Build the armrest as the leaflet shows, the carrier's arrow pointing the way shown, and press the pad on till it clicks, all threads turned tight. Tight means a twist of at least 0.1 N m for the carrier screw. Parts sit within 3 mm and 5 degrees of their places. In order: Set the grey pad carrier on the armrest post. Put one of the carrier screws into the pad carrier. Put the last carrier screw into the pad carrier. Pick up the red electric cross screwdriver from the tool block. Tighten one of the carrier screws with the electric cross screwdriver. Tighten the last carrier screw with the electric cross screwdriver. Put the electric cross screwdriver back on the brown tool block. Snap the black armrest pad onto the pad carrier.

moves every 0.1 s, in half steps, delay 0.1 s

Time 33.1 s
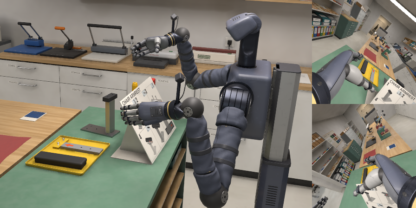C520 R492599689463530412409507541096t515488623i521606624m504606625r487607622l472604602e557652757 L491626576463534587592498540096t515512623i521394624m504394625r487393622l472396602e556687538

hold
L496488498
L489468494
L478446490
L473426487
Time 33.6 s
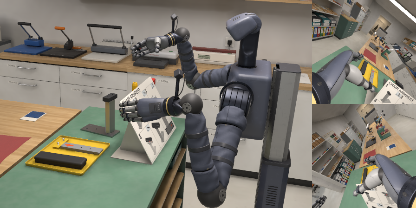C520 R492599689463530412409507541096t515488623i521606624m504606625r487607622l472604602e557652757 L489621576463534587592498540096t515512623i521394624m504394625r487393622l472396602e553684535

L469414485
L468410484
L468410484
L468410483
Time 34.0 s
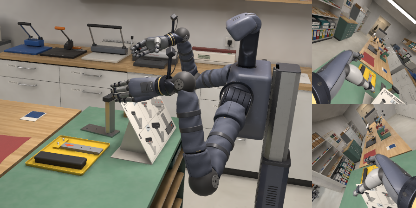C520 R492599689463530412409507541096t515488623i521606624m504606625r487607622l472604602e557652757 L482603572464534587592498540096t515512623i521394624m504394625r487393622l472396602e544665523

L470414484
L471418486
L476432489
L484450491
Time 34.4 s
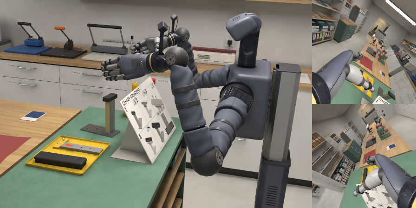C520 R492599689463530412409507541096t515488623i521606624m504606625r487607622l472604602e557652757 L475584569464534586592498540096t515512623i521394624m504394625r487393622l472396602e543642513

L489472494
L495490497
hold
hold
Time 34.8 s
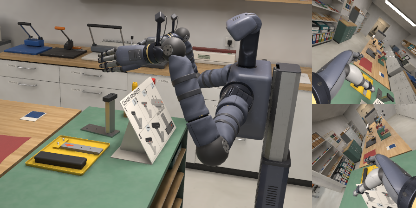C520 R492599689463530412409507541096t515488623i521606624m504606625r487607622l472604602e557652757 L473579568463534587592498540096t515512623i521394624m504394625r487393622l472396602e546632510

hold
B500500497
B500500489
B501500479
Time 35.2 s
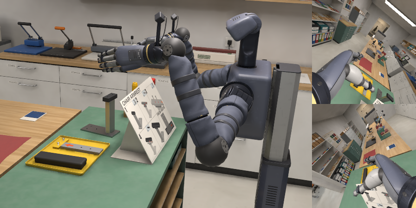C520 R493599690462530413410507542096t515488623i521606624m504606625r487607622l472604602e559652758 L472579569464534587592498539096t515512623i521394624m504394625r487393622l472396602e544632511

R501500503 B502500468
L499500506 B502500458
R500500504 B502500450
R503500504 B502500443
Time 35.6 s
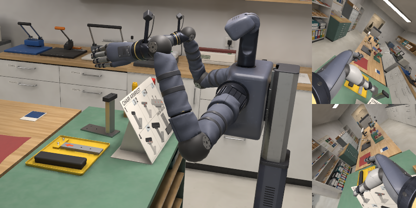C520 R498599702453530417414507551096t515488623i521606624m504606625r487607622l472604602e568652761 L465579584473534590596498529096t515512623i521394624m504394625r487393622l472396602e534632517

L502498501 B502500436
B503500430
B503500426
B503500424
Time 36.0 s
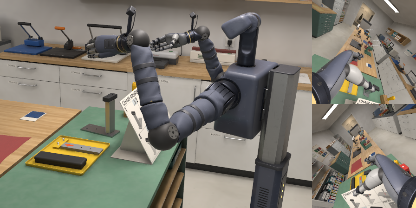C520 R515599726435530430428507569096t515488623i521606624m504606625r487607622l472604602e600652768 L456579619495534594600498506096t515512623i521394624m504394625r487393622l472396602e505632539

R502500501 L501500503 B503500422
B503500422
B503500424
B503500427
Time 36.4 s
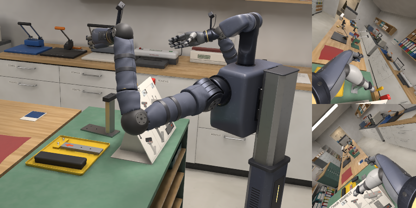C520 R535599744422530445445507583096t515488623i521606624m504606625r487607622l472604602e622652767 L454579652515534593599498485096t515512623i521394624m504394625r487393622l472396602e488632560

B503500432
B503500438
L499498497 B503500444
B502500452
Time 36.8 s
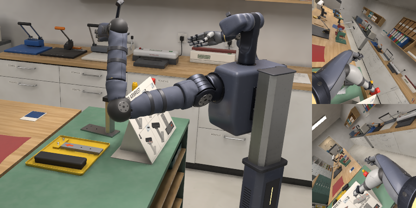C520 R557599757412530462463507592096t515488623i521606624m504606625r487607622l472604602e648652762 L459579683533534588594498465096t515512623i521394624m504394625r487393622l472396602e473632587

L499500497 B502500462
R499498497 L500500496 B501500471
R496498498 B501500481
R496500498 B500500492
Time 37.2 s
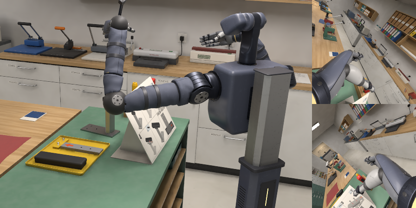C520 R570599762409530472473507596096t515488623i521606624m504606625r487607622l472604602e663652756 L465579699543534584589498455096t515512623i521394624m504394625r487393622l472396602e467632605

L497500496
hold
hold
R500500500 L502500501
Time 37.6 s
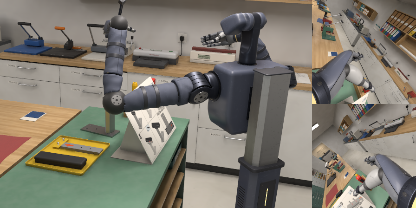C520 R570599762408530473474507596096t515488623i521606624m504606625r487607622l472604602e664652755 L465579700543534583589498455096t515512623i521394624m504394625r487393622l472396602e467632607

hold
hold
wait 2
Li499500500m500513500r500505501
Li497500500m500539491r500528499l501515506
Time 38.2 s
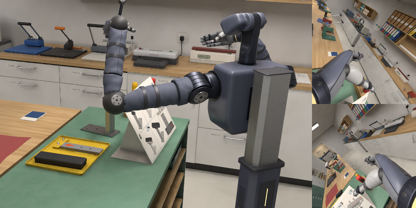C520 R570599762408530473474507596096t515488623i521606624m504606625r487607622l472604602e664652755 L465579700543534584589498455096t515512623i521394624m504394625r487393622l472396602e467632607

Li495500500m501556468r501560478l505546502
Li495500500m502545454r502558452l507563477
Lm502522461r504533448l506546454
Lr502507467l503517460
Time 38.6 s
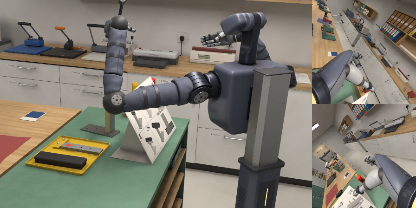C520 R570599762408530473474507596096t515488623i521606624m504606625r487607622l472604602e664652755 L465579700543534584589498455072t515512623i516395624m505454587r490458587l477455593e467632607

Ll501500479
Lm500500498r500500498
Lr500500499
Ll500500498
hold
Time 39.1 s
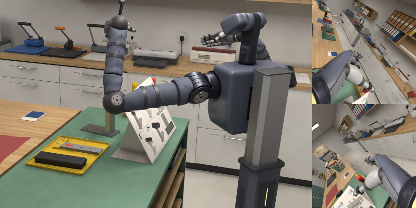C520 R570599762408530473474507596096t515488623i521606624m504606625r487607622l472604602e664652755 L465579700543534584589498455072t515512623i515395624m506456575r490460566l479461560e467632607

L499502502t500496501i500509502
L489514508494496494500t500488502i500517502
L477530517488492489500i500516501
L468542526481488485500t500488500i500511500
L463550530476486482500t500491500i500504500
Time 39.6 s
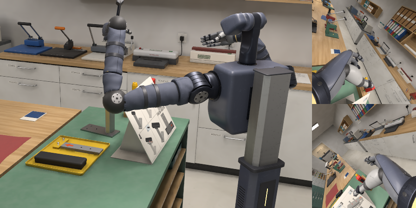C520 R570599762408530473474507596096t515488623i521606624m504606625r487607622l472604602e664652755 L461584702542537583590490459052t515501625i515412626m506456575r490460566l478461560e467631606

L461552529476484482500t500491499i500505500
L463552525476480482500t500496500i500507500m500500499
L465552522473480483500t501480499i502524497m500500497r500500498l500500498
L465554517475480484500t500497500i500503500m500501500r500500501l501500500
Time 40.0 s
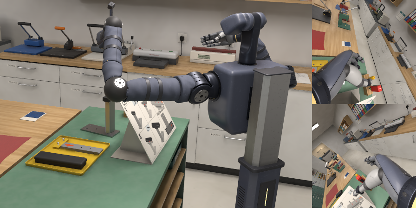C520 R570599762408530473474507596096t515488623i521606624m504606625r487607622l472604602e664652755 L452597709537549579592468477033t515488625i516424625m506456573r490460565l478461559e470612599

L467556514475478484500i500493500m500500501r500500501
L467558509474478486500t499507500i499487501l500500501
L469560503473478487500
L469564499473478487500
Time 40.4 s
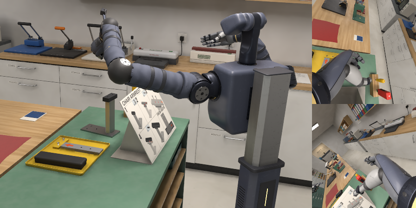C520 R570599762408530473474507596096t515488623i521606624m504606625r487607622l472604602e664652755 L445609711531559575590457497036t515488624i515418625m506456574r490460566l479461560e472600600

L470568493475478488500
L471572486475476488500
L471576477475476488500
L473576471474476490500
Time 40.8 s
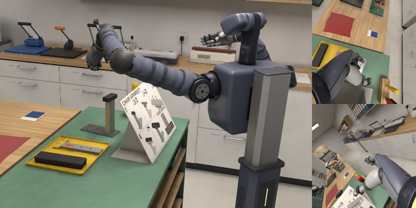C520 R570599762408530473474507596096t515488623i521606624m504606625r487607622l472604602e664652755 L438625709525570567584450522037t515489624i515418626m506456574r490460566l478461560e473592605

L476578464473476492500
L478578458473476492500
L479576452474476493500
L480574445473476494500
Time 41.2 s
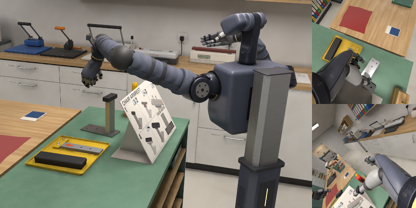C520 R570599762408530473474507596096t515488623i521606624m504606625r487607622l472604602e664652755 L432643700519581555574451547037t515489624i515418626m506456574r490460566l478461560e473590609

L484572438472474496500
L487570433474474497500
L490568431473474499500
L491566429471474498500
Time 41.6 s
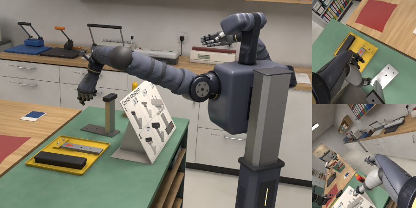C520 R570599762408530473474507596096t515488623i521606624m504606625r487607622l472604602e664652755 L428660685512590541561461569037t515489624i515418626m506456574r490460566l478461560e472591611

L491564429473476499500
L492564427472476501500
L495566431472474501500
L496570436471474502500
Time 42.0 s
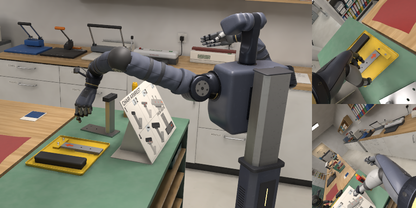C520 R570599762408530473474507596096t515488623i521606624m504606625r487607622l472604602e664652755 L426675668506597523546477586037t515489624i515418626m506456574r490460566l478461560e471592613

L496572445473478503500
L498572458475480504500
L500558475482484504500
L500538491490492501500
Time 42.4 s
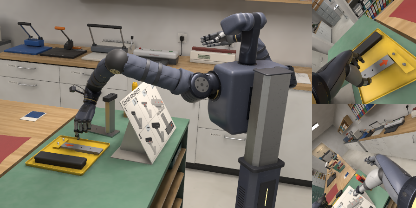C520 R570599762408530473474507596096t515488623i521606624m504606625r487607622l472604602e664652755 L425691656501600504531496595037t515489624i515418626m506456574r490460566l478461560e468596621

L501522498495496502500
L501512498
hold
L500500500
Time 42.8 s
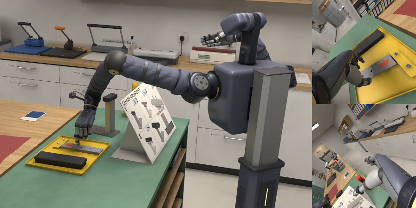C520 R570599762408530473474507596096t515488623i521606624m504606625r487607622l472604602e664652755 L425695656500600500528500596037t515489624i515418626m506456574r490460566l478461560e466599626

hold
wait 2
L502514501
L502530501
L500534500
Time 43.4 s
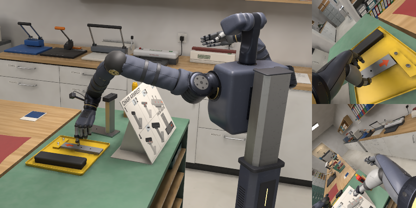C520 R570599762408530473474507596096t515488623i521606624m504606625r487607622l472604602e664652755 L426696656500600500528500596037t515489624i515418626m506456574r490460566l478461560e466599626

L499530502
L500526500
L501522498
L500512500
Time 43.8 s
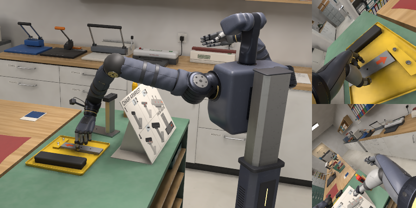C520 R570599762408530473474507596096t515488623i521606624m504606625r487607622l472604602e664652755 L426703656500600500528500596037t515489624i515418626m506456574r490460566l478461560e465603629

hold
hold
Lt500495500i500504500
Lt500494500i500505500
Li500505500
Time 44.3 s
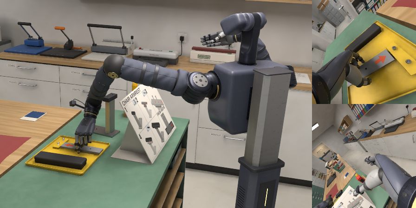C520 R570599762408530473474507596096t515488623i521606624m504606625r487607622l472604602e664652755 L425705656500600500528500596036t515488624i515418626m506456574r490460566l478461560e465603630

Lt500496500i500505500
Lt500496500i500505500
Lt500496500i500505500
Lt500501500i500501500
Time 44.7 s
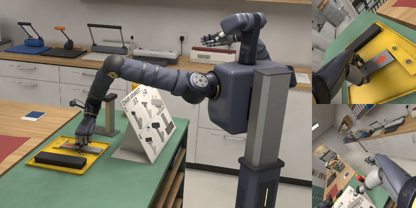C520 R570599762408530473474507596096t515488623i521606624m504606625r487607622l472604602e664652755 L425705656500600500528500596027t515482625i515425626m506456574r490460566l478461560e465603630

Lt500496499i500505499m500500499r500500499
Lt501492499i501508499m500500497r500500497l501500497
hold
Lt501491499i501508499m500500497r500500497
Lm500500497r500500497l501500497
Lm500500497r500500497
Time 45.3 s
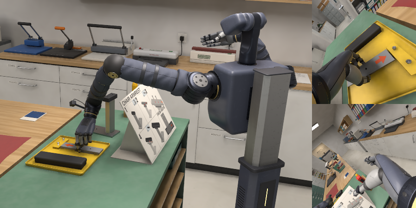C520 R570599762408530473474507596096t515488623i521606624m504606625r487607622l472604602e664652755 L426705656500600500528500596025t515481624i516426626m506456571r490460563l479461557e465603630

Lt500492499i500509499m500500497r500500497
Lm500500497r500500497l500499498
L500496500
L502480501i501508498m500500497r499499498l500499498
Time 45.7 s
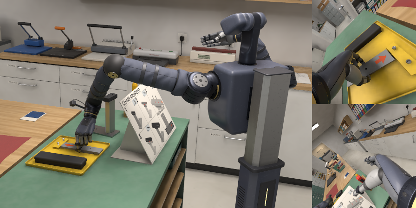C520 R570599762408530473474507596096t515488623i521606624m504606625r487607622l472604602e664652755 L425705656500600500528500596025t515481624i515427626m506456567r491460559l479461554e465603630

L502460501500502500500
L502438505500512500500e511466476
L506428510498522499500m500499499r500498499l500499499
L508428518499530502500
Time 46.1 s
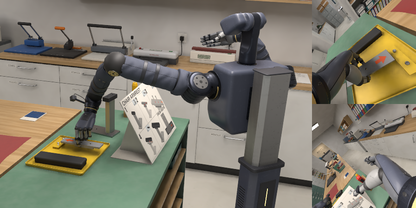C520 R570599762408530473474507596096t515488623i521606624m504606625r487607622l472604602e664652755 L426697657500600500532500595025t515481625i515427625m506456564r490460558l479460552e466599626

L512436525499534502500
L510444531498536499500
L511450534498536499500
L512450536500534500500
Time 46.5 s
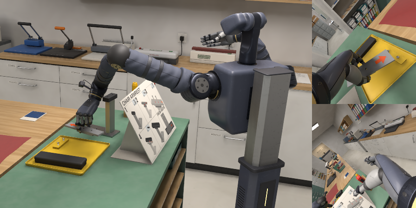C520 R570599762408530473474507596096t515488623i521606624m504606625r487607622l472604602e664652755 L428682662500600500555500584025t515481625i515427625m506455564r490458557l478459551e470591622

L514452537502534501500
L514452540502536501500
L513450539502536501500e517470494
L513446539502534501500
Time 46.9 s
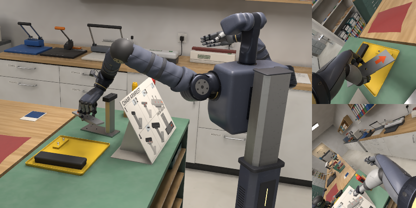C520 R570599762408530473474507596096t515488623i521606624m504606625r487607622l472604602e664652755 L431672670499600500575500566025t515481625i515427625m506455564r490458557l478459551e473585619

L513444539502534501500
L514442540501536503500
L516442541501536503500
L520446543501534503500
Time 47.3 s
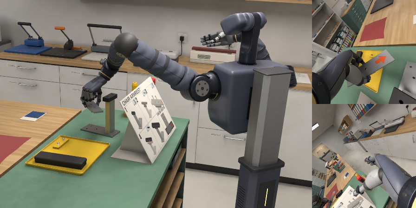C520 R570599762408530473474507596096t515488623i521606624m504606625r487607622l472604602e664652755 L433659679498600501590501543025t515481625i515427625m506455564r490458557l478459551e477579617

L522450547501534503500
L526456548501534503500
L532464550499536502500
L534470551498536504500
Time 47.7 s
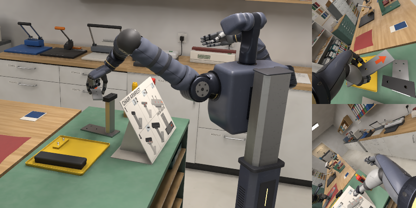C520 R570599762408530473474507596096t515488623i521606624m504606625r487607622l472604602e664652755 L438648689496600502598503518025t515481625i515427625m506455564r490458557l478459551e479576617

L536476552497534505500
L538486551496534503500
L536494550496536503500
L535504544496534503500
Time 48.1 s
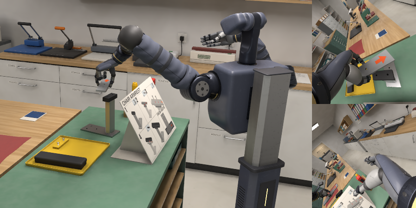C520 R570599762408530473474507596096t515488623i521606624m504606625r487607622l472604602e664652755 L446643701494600500599506490025t515481625i515427625m506455564r490458557l478459551e480573620

L532514538496534503500
L525528530498532504500
L516538520499528502500
L509536509500518500500
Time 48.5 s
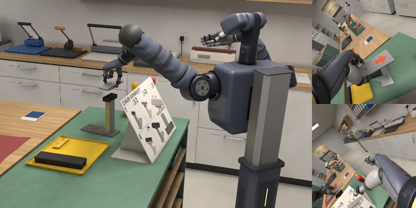C520 R570599762408530473474507596096t515488623i521606624m504606625r487607622l472604602e664652755 L453647709491600499593508465025t515481625i515427625m506455564r490458557l478459551e480573624

L502530501
L500520500
L500510500
L500502500500502500500
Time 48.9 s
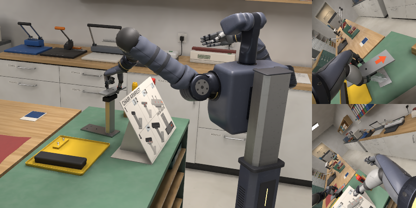C520 R570599762408530473474507596096t515488623i521606624m504606625r487607622l472604602e664652755 L454653711491600499590508457025t515481625i515427625m506455564r490458557l478459551e477576625

L501500498e504496500
hold
hold
hold
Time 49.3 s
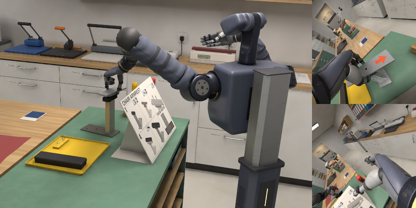C520 R570599762408530473474507596096t515488623i521606624m504606625r487607622l472604602e664652755 L454654710491600499590508457025t515481625i515427625m506455564r490458557l478459551e478576625

hold
L499502502501500498500
L499504502502500496500
L498506499
L498508499
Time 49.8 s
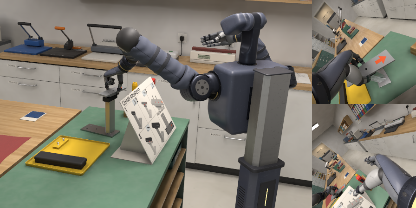C520 R570599762408530473474507596096t515488623i521606624m504606625r487607622l472604602e664652755 L454655711493600500590507457025t515481625i515427625m506455564r490458557l478459551e477576625

hold
L500502500
L498500499t499491498i501508499
L495500497
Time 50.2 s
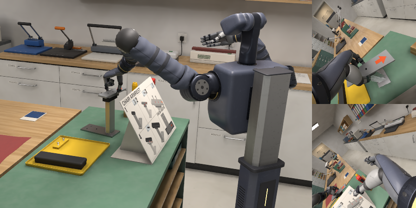C520 R570599762408530473474507596096t515488623i521606624m504606625r487607622l472604602e664652755 L454656711493600500590506457025t515481625i515427625m506455564r490458557l478459551e477577625

L494500499500500496500
L496500500501500489500
L497502501501500487500
L497504501501500489500
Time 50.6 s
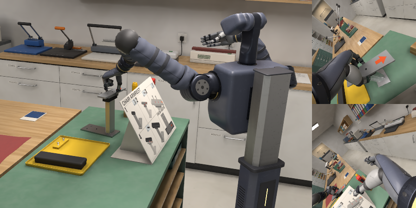C520 R570599762408530473474507596096t515488623i521606624m504606625r487607622l472604602e664652755 L453656711497600501590503457025t514482624i515427625m506455564r490458557l478459551e476578624

L500504500
hold
L500502500
hold
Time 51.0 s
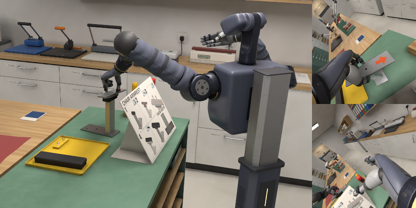C520 R570599762408530473474507596096t515488623i521606624m504606625r487607622l472604602e664652755 L453657711502600501590499457025t514481624i515427625m506455564r490458557l478459551e476579623

hold
hold
L500502500
L500506500t501494499i501506499
Lt500498500i500502500
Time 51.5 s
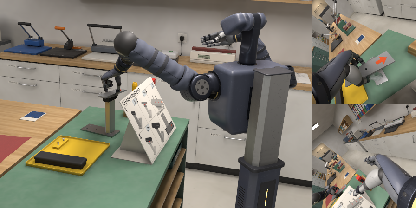C520 R570599762408530473474507596096t515488623i521606624m504606625r487607622l472604602e664652755 L453657711502600501590499457025t514481624i515427625m506455564r490458557l478459551e475579623

Lt500501500i500499500
Lt500502500i500498500
Lt500503500i500496500
Lt500504500i500496500
Lt500506500i500493500m500501505r500502503l500501501
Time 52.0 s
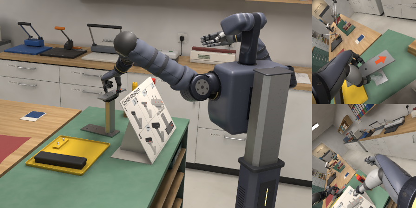C520 R570599762408530473474507596096t515488623i521606624m504606625r487607622l472604602e664652755 L453658711502600501590499457029t514484624i515425625m506455564r490458557l478459551e475580623

Lt501504500i500494500m500500506r500502506l500502505
Lm500500506l500501504
Lm500500505
Lm500501504r500500502l500500502
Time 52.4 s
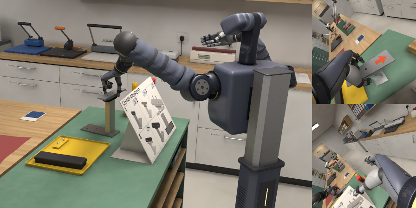C520 R570599762408530473474507596096t515488623i521606624m504606625r487607622l472604602e664652755 L453658711502600501590499457037t515489624i515418625m506456569r490460562l478460555e475580623

Lm500501503r500500502
Lr500500502
Lm500500501r500500502l501500502
hold
L501496498
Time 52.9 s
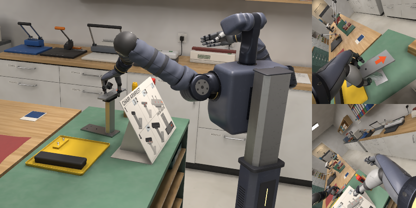C520 R570599762408530473474507596096t515488623i521606624m504606625r487607622l472604602e664652755 L453658711502600501590499457037t515490624i515417625m506457574r490460565l479460558e475580623

L501478498l500500501
L500458500
L500440500
L500432500498500499500
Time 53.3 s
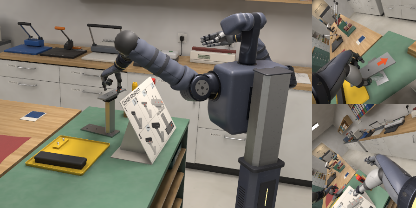C520 R570599762408530473474507596096t515488623i521606624m504606625r487607622l472604602e664652755 L453651711502600501590499457038t515489624i515417625m506457574r490460566l479460559e476578622

L500440500
L500456500
L500478500
hold
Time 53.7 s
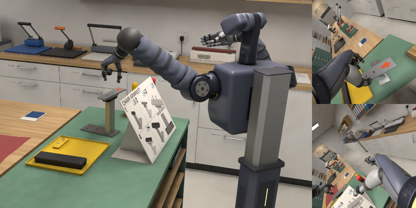C520 R570599762408530473474507596096t515488623i521606624m504606625r487607622l472604602e664652755 L453640711502600501590498457038t515489624i515417625m506457574r490460566l479460559e479575620

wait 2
Lt500502500i501496500m500500504
Lt500509501i503489501m499496522
Lt500517500i506482500m498473543
Lt500519499i506483499m500448544
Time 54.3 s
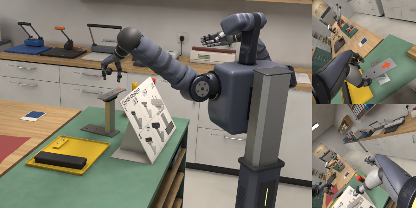C520 R570599762408530473474507596096t515488623i521606624m504606625r487607622l472604602e664652755 L453640711502600500590498457043t515492624i516412626m506457582r490460566l479460559e479575620

Lt500514498i506489498m501445526
hold
Lm501483500
hold
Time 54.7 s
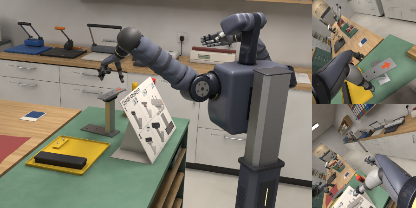C520 R570599762408530473474507596096t515488623i521606624m504606625r487607622l472604602e664652755 L453640711502600500590498457096t515512623i523395625m506400626r490460566l479460559e479575620

L497500496t500496501i500504501m500505500
L485504482500502500500t500488502i500512501m500511500
L468508466502506501500t500487501i500513501m500511500
L448518449501512503500t500487500i500511500m500511500
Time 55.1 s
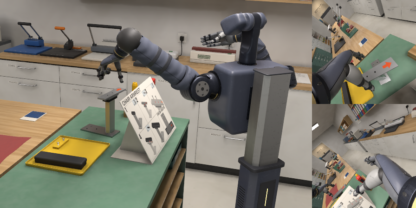C520 R571599762408529473474507596096t515488623i521606624m504606625r487607622l472604602e664652755 L452640709502600500590498456092t515507624i524400626m506401626r490460566l479460559e479576618

L436528437500514504500t500490500i500510500m500512500e485562432
L433540440500516504500t500488500i500511500m500512500e486568438
L433550447500516504500t500487500i500511500m500512500e489568446
L436562455498514504500t500489500i500511500m500512500e492554466
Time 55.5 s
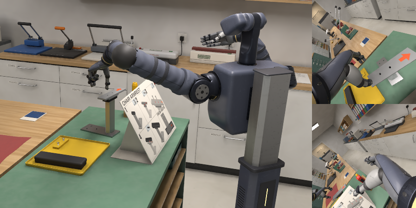C520 R570599762408530473474507596096t515488623i521606624m504606625r487607622l472604602e664652755 L436647695499600501584501446057t515490625i524417626m506417626r490460566l479460559e475593601

L436568462499512502500t500491500i500512500m500512500e494542478
L435570464500510500500t500491500i500513500m500512500e494530490
L435570464500508500500t500490500i500507500m500506500e494528494
L436570462499508502500t500500499m500501499
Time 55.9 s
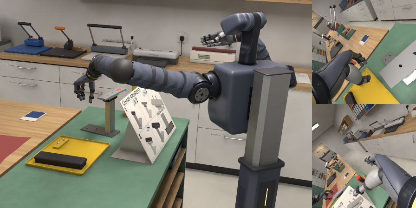C520 R570599762408530473474507596096t515488623i521606624m504606625r487607622l472604602e664652755 L423661688499600501579502439033t515479625i524431626m506430626r490460566l479460559e473600598

L436568462498508499500t501488497i499508498m500508498r500500499l500500499
L438570463498508499500t500497500i500502500m500502500r500500501l500501500
L441576465500508500500t501488497i499506498m500505498r500500499
L452580471500508500500t502475491i498512496m499511495r500500498l501500498
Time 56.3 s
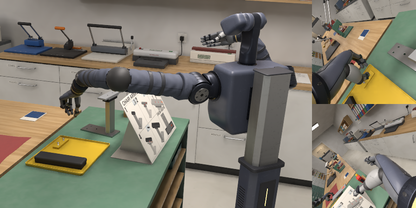C520 R570599762408530473474507596096t515488623i521606624m504606625r487607622l472604602e664652755 L409676679500600500575500434016t516469623i523438625m506437625r490460565l478461559e471609599

L464578478500508500500t499503501i500497500m500498501r500500501l501500500
L482560488i501493502r500500501
L493538496499502502500
L498520499l500500501
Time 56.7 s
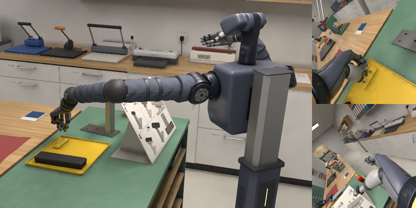C520 R570599762408530473474507596096t515488623i521606624m504606625r487607622l472604602e664652755 L401693674500600500571500430012t515465623i523438625m506438625r490460566l479461559e469620601

L500510500
hold
L500502500
hold
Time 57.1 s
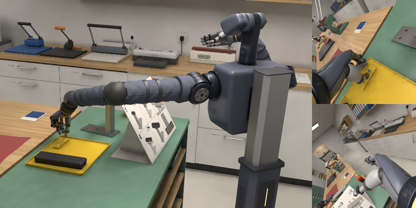C520 R570599762408530473474507596096t515488623i521606624m504606625r487607622l472604602e664652755 L401696674500600500571500430021t515471624i523435625m506435625r490460566l479461560e468622601

hold
hold
L503512499
L501526498
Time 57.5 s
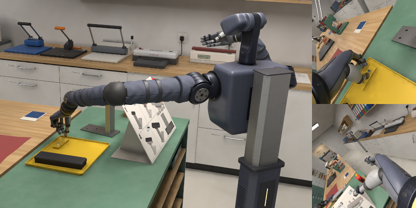C520 R570599762408530473474507596096t515488623i521606624m504606625r487607622l472604602e664652755 L401696674500600500571500430021t515471624i523435625m506435625r490460566l479461560e468622601

L501530498
L500524500
L500514500
hold
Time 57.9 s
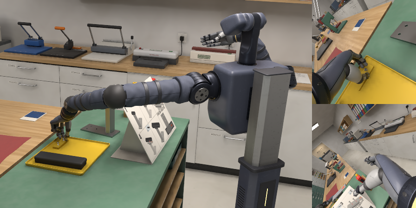C520 R570599762408530473474507596096t515488623i521606624m504606625r487607622l472604602e664652755 L401702674500600500571500430021t515471624i523435625m506435625r490460566l479461560e468625602

hold
Lt500495500i500504500m500504500
Li500505500m500505500
Lt500495500i500505500m500505500
Lt500495500i500505500m500505500
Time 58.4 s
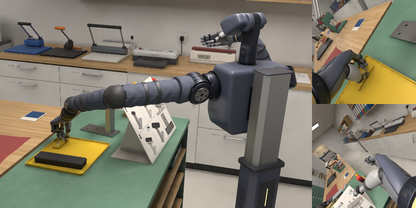C520 R570599762408530473474507596096t515488623i521606624m504606625r487607622l472604602e664652755 L401702674500600500571500430015t515468624i523438625m506438626r490460566l479461560e468626602

Lt500496500i500505500m500505500
Lt500496500i500506500m500505500
Lt500495500i500506500m500506500
Lt500498499i500502499m500501499
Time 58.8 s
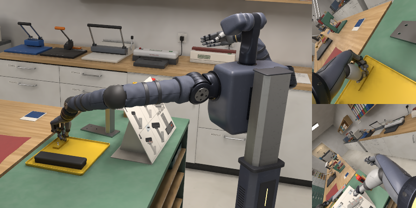C520 R570599762408530473474507596096t515488623i521606624m504606625r487607622l472604602e664652755 L401702674500600500571500430005t515464625i524444626m506444626r490460566l479461560e468626602

Lt501495498i499501499m500502498r500500499l500500498
Lr500500497
Ll500500497
Lt500496499i500502499r500500497
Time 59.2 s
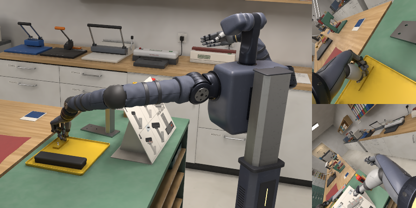C520 R570599762408530473474507596096t515488623i521606624m504606625r487607622l472604602e664652755 L401702674500600500571500430003t515463624i523445626m506445625r490460565l479461558e468626602

hold
Lr500499498l500499498
hold
L500496500
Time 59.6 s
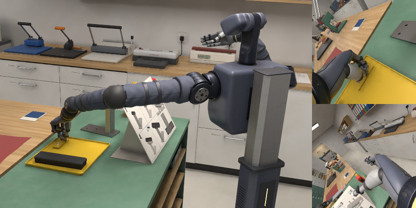C520 R570599762408530473474507596096t515488623i521606624m504606625r487607622l472604602e664652755 L401702674500600500571500430003t515463624i524445625m506445625r490460562l479461556e468626602

L500476500500502500500
L504452500500504500500
L519432506502506501500
L538420514501510503500
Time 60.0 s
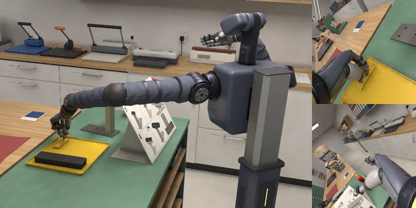C520 R570599762408530473474507596096t515488623i521606624m504606625r487607622l472604602e664652755 L401697674500600500570500429003t515463624i524445625m506445625r490459561l478460555e468622601

L553416520501512503500
L563420526504512502500
L564424533504514502500
L560424540502516501500
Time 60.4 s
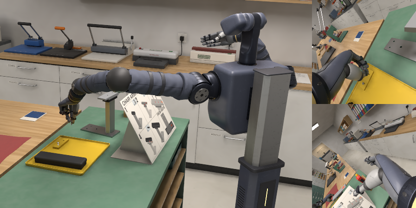C520 R570599762408530473474507596096t515488623i521606624m504606625r487607622l472604602e664652755 L412679679497600502564503423003t515463624i524445625m506445625r490459561l478460555e472606598

L554424548500516500500
L546422553498518499500e498494508
L546424557499518497500
L550428558499516497500
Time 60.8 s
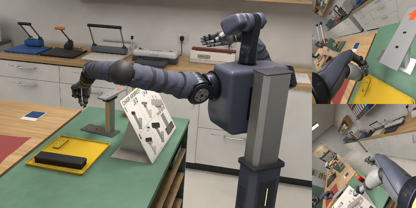C520 R570599762408530473474507596096t515488623i521606624m504606625r487607622l472604602e664652755 L424662689496600502554504416003t515463624i524445625m506445625r490459561l478460555e474600597

L558434552499514497500e492492523
L566440550501512498500
L576446549502512501500
L581458547502512501500
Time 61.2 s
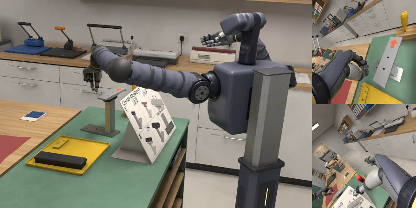C520 R570599762408530473474507596096t515488623i521606624m504606625r487607622l472604602e664652755 L437647701498600502544502410003t515463624i524445625m506445625r490459561l478460555e472598602

L574490541503510499500
L558522532503510499500
L532534517503508499500
L509530505
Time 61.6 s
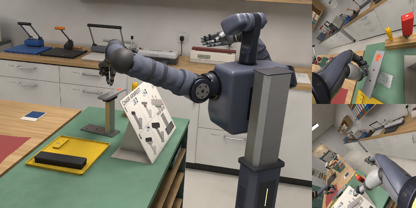C520 R571599762408529473474507596096t515488623i521606624m504606625r487607622l472604602e664652755 L453645710498600503536504407003t515463624i524445625m506445625r490459561l478460555e473592606

L500522500
L498512499
L500504500
hold
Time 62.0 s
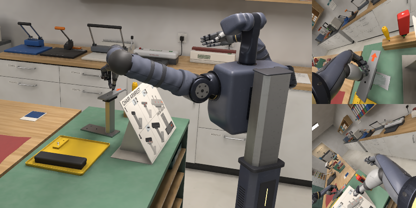C520 R570599762408530473474507596096t515488623i521606624m504606625r487607622l472604602e664652755 L454650711498600504535504406003t515463624i524445625m506445625r490459561l478460555e472593607

hold
Lt499496499m500501500
hold
hold
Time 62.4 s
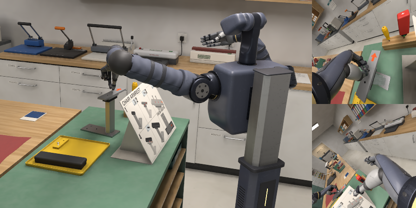C520 R570599762408530473474507596096t515488623i521606624m504606625r487607622l472604602e664652755 L454650711498600504535504406003t515463624i524445625m506444626r490459561l478460555e472594607

L500500500498500499500
L500502500497500496500
L497502501496500495500
L497502501497500494500
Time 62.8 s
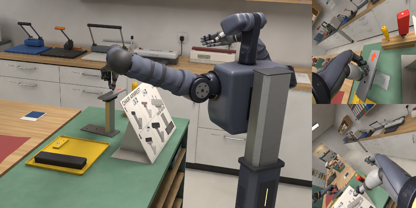C520 R570599762408530473474507596096t515488623i521606624m504606625r487607622l472604602e664652755 L454650711500600502535502406003t514463624i524445625m506444626r490459561l478460555e472593607

L500500500497500494500
L500500500
L498502499497500496500t501496499m500502499
L497502501497500494500
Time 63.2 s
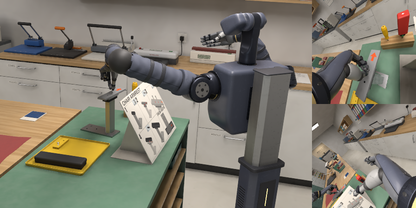C520 R570599762408530473474507596096t515488623i521606624m504606625r487607622l472604602e664652755 L454650711504600500535499406003t514463624i524445625m506444626r490459561l478460555e472593609

L497506501
L500512500498500499500
L501516498
L500516500
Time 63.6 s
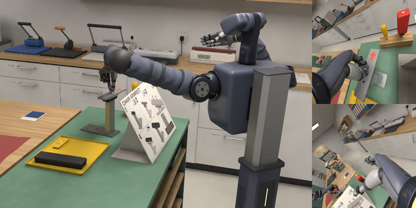C520 R570599762408530473474507596096t515488623i521606624m504606625r487607622l472604602e664652755 L454652711506600498535496406003t515463624i524445625m506444626r490459561l478460555e471593610

L500510500
hold
hold
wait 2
Lt501498500i500501500
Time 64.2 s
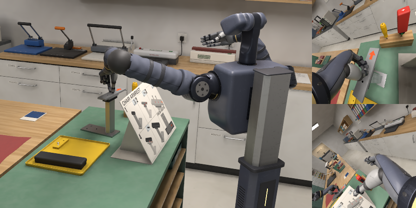C520 R570599762408530473474507596096t515488623i521606624m504606625r487607622l472604602e664652755 L454654711506600498535496406003t515463624i524445625m506444626r490459561l478460555e471594610

Lt500501500i500501500m500501500
Lt500501500i500499500m500498500
Lt500503500i500497500m500497500
Lt500503500i500495500m500495500
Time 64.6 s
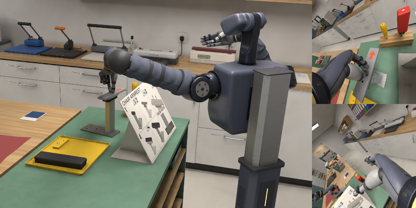C520 R570599762408530473474507596096t515488623i521606624m504606625r487607622l472604602e664652755 L454654711506600498535496406005t515464625i524444625m506443626r490459561l478460555e471594610

Lt500507500i500492500m500492500r500500501l500500501
Li500493500r500500502l500500502
Lm500496500r500500503l500500503
Ll500500502
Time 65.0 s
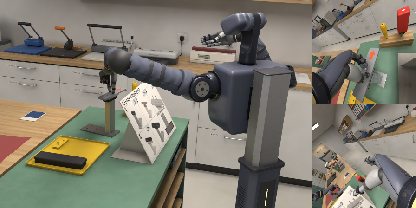C520 R570599762408530473474507596096t515488623i521606624m504606625r487607622l472604602e664652755 L454654711506600498535496406020t515471625i524436625m506436625r490459562l478460556e471594610

Lr500500502l500500502
Lr500500502
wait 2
L500476500l501501501
L496454498
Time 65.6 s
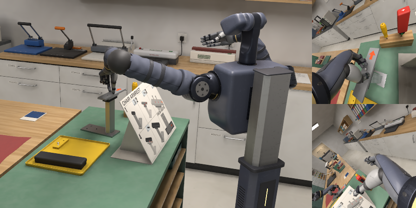C520 R570599762408530473474507596096t515488623i521606624m504606625r487607622l472604602e664652755 L454654711506600498535496406021t515471625i524435625m506435625r490459565l478460559e471594610

L478450481500494500500e509490484
L455460461501488503500
L436488446500486504500
L425522438500486504500
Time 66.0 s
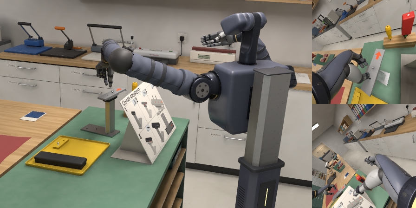C520 R571599762408529473474507596096t515488623i521606624m504606625r487607622l472604602e664652755 L449644707505600499539497408021t515471625i524435625m506435625r490459566l479461560e472593606

L423544437500486504500e500546463
L425552441498486504500e506522473
L433556443497482505500
L438560443497480505500
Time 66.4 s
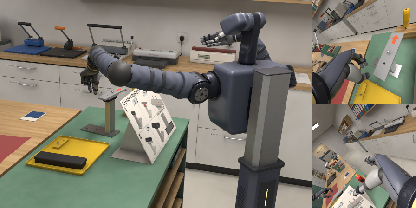C520 R570599762408530473474507596096t515488623i521606624m504606625r487607622l472604602e664652755 L431652693503600500549498413021t515471625i524435625m506435625r490459566l479461560e473602598

L436562442498482504500
L435564439499484502500
L435564439500486500500
L436562442500488500500
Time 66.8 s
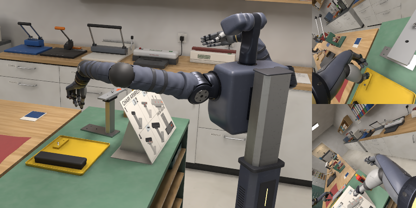C520 R570599762408530473474507596096t515488623i521606624m504606625r487607622l472604602e664652755 L415667678501600499562499422021t515471625i524435625m506435625r490459566l479461560e474604595

L440564444500490500500
L441568445501492503500
L450576454501492503500
L462578465502492501500
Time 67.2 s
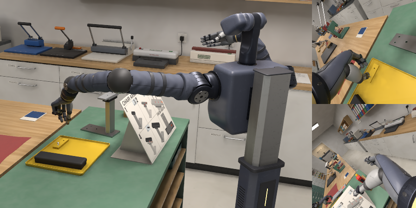C520 R570599762408530473474507596096t515488623i521606624m504606625r487607622l472604602e664652755 L403680667501600499567499426021t515471625i524435625m506435625r490459566l479461560e472609596

L477562480502494501500
L490540492499496502500
L499522497
L503512499499498502500
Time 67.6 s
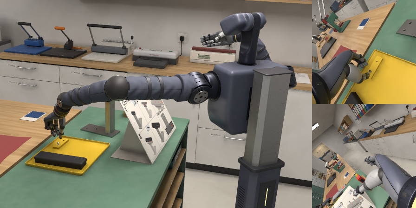C520 R570599762408530473474507596096t515488623i521606624m504606625r487607622l472604602e664652755 L397694662501600500570500429021t515471625i524435625m506435625r490459566l479461560e470616598

hold
L500502500
hold
hold
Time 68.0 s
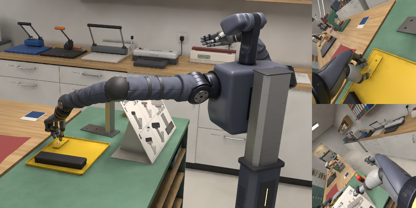C520 R570599762408530473474507596096t515488623i521606624m504606625r487607622l472604602e664652755 L397696662500600500571500430021t515471625i524435625m506435625r490459566l479461560e470616598

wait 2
L500512500
L500526500
L500530500
L500524500
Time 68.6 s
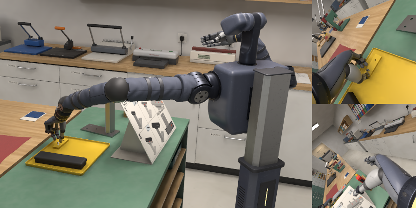C520 R570599762408530473474507596096t515488623i521606624m504606625r487607622l472604602e664652755 L397699662500600500571500429021t515471625i524435625m506435625r490459566l479461560e470618599

L500514500
hold
hold
Lt500495500i500505500m500505500
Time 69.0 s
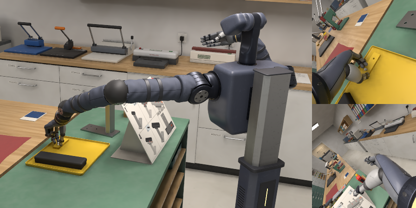C520 R570599762408530473474507596096t515488623i521606624m504606625r487607622l472604602e664652755 L397702662500600500571500429021t515471625i524435625m506435625r490459566l479461560e469620599

Lt500494500
Lt500494500i499506500m500506500
Lt500495500i499506500m500506500
Lt500495500i500506500m500506500
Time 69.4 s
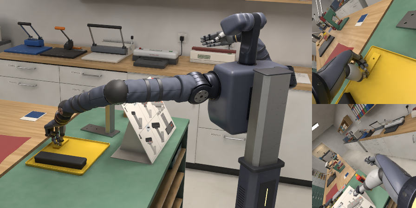C520 R570599762408530473474507596096t515488623i521606624m504606625r487607622l472604602e664652755 L397702662500600500571500429010t515466625i524441626m506441626r490459566l479461560e469620599

Lt500495500i500506500m500506500
Lt500499499i500505499m500501499
Lt501494498i499502499m500502499r500500499l500500499
Lr500500497l500500498
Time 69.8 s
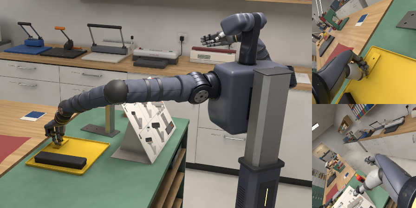C520 R570599762408530473474507596096t515488623i521606624m504606625r487607622l472604602e664652755 L397702662500600500571500430004t515464625i524446626m506445626r490459566l479461560e469620599

Lt501492498i499501499m500503499l500500497
Lt500494498i500503499r500500497
hold
Lt500495499i499504499m500504498r499499498l500499498
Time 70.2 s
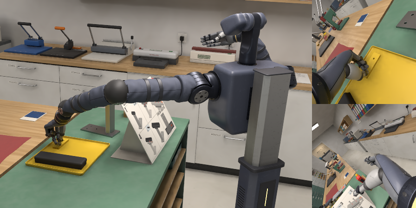C520 R570599762408530473474507596096t515488623i521606624m504606625r487607622l472604602e664652755 L397702662500600500571500430002t515462624i524445626m507445626r491459562l479461557e469620599

L500498500
L502478501
L504454502
L513430509
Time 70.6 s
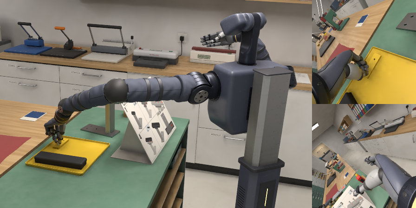C520 R570599762408530473474507596096t515488623i521606624m504606625r487607622l472604602e664652755 L397699662500600500571500430002t515463625i524445626m507446625r490459561l478460555e469619599

L528416520502502501500t501494498m499502499
L543416533
L554422543e515444494
L558428548500502500500e515446497
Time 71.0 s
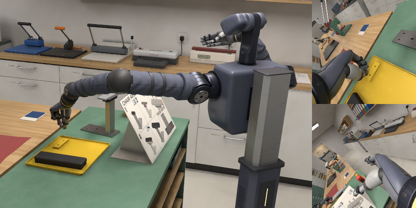C520 R570599762408530473474507596096t515488623i521606624m504606625r487607622l472604602e664652755 L405681668499600501570501429002t515462625i524445626m506446625r490459561l478460555e472608595

L559428551501502503500e514452499
L556424552e513460501
L554422548501500503500e513462505
L555424546e512464507
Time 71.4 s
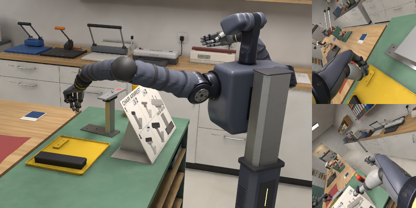C520 R570599762408530473474507596096t515488623i521606624m504606625r487607622l472604602e664652755 L417665679497600501570503428002t515462625i524445626m506446625r490459561l478460555e476597595

L559426546e511464509
L565432547500500500500
L570436548
L574444548501498498500
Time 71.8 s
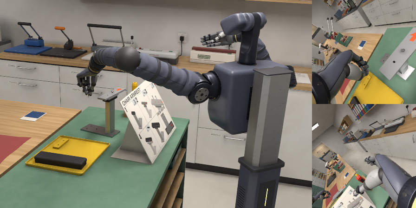C520 R570599762408530473474507596096t515488623i521606624m504606625r487607622l472604602e664652755 L431649690496600501570504429002t515462625i524445626m506446625r490459561l478460555e479588597

L577456547e512460523
L568490542e509466525
L555522533503500499500
L531534519
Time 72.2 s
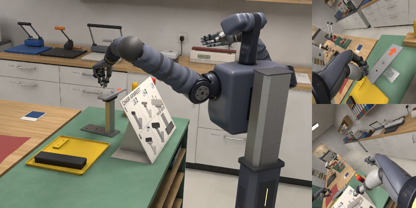C520 R571599762408530473474507596096t515488623i521606624m504606625r487607622l472604602e664652755 L447643699496600501571504429002t515462625i524445626m506446625r490459561l478460555e481580603

L509532505
L500522500
L500512500
hold
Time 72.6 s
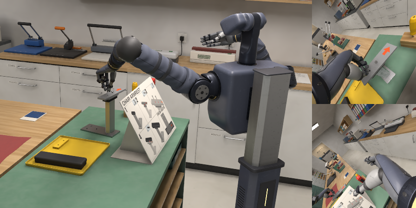C520 R570599762408530473474507596096t515488623i521606624m504606625r487607622l472604602e664652755 L449649701497600502571504429002t515462625i524445626m506446625r490459561l478460555e480581605

hold
L501500498
Lt500495499m500501500
hold
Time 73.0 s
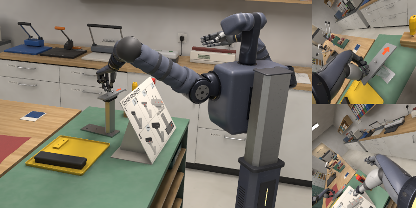C520 R570599762408530473474507596096t515488623i521606624m504606625r487607622l472604602e664652755 L449649701497600502571504429002t515462625i524445626m506446625r490459561l478460555e479581605

hold
hold
L499508502
L499516502
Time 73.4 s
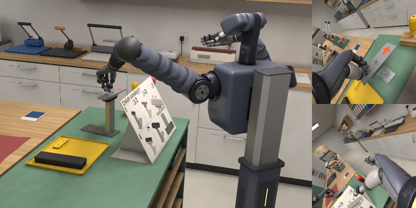C520 R570599762408530473474507596096t515488623i521606624m504606625r487607622l472604602e664652755 L449650701497600502571504429002t515462625i524445626m506445626r490459561l478460555e479581605

L500520500
L500518500
L500510500
hold
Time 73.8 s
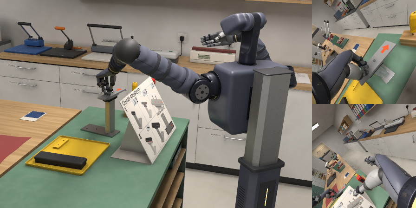C520 R570599762408530473474507596096t515488623i521606624m504606625r487607622l472604602e664652755 L449654701497600502571504429002t515462625i524445626m506445626r490459561l478460555e478583606

hold
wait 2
Lt500497499i500502499
Lt500499500i500501500m500501500
Lt500502500i500498500m500498500
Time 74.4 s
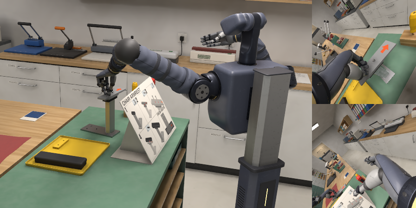C520 R570599762408530473474507596096t515488623i521606624m504606625r487607622l472604602e664652755 L449654701497600502571504429002t515463625i524445626m506445626r490459561l478460555e478583606

Lt500503500i500497500m500497500
Lt500504500i500496500m500495500
Lt500507500i500492500m500492500r500500501l500500501
Li500493500m500493500r500500502l500500502
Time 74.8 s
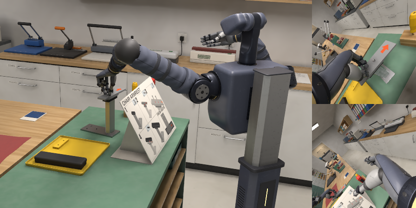C520 R570599762408530473474507596096t515488623i521606624m504606625r487607622l472604602e664652755 L449654701497600502571504429010t514466625i524441626m506441626r490459561l478460555e478583606

Lm500495499
Lr500500502l500500502
Lr500500502
Lr500500502l501500502
hold
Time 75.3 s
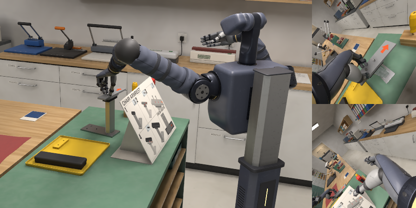C520 R570599762408530473474507596096t515488623i521606624m504606625r487607622l472604602e664652755 L449654701497600502571504429021t514471625i524435626m506435625r490459564l478460558e478583606

Lt501500499r500501501
Lr500501501l500501501
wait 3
L500480500
L501458498
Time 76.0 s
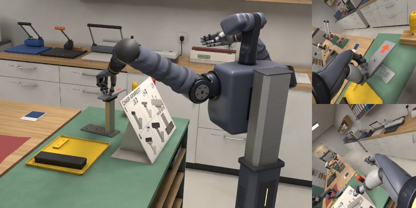C520 R570599762408530473474507596096t515488623i521606624m504606625r487607622l472604602e664652755 L449653701497600502571504429021t515471624i524435626m506435625r490460566l478461560e478583606

L501454498e516478495
L501462498
L502478501
hold
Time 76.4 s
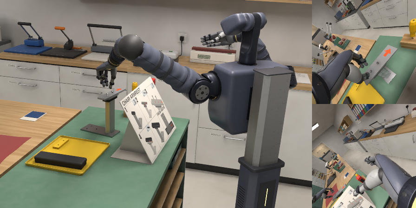C520 R571599762408529473474507596096t515488623i521606624m504606625r487607622l472604602e664652755 L449644701496600502571504429021t515471624i524435626m506435625r490460566l478461560e481579604

L497500501
hold
hold
B500500507
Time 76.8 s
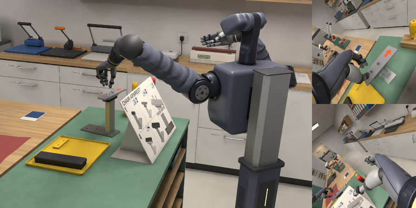C520 R570599762408530473474507596096t515488623i521606624m504606625r487607622l472604602e664652755 L449644701497600502571504429021t515471624i524435626m506435625r490460566l478461560e481579604

B500500519
R498500499 L499500497 B500500533
R495500497 B500500545
L498500495500498500500 B500500556
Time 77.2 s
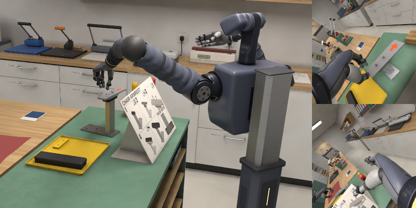C520 R559599758411530465465507593096t515488623i521606624m504606625r487607622l472604602e653652760 L444644687496600502577504436021t515471624i524435626m506435625r490460566l478461560e485579593

B500500564
B500500569
B500500572
L499500497 B500500572
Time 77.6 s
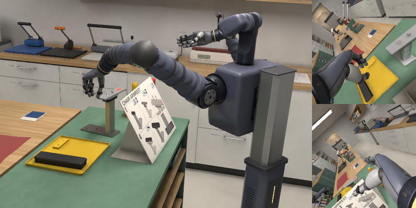C520 R538599748419530449449507586096t515488623i521606624m504606625r487607622l472604602e634652766 L439644657496600501588504452021t515471624i524435626m506435625r490460566l478461560e494579576

R499498497 B500500570
B500500566
R502500501 L501498503 B500500559
B500500549
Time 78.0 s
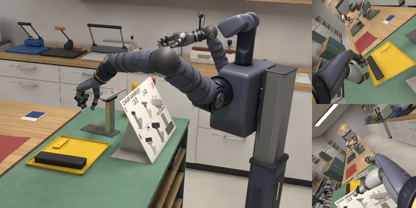C520 R517599732432530433432507573096t515488623i521606624m504606625r487607622l472604602e606652770 L439644621496600500596504471021t515471624i524435626m506435625r490460566l478461560e510579553

B500500538
B500500526
R503500504 L501500503 B500500512
L500500504
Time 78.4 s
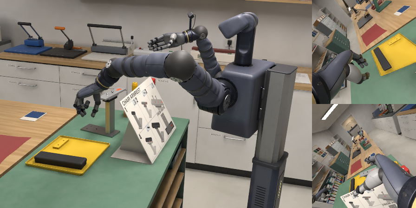C520 R508599722439530426424507565096t515488623i521606624m504606625r487607622l472604602e590652769 L441644604496600500598504482021t515471624i524435626m506435625r490460566l478461560e522579543

hold
hold
hold
hold
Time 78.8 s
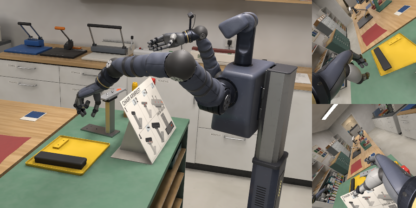C520 R508599723439530426425507565096t515488623i521606624m504606625r487607622l472604602e590652769 L441644605496600500598504481021t515471624i524435626m506435625r490460566l478461560e522579543

hold
Rr500497501
Ri501500500m501500500r500476499l501488505
Ri502500500m502500500r501442481l505457504
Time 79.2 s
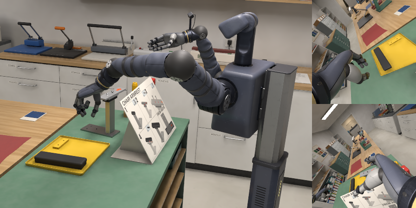C520 R508599723439530426425507565096t515488623i521606624m504606625r487604622l472604602e590652769 L441644605496600500598504481021t515471624i524435626m506435625r490460566l478461560e522579543

Ri502500500r502441455l507438480
Rr503463450l505451456
Rl503479459
Rr501499489l501498478
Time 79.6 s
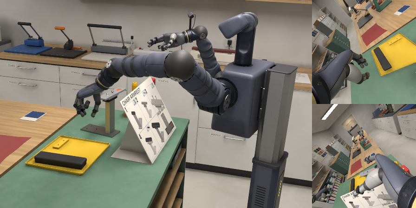C520 R508599723439530426425507565096t515488623i523606624m506606625r490540575l479538574e590652769 L441644605496600500598504481021t515471624i524435626m506435625r490460566l478461560e522579543

Rl500501492
Rr500500498 Li500499500m500501500
Rr500501496l500501497 Lt499506502i499492502m500506496
Lt499520503i497478502m499517483
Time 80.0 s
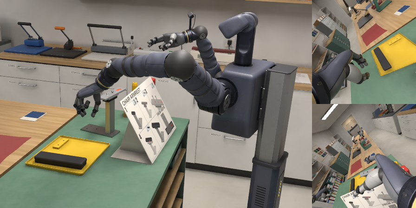C520 R508599723439530426425507565096t515488623i523606624m506606625r490540569l478539561e590652769 L441644605496600500598504481021t515471624i524435626m506435625r490460566l478461560e522579543

Lt500532501i496467500m499521465
Lt501533497i493469496m501514459
Lt501522496i494482495m501504474
Lm501501488
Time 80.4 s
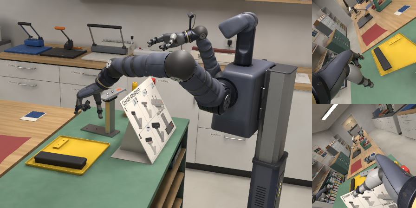C520 R508599723439530426425507565096t515488623i523606624m506606625r490540566l479539559e590652769 L441644605496600500598504481062t515505625i518398625m506457584r490460566l478461560e522579543

Lm500500495
Lm500500495
hold
hold
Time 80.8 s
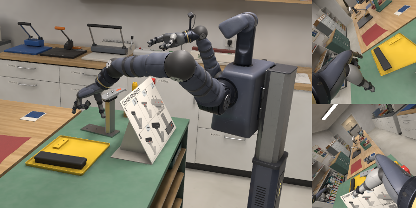C520 R508599723439530426425507565096t515488623i523606624m506606625r490540566l479539559e590652769 L441644605496600500598504481071t515512623i516395623m506457575r490460566l478461560e522579543

hold
R499514518505496498500t500503501i500494501m500497500 L498492520505502498500t500493501i500507502
R498532537512492495500t500511501i500485501m500488500 L497486542512504495500t500484501i500519502
R496550557517488494500t500512501i501486501 L496484562519508490500i499518502
R494564570523486492500t500513500i501489500m500488500 L493484571525510488500t499488500i499513500
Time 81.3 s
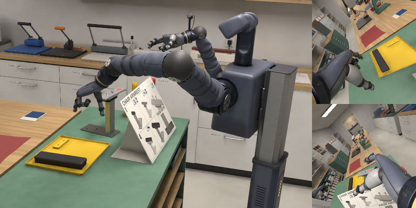C520 R508603727442534426423505563093t515492624i523598626m506602625r490540566l479539559e593653770 L441642609498600504598503480059t515504624i516403625m506457574r490460566l478461560e520579544

R491572570526484489500t500511500i500496500m500488500 L489486574527512488500t500494500i500504500
R491574566526482489500t500506500i500496500m500495500 L489492574528514486500i500499500
R492576564525482488500t500505500i500496500m501495500e519512499 L488498576527516485500t500493500i500504500m500500499l501500499
R490574568522482489500t500504500i500499500m500499500 L486500579527516485500t500497500i500502500m500499500l501500500
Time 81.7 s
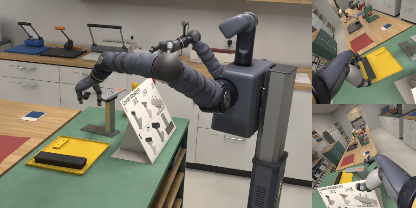C520 R507619742454551428416500554066t515507624i524587626m506587625r490540566l479539559e602656771 L440640627509597523596498471042t515493624i515415626m506457574r490460566l478461560e511583547

R491568575519482490500t500509500i500497500m500496500r500500498l500500499 L485500585525516484500t500497500i500504500
R491564582519482490500t500502500i500499500m500499500r499500500l500499500 L486502593525516484500t500501500i500499500
R490556584520482493500t500498500m500499500 L491502595525512488500t500501500i500499500
R489552583520482493500r500500501l500500501 L495498596523508492500t500501500i500499500
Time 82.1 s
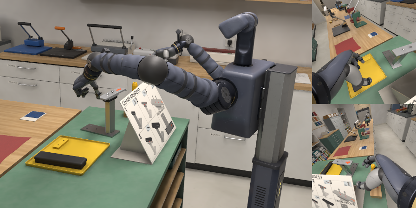C520 R505635758469565431409500541056t515513624i524584626m506584625r490540565l479539559e603656772 L437639646525589538591492459037t515489624i515418626m506456574r490460566l479461560e500587557

R487560568520480493500 L501494594520504493500
R487564548519482495500 L505494594521500495500t500499500
R489552519515488497500 L511500595519496499500
R493534496508494498500 L518508592518494501500
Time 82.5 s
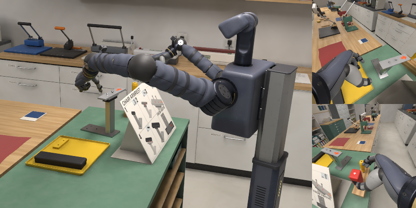C520 R503648774482576437404500527060t515509624i524584626m506585625r490540566l478539560e598653772 L437639668531580550589494454038t515490624i515417626m506456574r490460566l479461560e492588568

R497520489504498497500 L521526578519496499500
R499510493503500499500 L520544563517496498500
L513544539512498500500
L508532518505500498500
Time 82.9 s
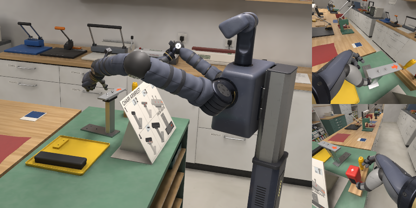C520 R502654773485579440403500524060t515509624i524584626m506585625r490540566l478539560e598655771 L441644686530573561590499457038t515489624i515417626m506456574r490460566l479461560e488588579

L505518507503500499500
L503510504
hold
L500502500
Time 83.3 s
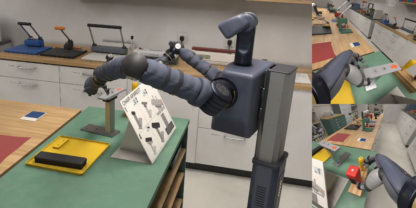C520 R502654773485579440403500524060t515509624i524584626m506585625r490540566l478539560e598655771 L442649689531571563590500457038t515489624i515417626m506456574r490460566l479461560e486590581

hold
hold
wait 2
R499512490
R495526479
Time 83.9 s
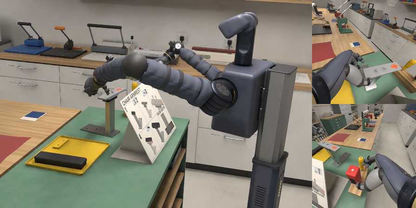C520 R502654773485579440403500524060t515509624i524584626m506585625r490540566l478539560e598655771 L442649689530571563590500457038t515489624i515417626m506456574r490460566l479461560e486590581

R495530477
R496526477
R497524480e503522490
R496522482
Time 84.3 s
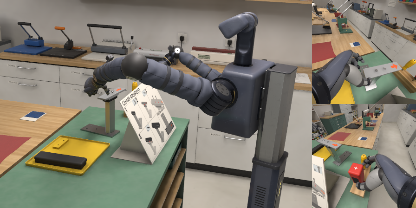C520 R501660768485579440403500524060t515509624i524584626m506585625r490540566l478539560e600659770 L442649689531571563590500457038t515489624i515417626m506456574r490460566l479461560e486590581

R495520484
R496518486
R498512492
hold
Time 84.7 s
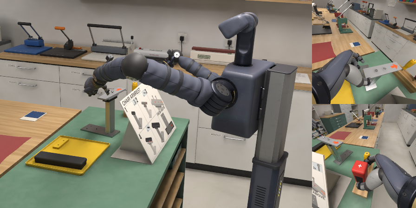C520 R500664765485579440403500524060t515509624i524584626m506585625r490540566l478539560e600662768 L442649689531571563590500457038t515489624i515417626m506456574r490460566l479461560e486590581

hold
Rt500504500i500496500m500496500
Rt500505500m500495500
Rt500505500i500495500m500495500
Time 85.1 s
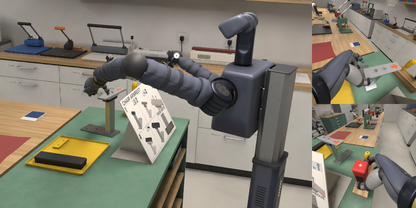C520 R500665764485579440403500524056t515511624i524582626m506583625r490540566l478539560e600662768 L442649689530571563590500457038t515489624i515417626m506456574r490460566l479461560e486590581

Rt500504500i500495500m500495500
Rt500504500i500495500m500495500
Rt500504500i500494500m500495500
Rt500504500i500494500m500495500
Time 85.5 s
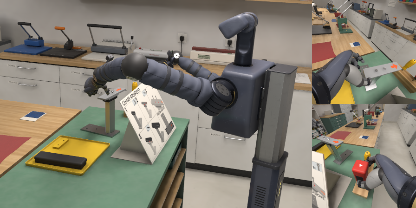C520 R500665764485579440403500524045t515516624i524576626m506576625r490540566l478539560e600662768 L442649689530571563590500457038t515489624i515417626m506456574r490460566l479461560e486590581

Rt500504500i500494500m500495500
Rt500504500i500499500m500495500
Rt500507499i499496499m500497499
Rt502522495i499489497m500491496r500500497l501500498
Rt503535489i498482495m500484494
Rt504538486i498481494m499483493r500500497l501500497
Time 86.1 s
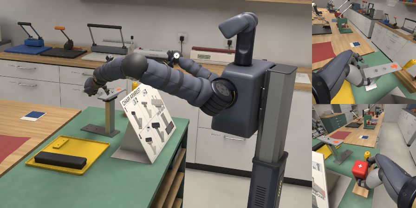C520 R500665764485579440403500524037t515520624i524571625m506572625r490540565l479539559e600662768 L442649689530571563590500457038t515489624i515417626m506456574r490460566l479461560e486590581

Rt504538486i498479494m499481493r500500497
Rr500500497l501500497
Rr500500497
Ri497479494r500500497l500500498
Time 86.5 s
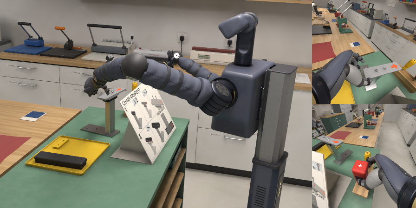C520 R500665764485579440403500524036t515521624i525571625m506572625r490540561l479539555e600662768 L442649689531571563590500457038t515489624i515417626m506456574r490460566l479461560e486590581

R501494498l500500498 L502502501
R500478500r500501497l500500498 L504514505
R502456501 L507526508
R502444501 L508530511
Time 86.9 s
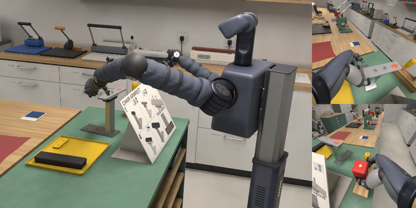C520 R500662764485579440403500524036t515521624i524571625m506572625r491541558l479539553e600662768 L443651690531571563590500457038t515489624i515417626m506456574r490460566l479461560e486591581

R500440500r499501499l500501499 L507528508
R500438500 L505524507
R499436497 L505520507t500496500i500504500
R491430488502504501500r500501499l500501499 L503512504i500505500
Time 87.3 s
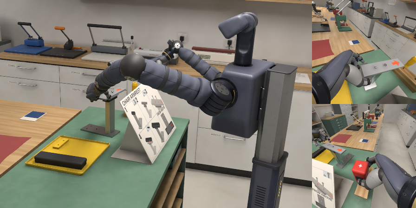C520 R500648764485579440403500524036t515521624i524571625m506572625r490542557l479540552e596654771 L444658692531571563590500457036t515488624i515418626m506456574r490460566l479461560e484592585

R480424475502510501500 Lt500496500
R465424456502512501500e453468495 Lt500496500i500505500
R452428442503514499500e443468487 Lt500496500i500505500
R444434435504514500500e436462483 Lt500496500i500505500
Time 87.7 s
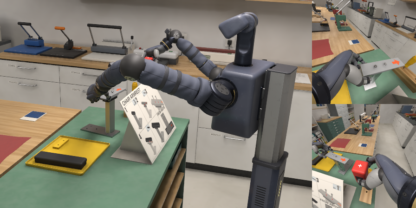C520 R494634758481579443405500531036t515521624i524571625m506572625r490542556l478541551e589648771 L444658692530571563590500457029t515484624i515423626m506456574r490460566l479461560e484592586

R443438434504514500500 Lt500496500i500506500
R448436437503516499500 Lt499500500i500501500
R450430441501518498500 Lt500495499i501506499m500500499l500500499
R451428439499520497500 Lt500489498i501511498m500500497r500500497l500500498
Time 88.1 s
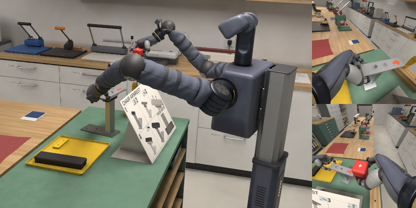C520 R481620744475581447409500542036t515521624i524571625m506572625r490542556l478541551e575639766 L444658692530571563590500457027t515483625i515426626m506456574r490460566l479461560e484592585

R451430436498520499500 Lt501485497i501515497l501500497
R447438434497520501500e439446453 Lm500500497r500500497
R445448431497520501500e441450445 Lt501485497i502516496m500500497r500500497l501499497
R440460426499520502500e449454444 Lm500500497
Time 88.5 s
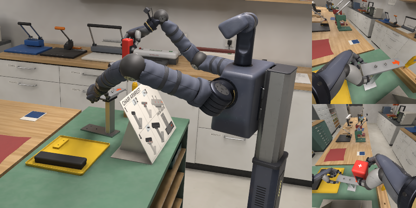C520 R469606730468581450417502556036t515521624i524571625m506572625r490542556l478541551e562625758 L444658692530571563590500457024t515481624i515427625m506456571r490460562l479461557e484592586

R440472426498520504500e452464442 Li502515497m500500497r500500497l500500498
R447500434498518504500e464480453 Lm500500497r500499497l500500498
R460526448499516502500e482492474
R480534473499510502500e496504495 L502498501m500500497r500499498l500499498
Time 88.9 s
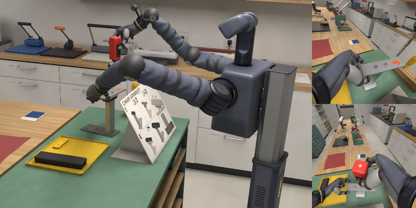C520 R456603714460580454426501567036t515521624i524571625m506572625r490542556l478541551e551617746 L444658692531571563590500457024t515481624i515427625m506456567r490459559l479460554e484592586

R495530493
R503522504 Lm500500497r500499498l500499498
R504510502
hold
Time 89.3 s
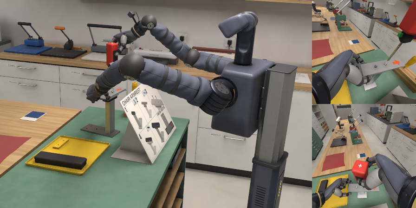C520 R454609713458579455428501569036t515521624i524571625m506572625r490542556l478541551e551619746 L444658692531571563590500457024t515481624i515427625m506456564r490458557l478459552e484592586

Lm500499499r499499499l500499499
hold
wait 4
L503498499
R503496499
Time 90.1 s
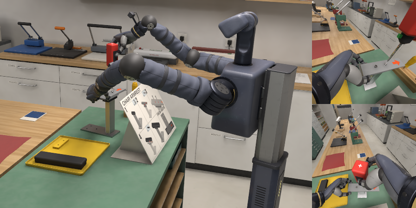C520 R454609712458579455428501569036t515521624i524571625m506572625r490542556l478541551e551620746 L444658692531571563590500457025t515481624i515427625m506455562r489457556l478458550e484592586

hold
hold
R501498498
hold
R504506497
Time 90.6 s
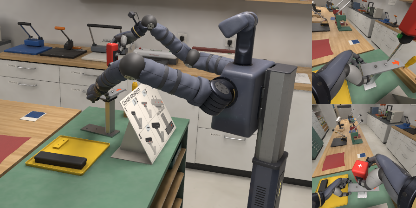C520 R454609712458579455428501569036t515521624i524571625m506572625r490542556l478541551e551620746 L444658692530571563590500457025t515481624i515427625m506455562r489457556l478458550e484591586

R505514496
R504514497
R503510499
hold
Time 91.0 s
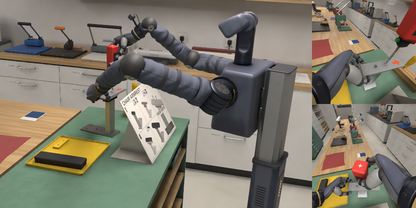C520 R455612712458579455428501569036t515521624i524571625m506572625r490542556l478541551e551622746 L444658692530571563590500457025t515481624i515427625m506455562r489457556l478458550e484591586

hold
Rt506538486r500501500l500501500
hold
hold
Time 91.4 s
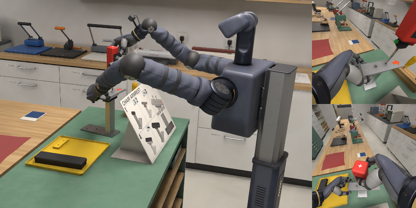C520 R455613712458579455428501569036t515521624i524571625m506572625r490542556l478541551e551622746 L444658692530571563590500457025t515481624i515427625m506455562r489457556l478458550e484591586

R500502500
R500504500
R503506499
R503508499
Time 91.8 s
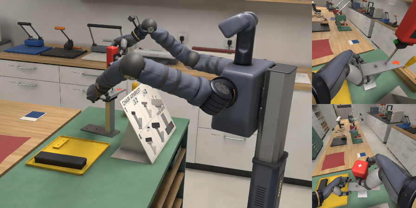C520 R455613712458579455428501569036t516521624i524571625m506572625r490543556l478542551e551622747 L444658692530571563590500457025t515481624i515427625m506455562r489457556l478458550e484591586

R500508500
hold
hold
R500508500
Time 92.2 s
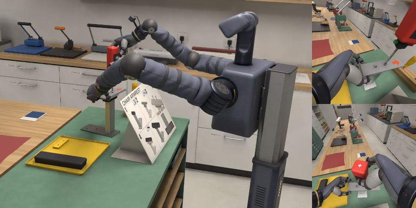C520 R455613712458579455428500569036t516521624i524571625m506571625r490543556l478542551e552623747 L445658692530571563590500457025t515481624i515427625m506455562r489457556l478458550e484591586

hold
hold
hold
R498508499
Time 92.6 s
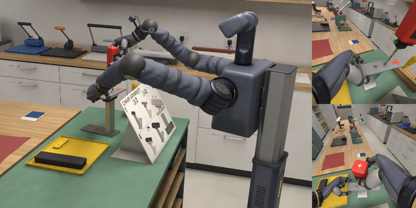C520 R455613712458579455428500569036t516521624i524571625m506571625r490543556l478542551e552623747 L445658692530571563590500457025t515481624i515427625m506455562r489457556l478458550e484591586

hold
hold
hold
hold
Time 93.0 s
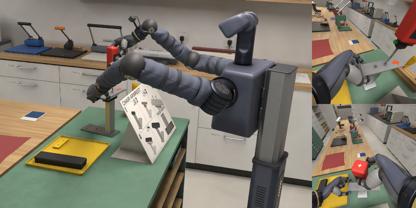C520 R455613712458579455428500569036t516521624i524571625m506571625r490543556l478542551e552623747 L445658692530571563590500457025t515481624i515427625m506455562r489457556l478458550e484591586

hold
Rt503538486
hold
R500508500
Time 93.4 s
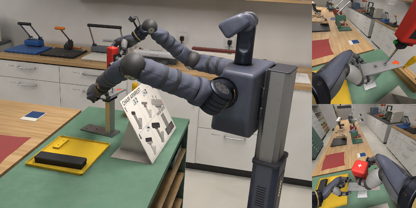C520 R455613712458579455428500569036t516521624i524571625m506571625r490543556l478542551e552623747 L445658692530571563590500457025t515481624i515427625m506455562r489457556l478458550e484591586

hold
hold
hold
R498508499
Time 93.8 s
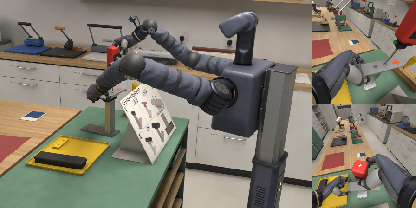C520 R455614712458579455428500569036t516521624i524571625m506571625r490543556l478542551e552623747 L445658692530571563590500457025t515481624i515427625m506455562r489457556l478458550e484591586

hold
R499510497
hold
hold
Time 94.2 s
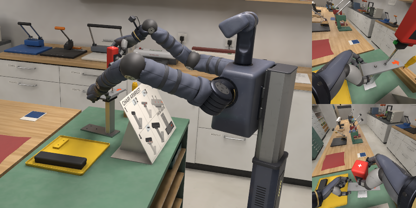C520 R455614712458579455428500569036t516521624i524571625m506571625r490543556l478542551e552623747 L445658692530571563590500457025t515481624i515427625m506455562r489457556l478458550e484591586

hold
hold
hold
hold
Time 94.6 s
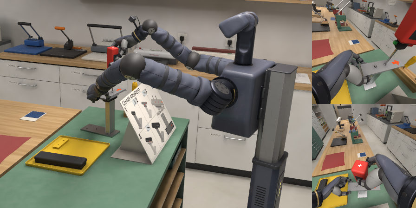C520 R455614712458579455428500569036t516521624i524571625m506571625r490543556l478542551e552623747 L445658692530571563590500457025t515481624i515427625m506455562r489457556l478458550e484591586

hold
hold
hold
hold
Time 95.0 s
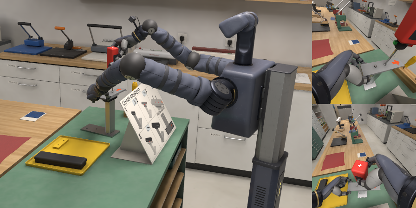C520 R455614712458579455428500569036t516521624i524571625m506571625r490543556l478542551e552623747 L445658692530571563590500457025t515481624i515427625m506455562r489457556l478458550e484591586

hold
R500510500
hold
hold
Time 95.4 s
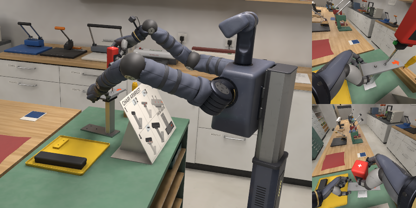C520 R455614712458579455428500569036t516521624i524571625m506571625r490543556l478542551e552623747 L445658692530571563590500457025t515481624i515427625m506455562r489457556l478458550e484591586

hold
hold
hold
hold
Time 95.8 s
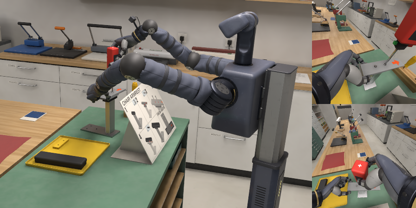C520 R455614712458579455428500569036t516521624i524571625m506571625r490543556l478542551e552623747 L445658692530571563590500457025t515481624i515427625m506455562r489457556l478458550e484591586

R498510499
hold
hold
hold
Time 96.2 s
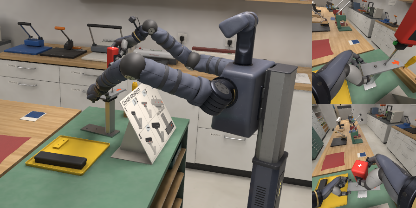C520 R455614712458579455428500569036t516521624i524571625m506571625r490543556l478542551e552624747 L445658692530571563590500457025t515481624i515427625m506455562r489457556l478458550e484591586

hold
Rt502538486m499482494
hold
hold
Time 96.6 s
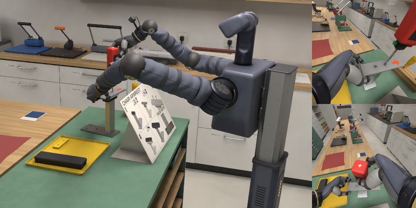C520 R455614712458579455428500569036t516521624i524571625m506572625r490543556l478542551e552624747 L445658692530571563590500457025t515481624i515427625m506455562r489457556l478458550e484591586

hold
R498510499
hold
hold
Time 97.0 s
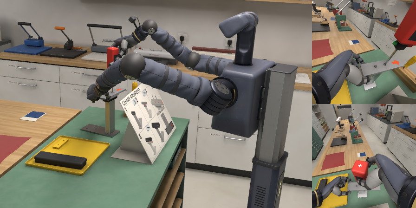C520 R455614712458579455428500569036t515521624i524571625m506572625r490543556l478542551e552624747 L445658692530571563590500457025t515481624i515427625m506455562r489457556l478458550e484591586

hold
hold
Lt502485498
hold
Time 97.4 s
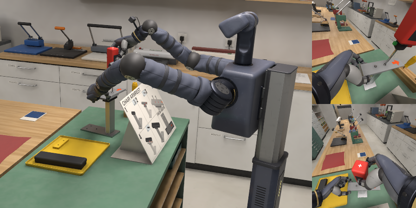C520 R455614712458579455428500569036t515521624i524571625m506572625r490543556l478542551e552624747 L445658692530571563590500457025t515481624i515427625m506455562r489457556l478458550e484591586

hold
hold
hold
hold
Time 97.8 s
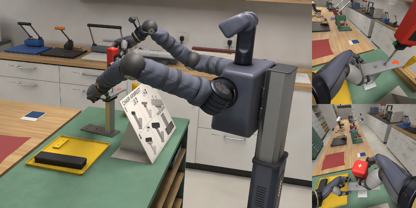C520 R455614712458579455428500569036t515521624i524571625m506572625r490543556l478542551e552624747 L445658692530571563590500457025t516481625i515427626m506455562r489457556l478458550e484591586

hold
R500510500
hold
hold
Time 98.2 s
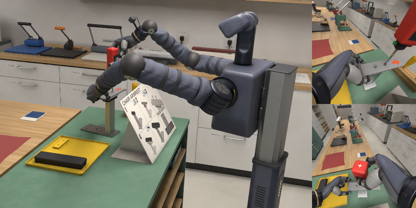C520 R455614712458579455428500569036t514521624i524571625m506572625r490543556l478542551e552624747 L445658692530571563590500457025t515481625i515427626m506455562r489457556l478458550e484592586

hold
Rt509535487m498478491
Rt512534488m498475490 Lt502488498i501518496
Rt515533489i496478493m498473489
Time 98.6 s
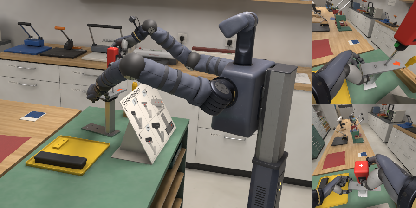C520 R455614711459579454426501568035t507524622i525572626m507576627r490543556l478542551e552623747 L444658693530571563590500456023t515478624i515425626m506455562r489457556l478458550e484592586

hold
Rt516533489
hold
R499506502t516534488
R497498501
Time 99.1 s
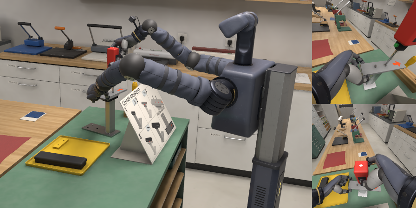C520 R455614711460579454426501567035t509524623i525572626m508576627r490543556l478542551e552623747 L445658693531571563590500456023t514478624i515425626m506455562r489457556l478458550e484592586

R496496503502498501500t517534488i496477493
R498494504502486501500 Lt504490498
R501494503501480503500t518535487m497475489
R499494502501480503500
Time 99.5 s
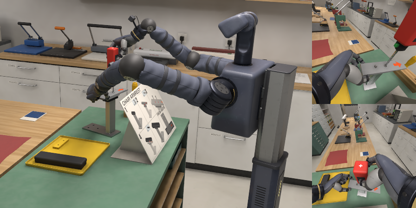C520 R455614712465580451420502560035t512522623i524571626m507573627r490543556l478542551e552623747 L444658693531571563590500456024t514478624i515425626m506455562r489457556l478458550e484592586

R499494502501480503500t515537486i498479493m498478490
R500492500499480502500
R503492499500482500500m500480492e495504493
R503490499500484500500e493500492
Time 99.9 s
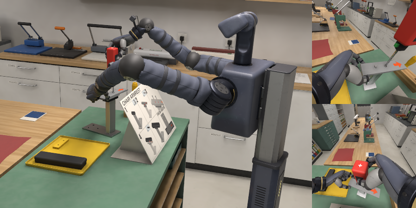C520 R454614712473579445411501545036t516520624i524571626m505571625r490543556l478542551e552623748 L444658693531571563590500456024t514479624i515426626m506455562r489457556l478458550e484592585

R503490499500484500500 Lt505487498
R503490499498484499500 L502498496
R504490497498484499500
R503498499500484500500t500539486m500486494
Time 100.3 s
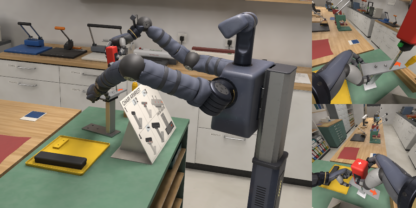C520 R454613712480579442406501533034t526520624i523571625m505567625r490543556l478542551e551623746 L444658692531571563590500456025t515481624i515427626m506455562r489457556l478458550e484592585

R500500500500490500500
Rt495539486m501488495
hold
Lt503485497
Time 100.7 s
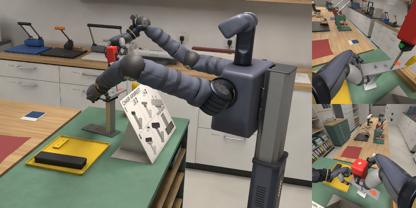C520 R454613712484579441404501527035t523520624i523571626m505569625r490543556l478542551e550622745 L444658692531571563590500456025t515481625i515427625m506455562r489457556l478458550e484592585

Rt498538486m500485493
hold
R501496498
R501484498
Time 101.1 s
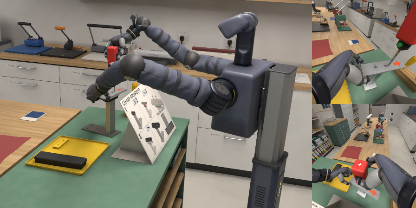C520 R454613712484579441404501527036t518520624i524571626m506571625r490543556l478542551e550622745 L444658692531571563590500456025t515481624i515427625m506455562r489457556l478458550e484592585

R502472496500504500500m499482493
R500478491500512500500
R497490485500520500500
R495496479500526500500
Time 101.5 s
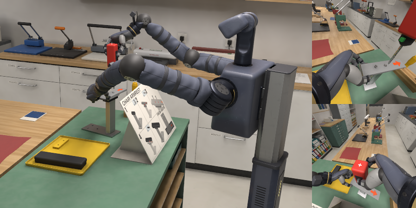C520 R454610711480579442406501533036t517520624i524571626m506571625r490543556l478542551e550620745 L444658692531571563590500456025t515481624i514427625m506455562r489457556l478458550e484592585

R496496477500528500500
R496496475500530500500
R495498477500530500500t502538487
R495498477500528500500
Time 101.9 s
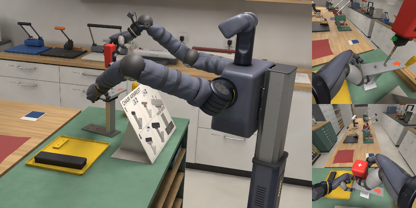C520 R452609706468579448415501553036t517520624i524571626m506571625r490543556l478542551e549619744 L444658692531571563590500456025t515481624i514427625m506455562r489457556l478458550e484592585

R496496477500526500500
R498496483502520501500
R500498488502512501500
R501498494500508500500
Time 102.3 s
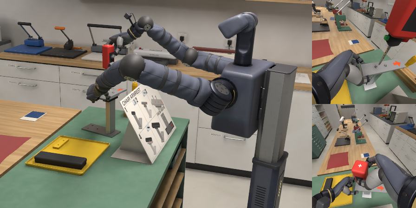C520 R450609702459579455426500567036t515520624i524570625m506571625r490543556l478542551e548617740 L444658692531571563590500456025t515481624i514427625m506455562r489457556l478458550e484592585

R501498498
hold
hold
hold
hold
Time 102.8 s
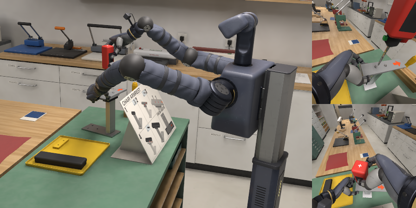C520 R450610702458579456428501569036t515520624i524570625m506571625r490543556l478542551e547617740 L444658692531571563590500456025t515481624i514427625m506455562r489457556l478458550e484592585

hold
R498504499
R496512500
R496514500
R500510500 Lt502485497
hold
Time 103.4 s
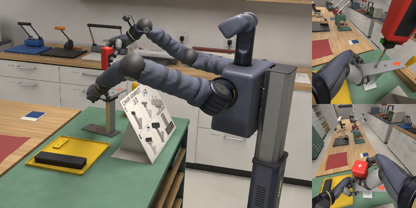C520 R449612702458579455428501569036t515520624i524570625m506571625r490543556l478542551e547618740 L444658692531571563590500456025t515481624i514427625m506455562r489457556l478458550e484592585

Rt503539486i498481494
hold
hold
hold
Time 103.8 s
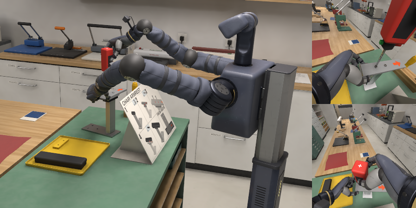C520 R449613702458579456428501569036t515520624i524570625m506571625r490543556l478542551e547619740 L444658692531571563590500456025t515481624i514427625m506455562r489457556l478458550e484592585

R502502501
R500504500e497512496
R500508500e496512495
R501510498e498508499
Re503504504
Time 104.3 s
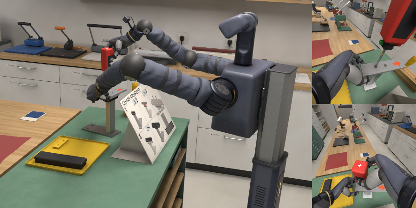C520 R449613702458579455428501569036t515520624i524570625m506571625r490543556l478542551e547620739 L444658692531571563590500456025t515481624i514427625m506455562r489457556l478458550e484592585

R500510500
hold
hold
hold
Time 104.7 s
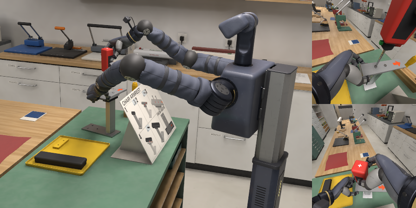C520 R449613702458579455428500569036t515520624i524570625m506571625r490543556l478542551e547620740 L445658692531571563590500456025t515481624i514427625m506455562r489457556l478458550e484592585

hold
hold
hold
hold
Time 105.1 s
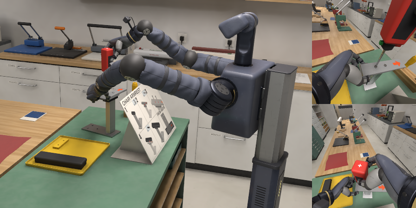C520 R449613702458579455428500569036t515520624i524570625m506571625r490543556l478542551e547620740 L445658692531571563590500456025t515481624i514427625m506455562r489457556l478458550e484592585

hold
hold
R500510500
hold
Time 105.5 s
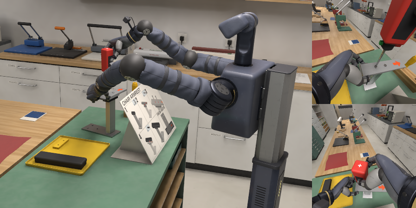C520 R449613702458579455428500569036t515520624i524570625m506571625r490543556l478542551e547620740 L445658692531571563590500456025t515481624i514427625m506455562r489457556l478458550e484592585

hold
hold
hold
hold
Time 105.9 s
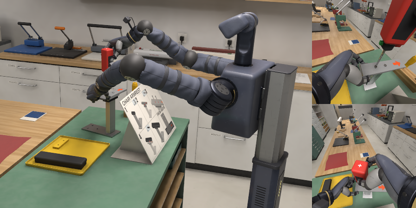C520 R450613702458579455428500569036t515520624i524570625m506571625r490543556l478542551e547620740 L445658692531571563590500456025t515481624i514427625m506455562r489457556l478458550e484592585

hold
hold
hold
R499510497
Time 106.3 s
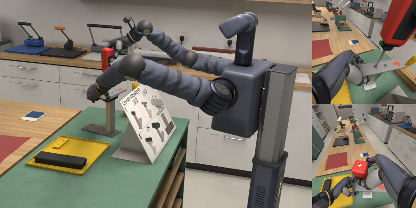C520 R450614702458579455428500569036t515520624i524570625m506571625r490543556l478542551e547620740 L445658692531571563590500456025t515481624i514427625m506455562r489457556l478458550e484592585

hold
hold
hold
hold
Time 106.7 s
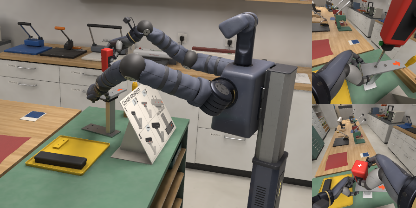C520 R449614702458579455428500569036t515520624i524570625m506571625r490543556l478542551e547620740 L445658692531571563590500456025t515481624i514427625m506455562r489457556l478458550e484592585

hold
hold
hold
hold
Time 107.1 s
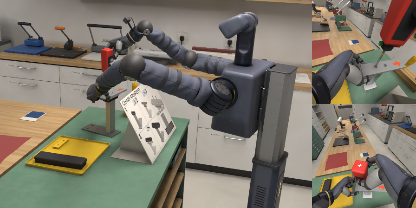C520 R449614702458579455428500569036t515520624i524570625m506571625r490543556l478542551e547620740 L445658692531571563590500456025t515481624i514427625m506455562r489457556l478458550e484592585

hold
R500510500
hold
hold
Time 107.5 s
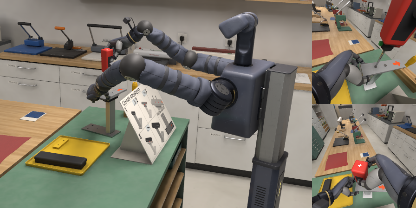C520 R450614702458579455428500569036t515520624i524570625m506571625r490543556l478542551e547620740 L445658692531571563590500456025t515481624i514427625m506455562r489457556l478458550e484592585

hold
hold
hold
hold
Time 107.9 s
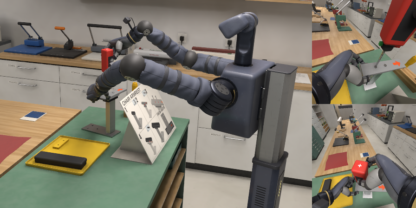C520 R450614702458579455428500569036t515520624i524570625m506571625r490543556l478542551e547621740 L445658692531571563590500456025t515481624i514427625m506455562r489457556l478458550e484592585

hold
R498510499
hold
hold
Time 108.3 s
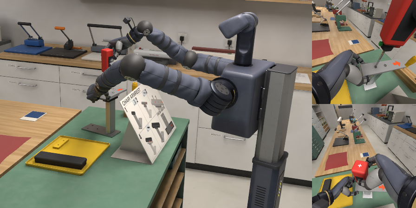C520 R449614702458579455428500569036t515520624i524570625m506571625r490543556l478542551e547621740 L445658692531571563590500456025t515481624i514427625m506455562r489457556l478458550e484592585

hold
hold
hold
hold
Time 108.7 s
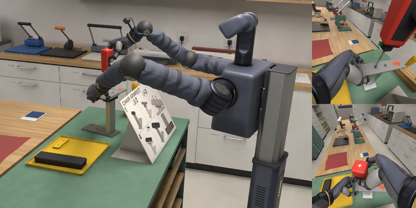C520 R449614702458579455428500569036t515520624i524570625m506571625r490543556l478542551e547621740 L445658692531571563590500456025t515481624i514427625m506455562r489457556l478458550e484592585

hold
hold
hold
hold
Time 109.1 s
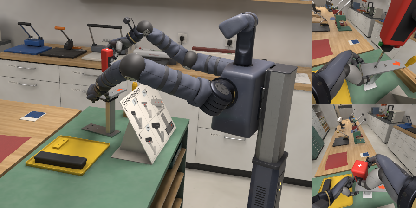C520 R449614702458579455428500569036t515520624i524570625m506571625r490543556l478542551e547621740 L445658692531571563590500456025t515481624i514427625m506455562r489457556l478458550e484592585

hold
hold
hold
hold
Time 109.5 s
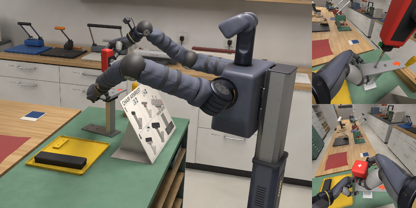C520 R449614702458579455428500569036t515520624i524570625m506571625r490543556l478542551e547621740 L445658692531571563590500456025t515481624i514427625m506455562r489457556l478458550e484592585

hold
R501508498
hold
hold
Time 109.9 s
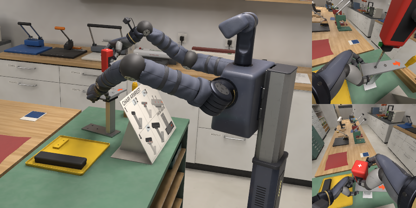C520 R450614702458579455428500569036t515520624i524570625m506571625r490543556l478542551e547621740 L445658692531571563590500456025t515481624i514427625m506455562r489457556l478458550e484592585

hold
R498508499
hold
hold
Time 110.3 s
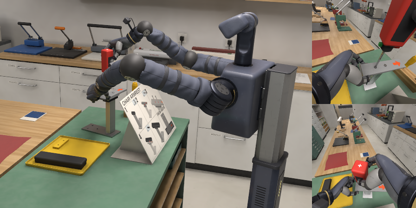C520 R449614702458579455428500569036t515520624i524570625m506571625r490543556l478542551e547621740 L445658692531571563590500456025t515481624i514427625m506455562r489457556l478458550e484592585

hold
R500508500
hold
R500510500
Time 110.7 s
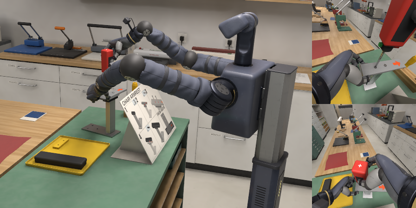C520 R449614702458579455427500569036t514520624i524570625m506571625r490543556l478542551e547621740 L445658692531571563590500456025t515481624i514427625m506455562r489457556l478458550e484592585

Rt507538486m499480492
hold
Rt511536487i497480494m498477490
Lt505489499i502518496
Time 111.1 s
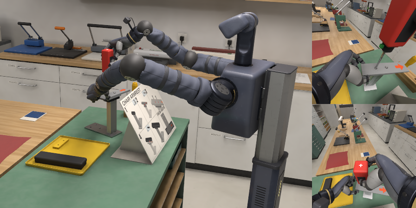C520 R450614702459579454426501568035t509522623i525571626m507574627r490543556l478542551e547621740 L445658693531571563590500456024t513479624i515425626m506455562r489457556l478458550e484592586

Rt513535488m498476490
hold
Rt514535488
Lt506489498
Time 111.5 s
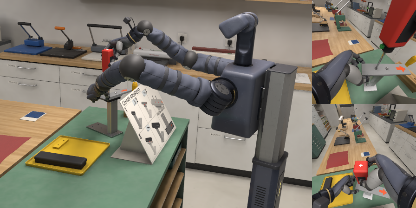C520 R450614702460579454426501567035t510522623i525571626m507574627r490543556l478542551e547621740 L445658693531571563590500456024t512479624i515424626m506455562r489457556l478458550e484593585

hold
R496510500t514536488i497479494
R496504500 Lt507489498
R497498501
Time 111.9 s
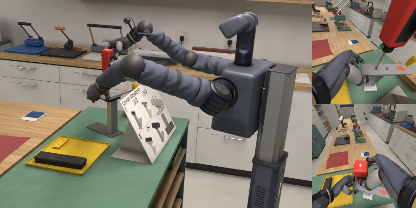C520 R450614702459579454426501567035t511522623i525571626m507574627r490543556l478542551e547621740 L445658693531571563590500456024t513478624i515424626m506455562r489457556l478458550e484593585

R497496501502496501500t514536487i496479493
R497494501502486501500
R498494504499480502500
R499494502499478502500t514537486
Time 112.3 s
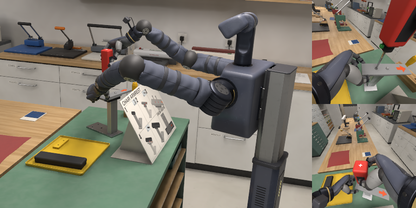C520 R449614702463580452422502562036t513521624i524571626m506573626r490543556l478542551e547620740 L444658693531571563590500456024t513479624i516425626m506455562r489457556l478458550e484593585

R500492500501478503500 Lt508488498
R500492496501480503500m499480492
R502490496500482500500
R502490496500482500500
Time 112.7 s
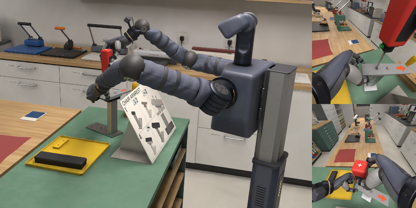C520 R449614702472579446412501547036t517520624i523570626m505571625r490543556l478542551e548621741 L444658693531571563590500456025t515480624i516426626m506455562r489457556l478458550e484593585

R503490499500482500500t508539486i498480494m500482493
R503496499498484499500t503539486m501485494
R500500500498484499500t497539486m501487494
R499500502500484500500
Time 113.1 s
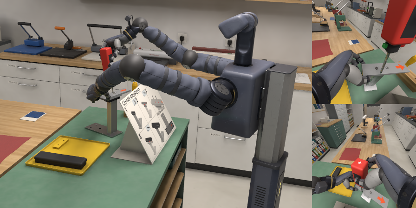C520 R449613702479579443406501535034t525520624i523571626m505567625r490543556l478542551e547620740 L445658692531571563590500456025t516481624i516427626m506455562r489457556l478458550e484592585

R502498501500490500500t496539486
hold
hold
hold
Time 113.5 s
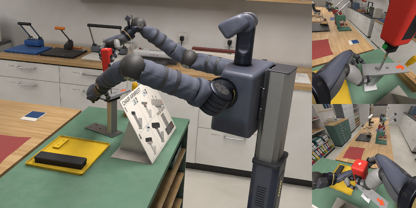C520 R449613702484579441404501527035t520520624i523571626m505569625r490543556l478542551e547619739 L444658692531571563590500456025t516482624i516427625m506455562r489457556l478458550e484592585

Rt500538486m500483493
hold
R502500501
hold
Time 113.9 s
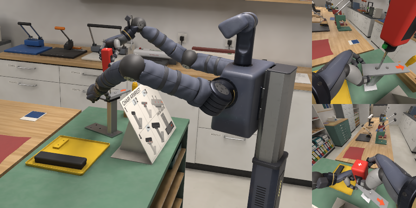C520 R449613702484579441404501527035t518520624i523571626m505570625r490543556l478542551e547619739 L444658692531571563590500456025t516482624i516427625m506455562r489457556l478458550e484592585

hold
hold
R502476501t501538487 Lt503492499i500508498
R504454505 Lt500501500i500501500
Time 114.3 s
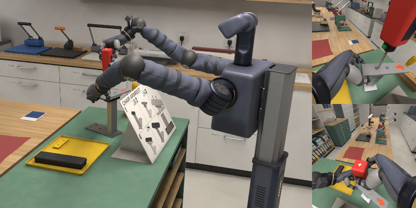C520 R449612702484579441404501527036t517520624i523571626m505570625r490543556l478542551e546618739 L444658692531571563590500456026t516482624i515428625m506455562r489457556l478458550e484592585

R524448522500500504500 Lt500501500i500498500
R542456548499502506500e526502540 Lt500502500i500497500
R555476569498502508500e537524557 Lt500503500i500496500
R562500578498500508500e547544565 L502496501t500507500i500492500m500501503r500501502l500501501
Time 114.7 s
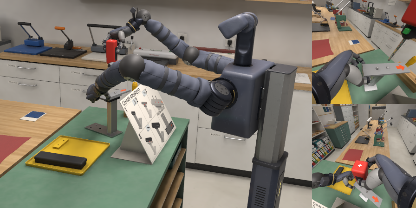C520 R455603709481578441404498528036t515520624i523570626m505570625r490543556l478542551e549616743 L444658692531571563590500457029t515484624i515425625m506455562r489457556l478458550e484592585

R560514581499502506500 L499480493t500505500m500501506r500502506l501502505
R559516580500502504500 L494460483l501501504
R558516578500500500500 L494442469498500508500m500500506r500500503l501502504e521466475
R556520577500500496500 L497436452493502517500m500500506r500500505l501501504e534448468
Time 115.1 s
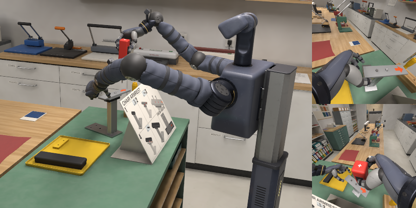C520 R468607727476577441405493530036t514519624i523570626m505570625r490543556l478542551e560625757 L443652690530571563590500457038t515489624i515417626m506456568r490459561l478460555e485591583

R556526577501500494500 L504440436487502523500l500501504e545444456
R557534575499500493500 L509452418484502525500m500500503r500501503e554446448
R556542568 L510462407482504529500r500500502e560452442
R557546563500498496500 L511472401482504529500l501500501
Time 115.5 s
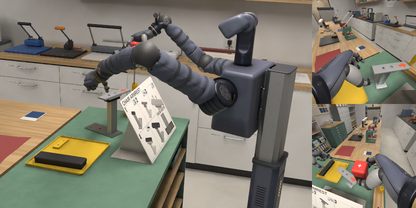C520 R480614744479578441405498530036t514519624i523570626m505570625r490543556l478542551e572631765 L443640674517581556588513455038t515490624i515417626m506456574r490460565l478461559e495579573

R556552560500496496500 L514480400482504529500
R553556557497496496500 L514486400482504529500
R551564553 L513492402480504528500
R546570548499498497500 L511496401480506528500
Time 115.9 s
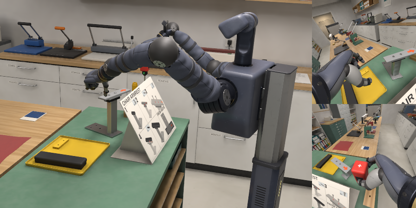C520 R492626757483578440404500528036t514519624i523570626m505570625r490543556l478542551e585639771 L445636651498590544583526450038t515490624i515417626m506456574r490459566l479461560e509572560

R535572535 L512500399480506528500
R522568521e535542499 L510506398480506528500e562512441
R511552509500498500500 L506512398480506528500e560522442
R504534502 L503518399480506528500e556540440
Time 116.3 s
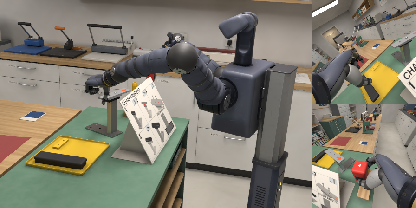C520 R499642764484578439404501527036t514519624i523570626m505570625r490543556l478542551e596648773 L446636629480593532574536443038t515490624i515417626m506456574r490459566l479461560e523574546

R500518500 L500526402481508526500e549554440
R500508500 L496534404481508526500e545568440
L488546409479510525500e535580444
L481556419479512525500
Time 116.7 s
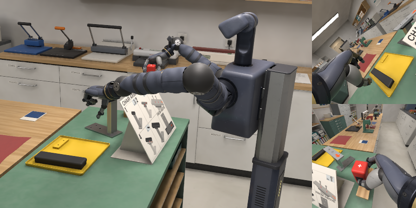C520 R500646764484578439404501527036t514519624i523570626m505570625r490543556l478542551e597651772 L445642607462590521562542434038t515490624i515417626m506456574r490459566l479461560e535585532

R500498500 L470568433480516523500
L461576451478520520500
L456576480477524517500
L455572503479526513500
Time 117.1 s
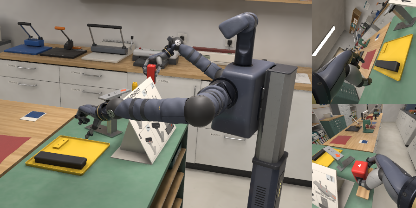C520 R500646764484578439404501527036t514519624i523570626m505570625r490543556l478542551e597651772 L438658594450586514545540420038t515490624i515417626m506456574r490459566l479461560e536607523

L455562523478528511500
L459552537479528509500
L464544544478528506500
L466538550478528506500
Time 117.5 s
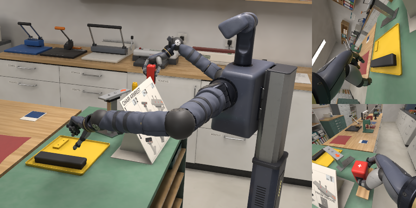C520 R499646764484578439404501527036t514519624i523570626m505570625r490543556l478542551e597651772 L428671600447584512524529407038t515490624i515417626m506456574r490459566l479461560e523619527

L466534554479528505500
L466532557482528504500
L469534556481528505500
L470538554481530505500
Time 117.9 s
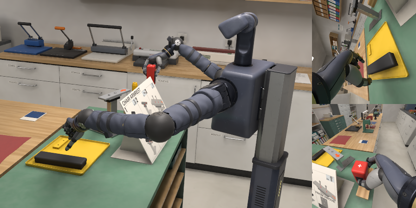C520 R499646764484578440404501527036t514519624i523570626m505570625r490543556l478542551e597651772 L420679612447584511502514401038t515490624i515417626m506456574r490459566l479461560e508626536

L471542548483528506500
L475546541487526507500
R501498498t505539486i499481494 L482540524492518507500
L488528509495510504500
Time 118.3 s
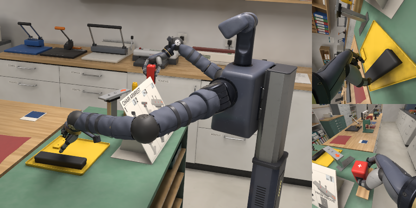C520 R499646764484578439404501527036t514519624i523570626m505570625r490543556l478542551e597651772 L414689623445583513480502402038t515490624i515417626m506456574r490459566l479461560e497633548

L495516502498506504500
L500508500
L500502500
L500500500
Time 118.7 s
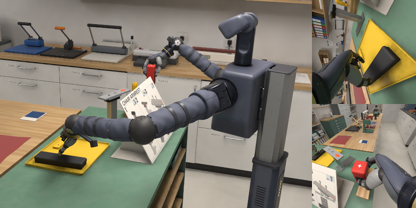C520 R499646764484578439404501527036t514519624i524570625m506571625r490543556l478542551e597651772 L413692623444582514477500403038t515490624i515417626m506456574r490459566l479461560e495636551

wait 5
R500496500
hold
hold
hold
R500508500497500501500
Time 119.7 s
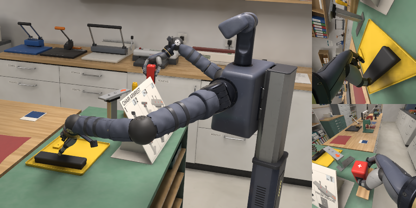C520 R499646764484578439404501527036t514519624i524570625m506571625r490543556l478542551e597651772 L413692623444582514477500403038t515490624i515417626m506456574r490459566l479461560e495636551

R499518502495500502500
R501520503
R502514501t506539485
R501506498
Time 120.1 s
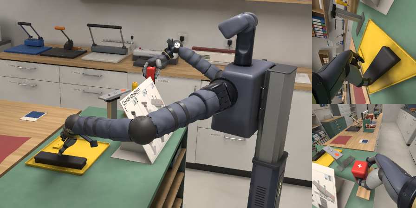C520 R499650764484576438404501527036t514519624i524570625m506571625r490543556l478542551e598653772 L413692623444582513477500403038t515490624i515417626m506456574r490459566l479461560e495636551

hold
hold
hold
R502514501
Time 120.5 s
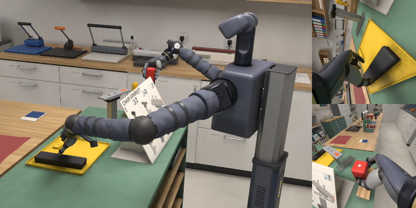C520 R499651764484576438404501527036t515520624i524570625m506571625r490543556l478542551e598654772 L413692623444582514477500403038t515490624i515417626m506456574r490459566l479461560e495636551

R502530501
R502538501
R502540501
R500536500
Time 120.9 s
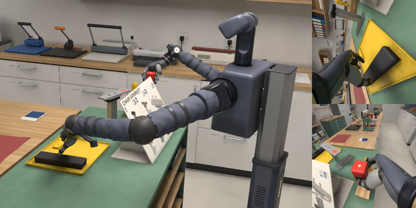C520 R499658764484576438404501527036t515520624i524570625m506571625r490543556l478542551e600656771 L413692623444582513477500403038t515490624i515417626m506456574r490459566l479461560e495636551

R501532498
R501524498
R503516499
R502506501
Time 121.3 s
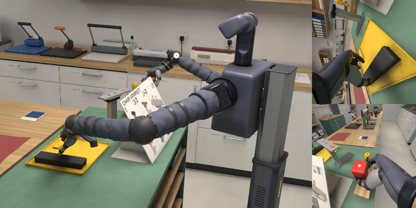C520 R499665764484576438404501527036t515520624i525570625m506571625r490543556l478542551e602659770 L413692623444582513477500403038t515490624i515417626m506456574r490459566l479461560e495636551

Rt504530491i498486496m500487495
R501500498t501511498i499495499m500495499
Rt500499500i500501500m500501500
Rt500498500i500502500m500502500
Rt500497500i500503500m500503500
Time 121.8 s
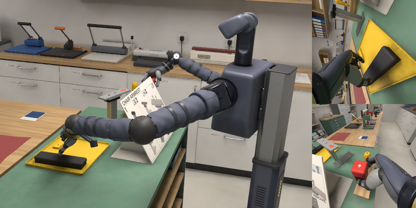C520 R499665764483576438404501527039t515517624i524571626m506572625r490543556l478542551e602660770 L413692623444582514477500403038t515490624i515417626m506456574r490459566l479461560e495636551

Rt500497500i500504500m500504500
Rt500491500i500511500m500511500r500498503l501498502
Ri500511500r500498506l500499503
Rt500495500r500499504l500499504
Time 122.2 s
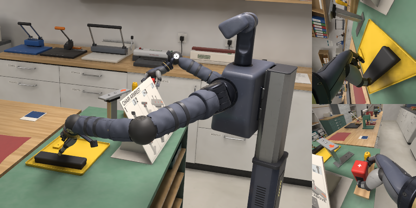C520 R499665764484576438404501527049t515513624i524577626m506578625r490542557l478542551e602660770 L413692623444582514477500403038t515490624i515417626m506456574r490459566l479461560e495636551

Ri499503500r500500502l500499503
Rt500501500r500500502l501498504
hold
Rr500500502l501499503
Rr500500502
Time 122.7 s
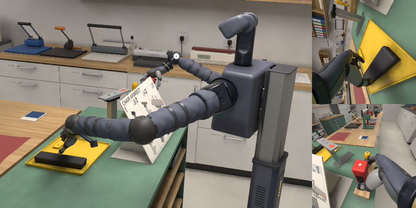C520 R499665764484576438404501527060t515509624i523585626m506584625r490541563l479539558e602660770 L413692623444582514477500403038t515490624i515417626m506456574r490459566l479461560e495636551

Rr500500502
Rr500500502
Lt500502500i500496500m500500504
Rr500499501 Lt500509501i503489501m499496522
Lt500517500i506482500m499473543
Lt500519498i506482498m500448544
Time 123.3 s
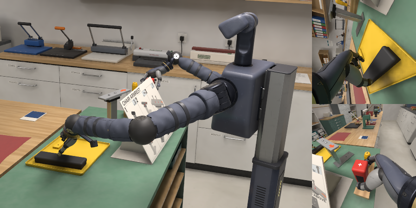C520 R499665764484576438404501527060t515509624i523585626m506584625r490540566l479538559e602660770 L413692623444582514477500403048t515496625i517409626m506455589r490459566l479461560e495636551

Lt500513498i505489498m501445527
Li503495499m501463507
Lm501484500
hold
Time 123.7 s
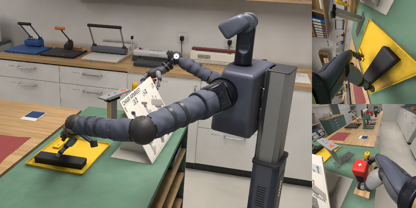C520 R499665764484576438404501527060t515509624i523585626m506584625r490540566l479538559e602660770 L413692623444582514477500403096t515512623i523394624m506397626r490459566l479461560e495636551

R501496503 L500500500t500497501i500504501m500504500
R504482514 L498504499t500488502i500512501m500511500
R506468526 L497508501t500488501m500511499
R508458534 L497510501t500489500i500507499m500510500
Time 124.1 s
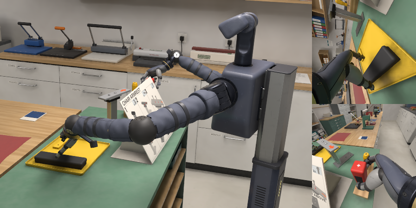C520 R500663766484576438404501527060t515509624i523585626m506584625r490540566l479538559e602659770 L412693623444582514477500403086t515504625i523405627m506402626r490459566l479461560e495636551

R509450533 L497512501t500498499i500500499m500505500
R501434510500504500500 L497512501m500501500
R491426484 L497510501t500489500i500506500m500506499r500500498l500500499e494498506
R478436458 L496510498t500498500i500502500m500501500r500501500l500499500
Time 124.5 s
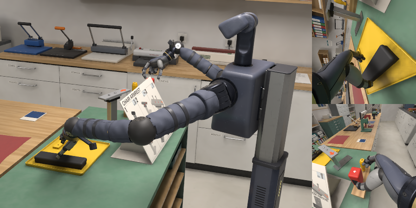C520 R500650770482576438404501528060t515509624i523585626m506584625r490540566l479538559e600653772 L412695624444582513477500403076t515499624i523407625m506408625r490459566l479461560e494637552

R465452444500498500500 L496510498t500490500i500504500m500505500r500500499l500500499
R466476449500496500500 L496518500t500504500i500498500m500498501r500500501l500500501
R477492462 L492522502m500498500
R490500481 L492526502
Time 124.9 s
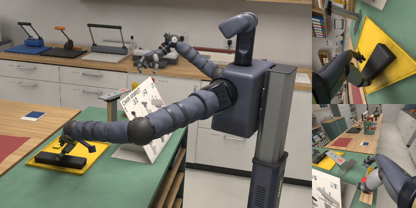C520 R493641759484577438404501527060t515509624i523585626m506584625r490540566l479538559e591648771 L410700623444582514477500403069t515494625i523410626m506411626r490460566l478461560e493638554

L494524503
L497516501
hold
hold
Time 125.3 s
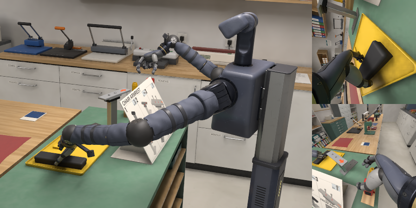C520 R493642758484576438404501527060t515509624i523585626m506584625r490540566l479538559e591648771 L409703624444582513477500403072t515496624i523409626m506409625r490460566l478461560e492640555

Lt500496500i500503500m500504500
Lt500495500i500504500m500505500
Lm500505500
Lt500496500i500504500m500505500
Lt500496500i500504500m500505500
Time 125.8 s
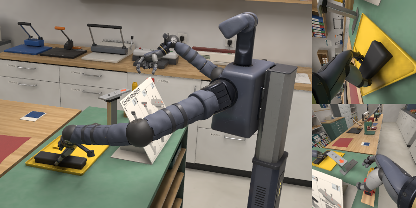C520 R493642758484576438404501527060t515509624i523585626m506584625r490540566l479538559e591648771 L409703624444582513477500403064t515492624i523413626m506414625r490460566l478461560e492640555

Lt500496500i500504500m500505500
Lt500501500i500504500m500505500
Li501505500m501500500
Lm500499500
Lt500499500i500500499m500501500
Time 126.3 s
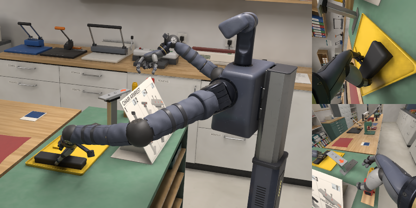C520 R493642758484576438404501527060t515509624i523585626m506584625r490540566l479538559e591648771 L409703624444582513477500403059t515492624i524419626m507418625r490460566l478461560e492640555

Lt501478498i499509499m499511498r500500498l501500498
L500500500t503459491i498519497m499520495r500500497l501500497
Lt505446481i498527494m499526491
Lt505448482r500500497l501500497
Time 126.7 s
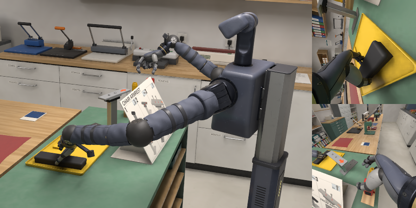C520 R493641758484576438404501527060t515509624i523585626m506584625r490540566l479538559e591648771 L409703624444582513477500403053t515489624i524420625m506420625r490460564l479461557e492640555

Lt505447480i498529493m499528490r500500497
Li497529493l501500498
Lr500500497l500500498
L500496500
L500478500r500499497l500500498
L501454503500496500500
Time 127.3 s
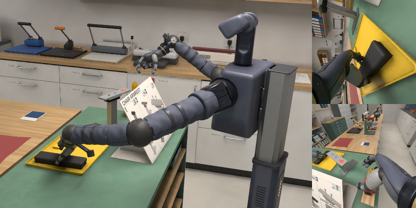C520 R493642758484576438404501527060t515509624i523585626m506584625r490540566l479538559e591648771 L409703624444582513477500403053t516488625i523420625m505420625r490460560l479461554e492640555

L510430508498488499500r500499498l500499498
L519414515499482497500
L529408525502480496500
L537410532502480496500t504447480r500499499l500499499
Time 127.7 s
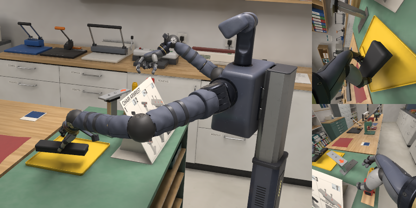C520 R493641758484576438404501527060t515509624i523585626m506584625r490540566l479538559e591648771 L412687626444583508487500401053t516488625i523420625m505420625r490459557l478460552e494634552

L545416539501482494500e503464490
L548420545501482494500
L551424549501482494500r499499499l500499500
L553428552501482494500
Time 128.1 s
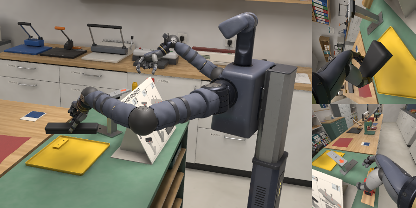C520 R493642758484576438404501527060t515509624i523585626m506584625r490540566l479538559e591649771 L422668635446584501501501400053t516488625i523420625m505420625r490458557l478459551e495627549

L551430556501480494500
L550434559501478494500
L546438569500476496500
L543442576500474500500t503447480r500499500
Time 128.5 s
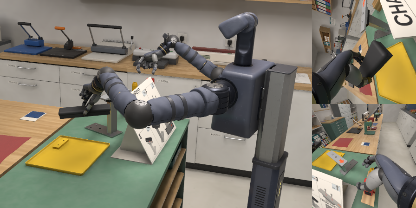C520 R493641758484576438404501527060t515509624i523585626m506584625r490540566l479538559e591649771 L433654647451587493516501401053t516488625i523420625m505420625r489458556l478458551e491623554

L536450584499470502500
L530458590498466504500e456466601
L527466595498466504500
L529470596498466504500
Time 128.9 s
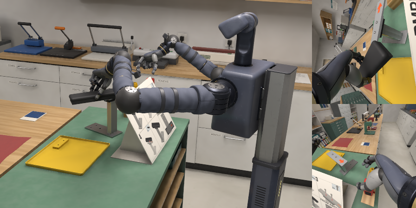C520 R493641758484576438404501527060t515509624i523585626m506584625r490540566l479538559e591648771 L441643666452586480539501408053t515488625i523420625m505420625r490457556l478458551e482618572

L532472595495468504500
L534472596497470505500
L536476595497470505500e505466631
L537484594497470505500e518468633
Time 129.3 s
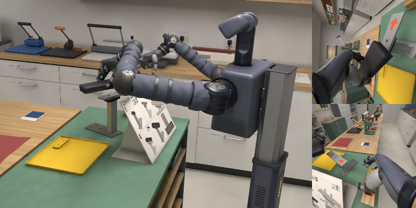C520 R493642758484576438404501527060t515509624i523585626m506584625r490540566l479538559e591648771 L448637687457584467561500420053t515488625i523420625m505420625r490457556l478458551e477611601

L537496594498470504500e529482635
L537514591498470504500e538492626
L528538570498474504500
L519554545499480502500
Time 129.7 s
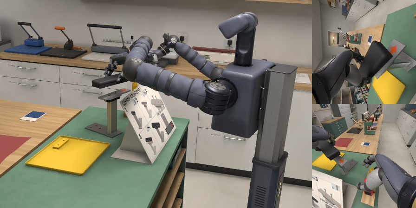C520 R493642758484576438404501527060t515509624i523585626m506584625r490540566l479538559e591649771 L456639707464582456578500437053t515488625i523420625m505420625r490457556l478458551e483606630

R499498497 L507550520
L501534503502498501500
L501520498
L503508499500500500500
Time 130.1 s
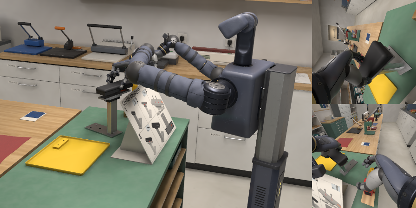C520 R493642758484576438404501527060t515509624i523585626m506584625r490540566l479538559e591648771 L457649710467582453582501443053t515488625i523420625m505420625r490457556l478458551e487612639

L502502501
hold
hold
hold
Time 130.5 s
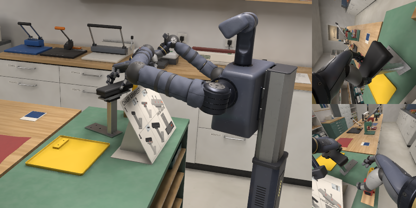C520 R493642758484576438404501527060t515509624i523585626m506584625r490540566l479538559e591648771 L458649711467582453582500443053t515488625i523420625m505420625r490457556l478458551e486612639

hold
hold
L500510500
L497520501501500498500t503448480m501528490
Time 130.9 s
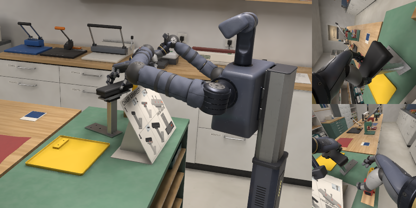C520 R493641758484576438404501527060t515509624i523585626m506584625r490540566l479538559e591648771 L458649711467582453582500443053t515488625i523420625m505420625r490457556l478458551e486612639

L496520500
L498514499501500498500
hold
L501508498
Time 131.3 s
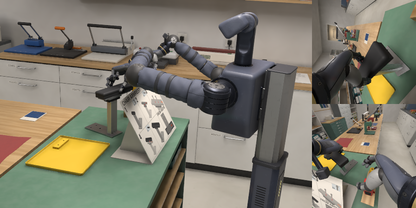C520 R493641758484576438404501527060t515509624i523585626m506584625r490540566l479538559e591648771 L457652711467582454582500443053t513488624i523421625m507420625r490457556l478458551e486614639

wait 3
L501502498t507447480
L501496498
L500490500
L501486498
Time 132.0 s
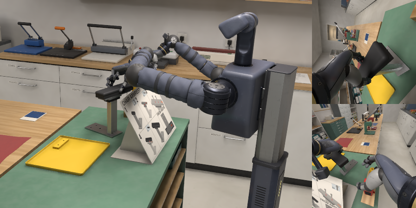C520 R493642758484576438404501527060t515509624i523585626m506584625r490540566l479538559e591649771 L457652711467582454582500443053t513488624i524421625m507420625r490457556l478458551e486614638

L501488498
hold
hold
hold
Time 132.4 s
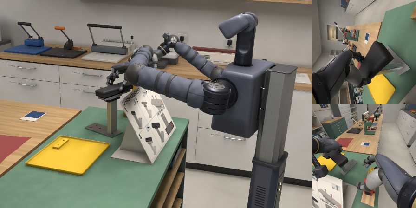C520 R493641758484576438404501527060t515509624i523585626m506584625r490540566l479538559e591648771 L457651710468582454582500443053t513489624i524421625m508420625r490457556l478458551e486613638

Lt508447480
hold
hold
L502500501502498501500
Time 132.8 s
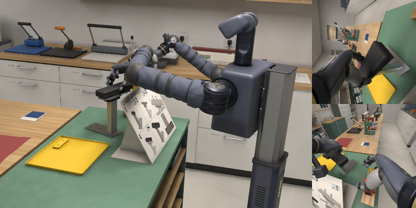C520 R493641758484576438404501527060t515509624i523585626m506584625r490540566l479538559e591648771 L457651710468582454582500443053t515489625i524421625m508420625r490457556l478458551e486613638

L500502500501496503500
L500506500501496503500
L500508500504496502500
L500510500
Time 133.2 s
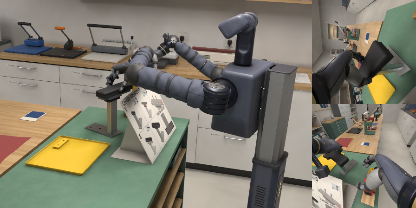C520 R493641758484576438404501527060t515509624i523585626m506584625r490540566l479538559e591648771 L457651711468582453583501444053t516489625i524421625m508421625r490457556l478458551e486614639

L501510498
L501510498
hold
hold
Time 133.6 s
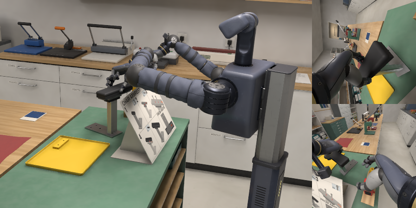C520 R493641758483576438404501527060t515509624i523585626m506584625r490540566l479538559e591648771 L457652711468583454584502445053t515489624i524421625m508420625r490457556l478458551e486615639

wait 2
L500502500
L500494500
L498490499
L501486498
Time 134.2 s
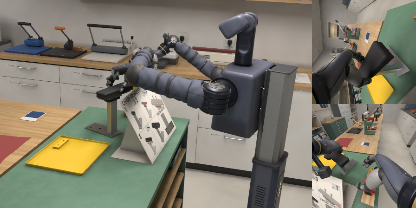C520 R493642758484576438404501527060t515509624i523585626m506584625r490540566l479538559e591649771 L457652711468583454584502445053t516489624i524421625m508420625r490457556l478458551e486615639

L503488499
hold
hold
hold
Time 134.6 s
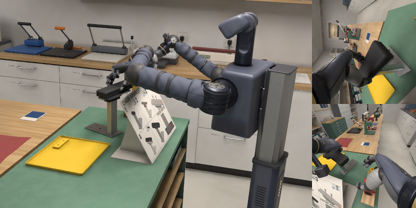C520 R493641758484576438404501527060t515509624i523585626m506584625r490540566l479538559e591648771 L457650711468583454584502445053t516489625i524421625m508420625r490457556l478458551e486614639

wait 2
L501502498498502499500
L499506497496502498500
L498508499496502498500
L500508500498502499500
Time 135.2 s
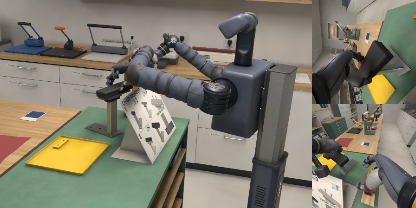C520 R493641758484576438404501527060t515509624i523585626m506584625r490540566l479538559e591648771 L457651710468582453583501444053t516489625i524421625m508420625r490457556l478458551e486614639

L500510500
L501510498e499498497
hold
L500500500
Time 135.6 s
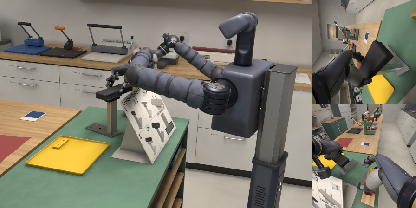C520 R493642758484576438404501527060t515509624i523585626m506584625r490540566l479538559e591649771 L457653710468582453583500444053t516489625i524421625m508420625r490457556l478458551e486615639

hold
hold
hold
L500508500
L500516500
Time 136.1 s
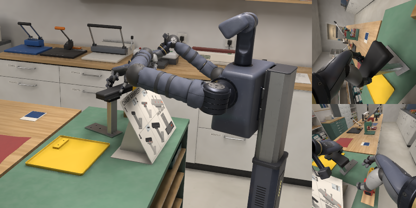C520 R493641758484576438404501527060t515509624i523585626m506584625r490540566l479538559e591648771 L457653710468582453583500444053t516489625i524421625m508421625r490457556l478458551e486614639

L501522498
L498526499
L498530499t508447480
L499530497t506447480
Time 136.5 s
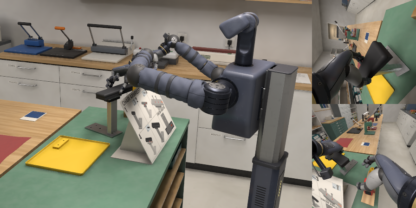C520 R494641758483576438404501527060t515509624i523585626m506584625r490540566l479538559e591648771 L457654711467582453583501444053t513489624i523421625m507420625r490457556l478458551e486615639

hold
hold
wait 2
L497518496497504496500
L497508496
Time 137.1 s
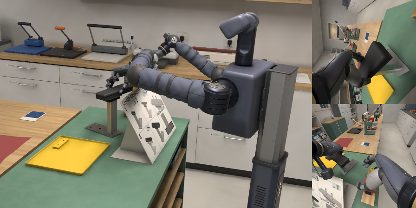C520 R494641758483576438404501527060t515509624i523585626m506584625r490540566l479538559e591649771 L457654711467582453583502445053t512488624i523421625m507420625r490457556l478458551e486615639

L499502497
L499498497
L499496497
L501494498
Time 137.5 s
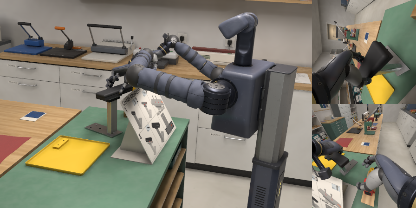C520 R493642758484576438404501527060t515509624i523585626m506584625r490540566l479538559e591649771 L457654710468582453583500444053t515489624i523421625m507420625r490457556l478458551e486615639

hold
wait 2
L500498500
L500500500t501458489i498521496m498521494
Lt500485499i499507500m499507499
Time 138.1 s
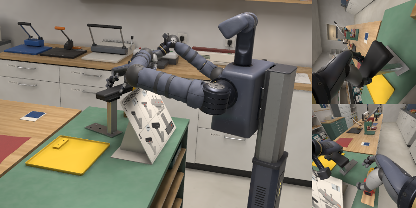C520 R493641758484576438404501527060t515509624i523585626m506584625r490540566l479538559e591648771 L457654710468582453582500443053t516489624i524421625m508421625r490457556l478458551e486615639

Lt500501500i500499500m500499500
Lt500502500i500498500m501498500
L501500498t500502500i500497500m501497500
Lt500503499i500496500m501496500
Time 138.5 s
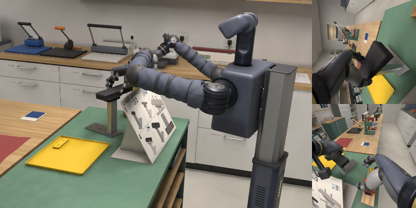C520 R493641758484576438404501527060t515509624i523585626m506584625r490540566l479538559e591648771 L457654711468582453582500443058t516492625i524419625m507419625r490457556l478458551e486615639

Lt500510499i500489500m500489500r500502503l501502502
Li500489500m499489500r500501503l500501502
Lt500505500i500494500m499494500r500502506l501502505
Lt500500501m499499500r500500504l500500504
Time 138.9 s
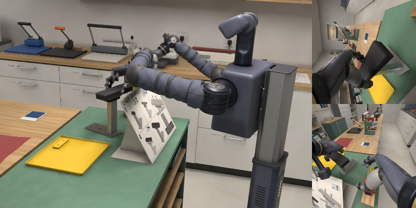C520 R493641758484576438404501527060t515509624i523585626m506584625r490540566l479538559e591648771 L457654710468582453582500443076t516500624i524409626m508409626r490458558l478460553e486615639

L500498500t499498501r500500504l500501502
L504480502r500500502l500500502
L504458505r500500502
L502444501t500499500r500500502l501500502
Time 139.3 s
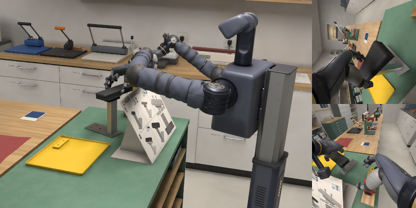C520 R493641758484576438404501527060t515509624i523585626m506584625r490540566l479538559e591649771 L457652711468582453582500443077t515500625i524407626m507408626r490459563l478461557e486614639

L497438489
L482438467r500501501l501500501e492466473
L470442451r500501501l500500501e486466458
L472454455e488474459
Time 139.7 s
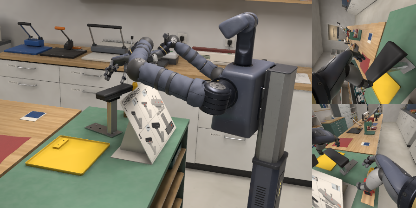C520 R493641759484576438404501527060t515509624i523585626m506584625r490540566l479538559e591648771 L456639708468582453582500443076t515499625i524407626m507408626r490459565l479461559e486607637

L484468471
L492484489
L498494499
hold
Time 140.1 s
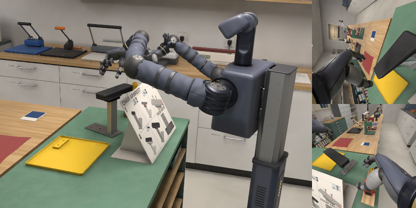C520 R493641758484576438404501527060t515509624i523585626m506584625r490540566l479538559e591648771 L451632701468582453582500443076t515499625i524407626m507408626r490460566l478461559e484604630

hold
hold
hold
hold
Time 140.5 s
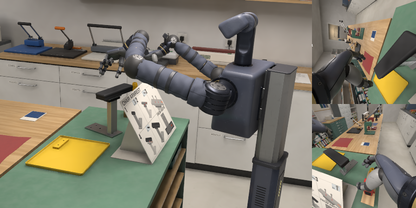C520 R493641758484576438404501527060t515509624i523585626m506584625r490540566l479538559e591648771 L451631701468582453582500443076t515499625i524407626m507408626r490460566l478461559e484603630

hold
hold
hold
hold
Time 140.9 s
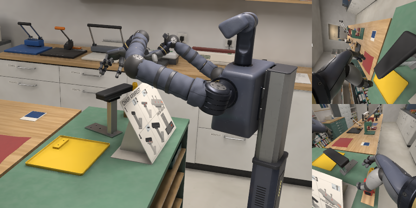C520 R493641758484576438404501527060t515509624i523585626m506584625r490540566l479538559e591648771 L451631701468582453582500443076t515499625i524407626m507408626r490460566l478461559e485603630

hold
hold
hold
hold
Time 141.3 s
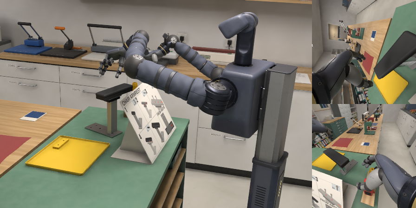C520 R493641758484576438404501527060t515509624i523585626m506584625r490540566l479538559e591648771 L451631701468582453582500443076t515499625i524407626m507408626r490460566l478461559e485603630

hold
hold
hold
hold
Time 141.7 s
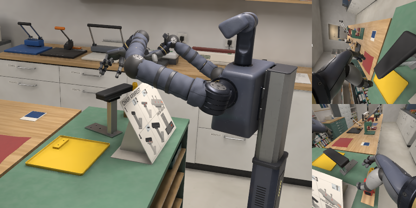C520 R493641758484576438404501527060t515509624i523585626m506584625r490540566l479538559e591648771 L451631701468582453582500443076t515499625i524407626m507408626r490460566l478461559e485603630

done
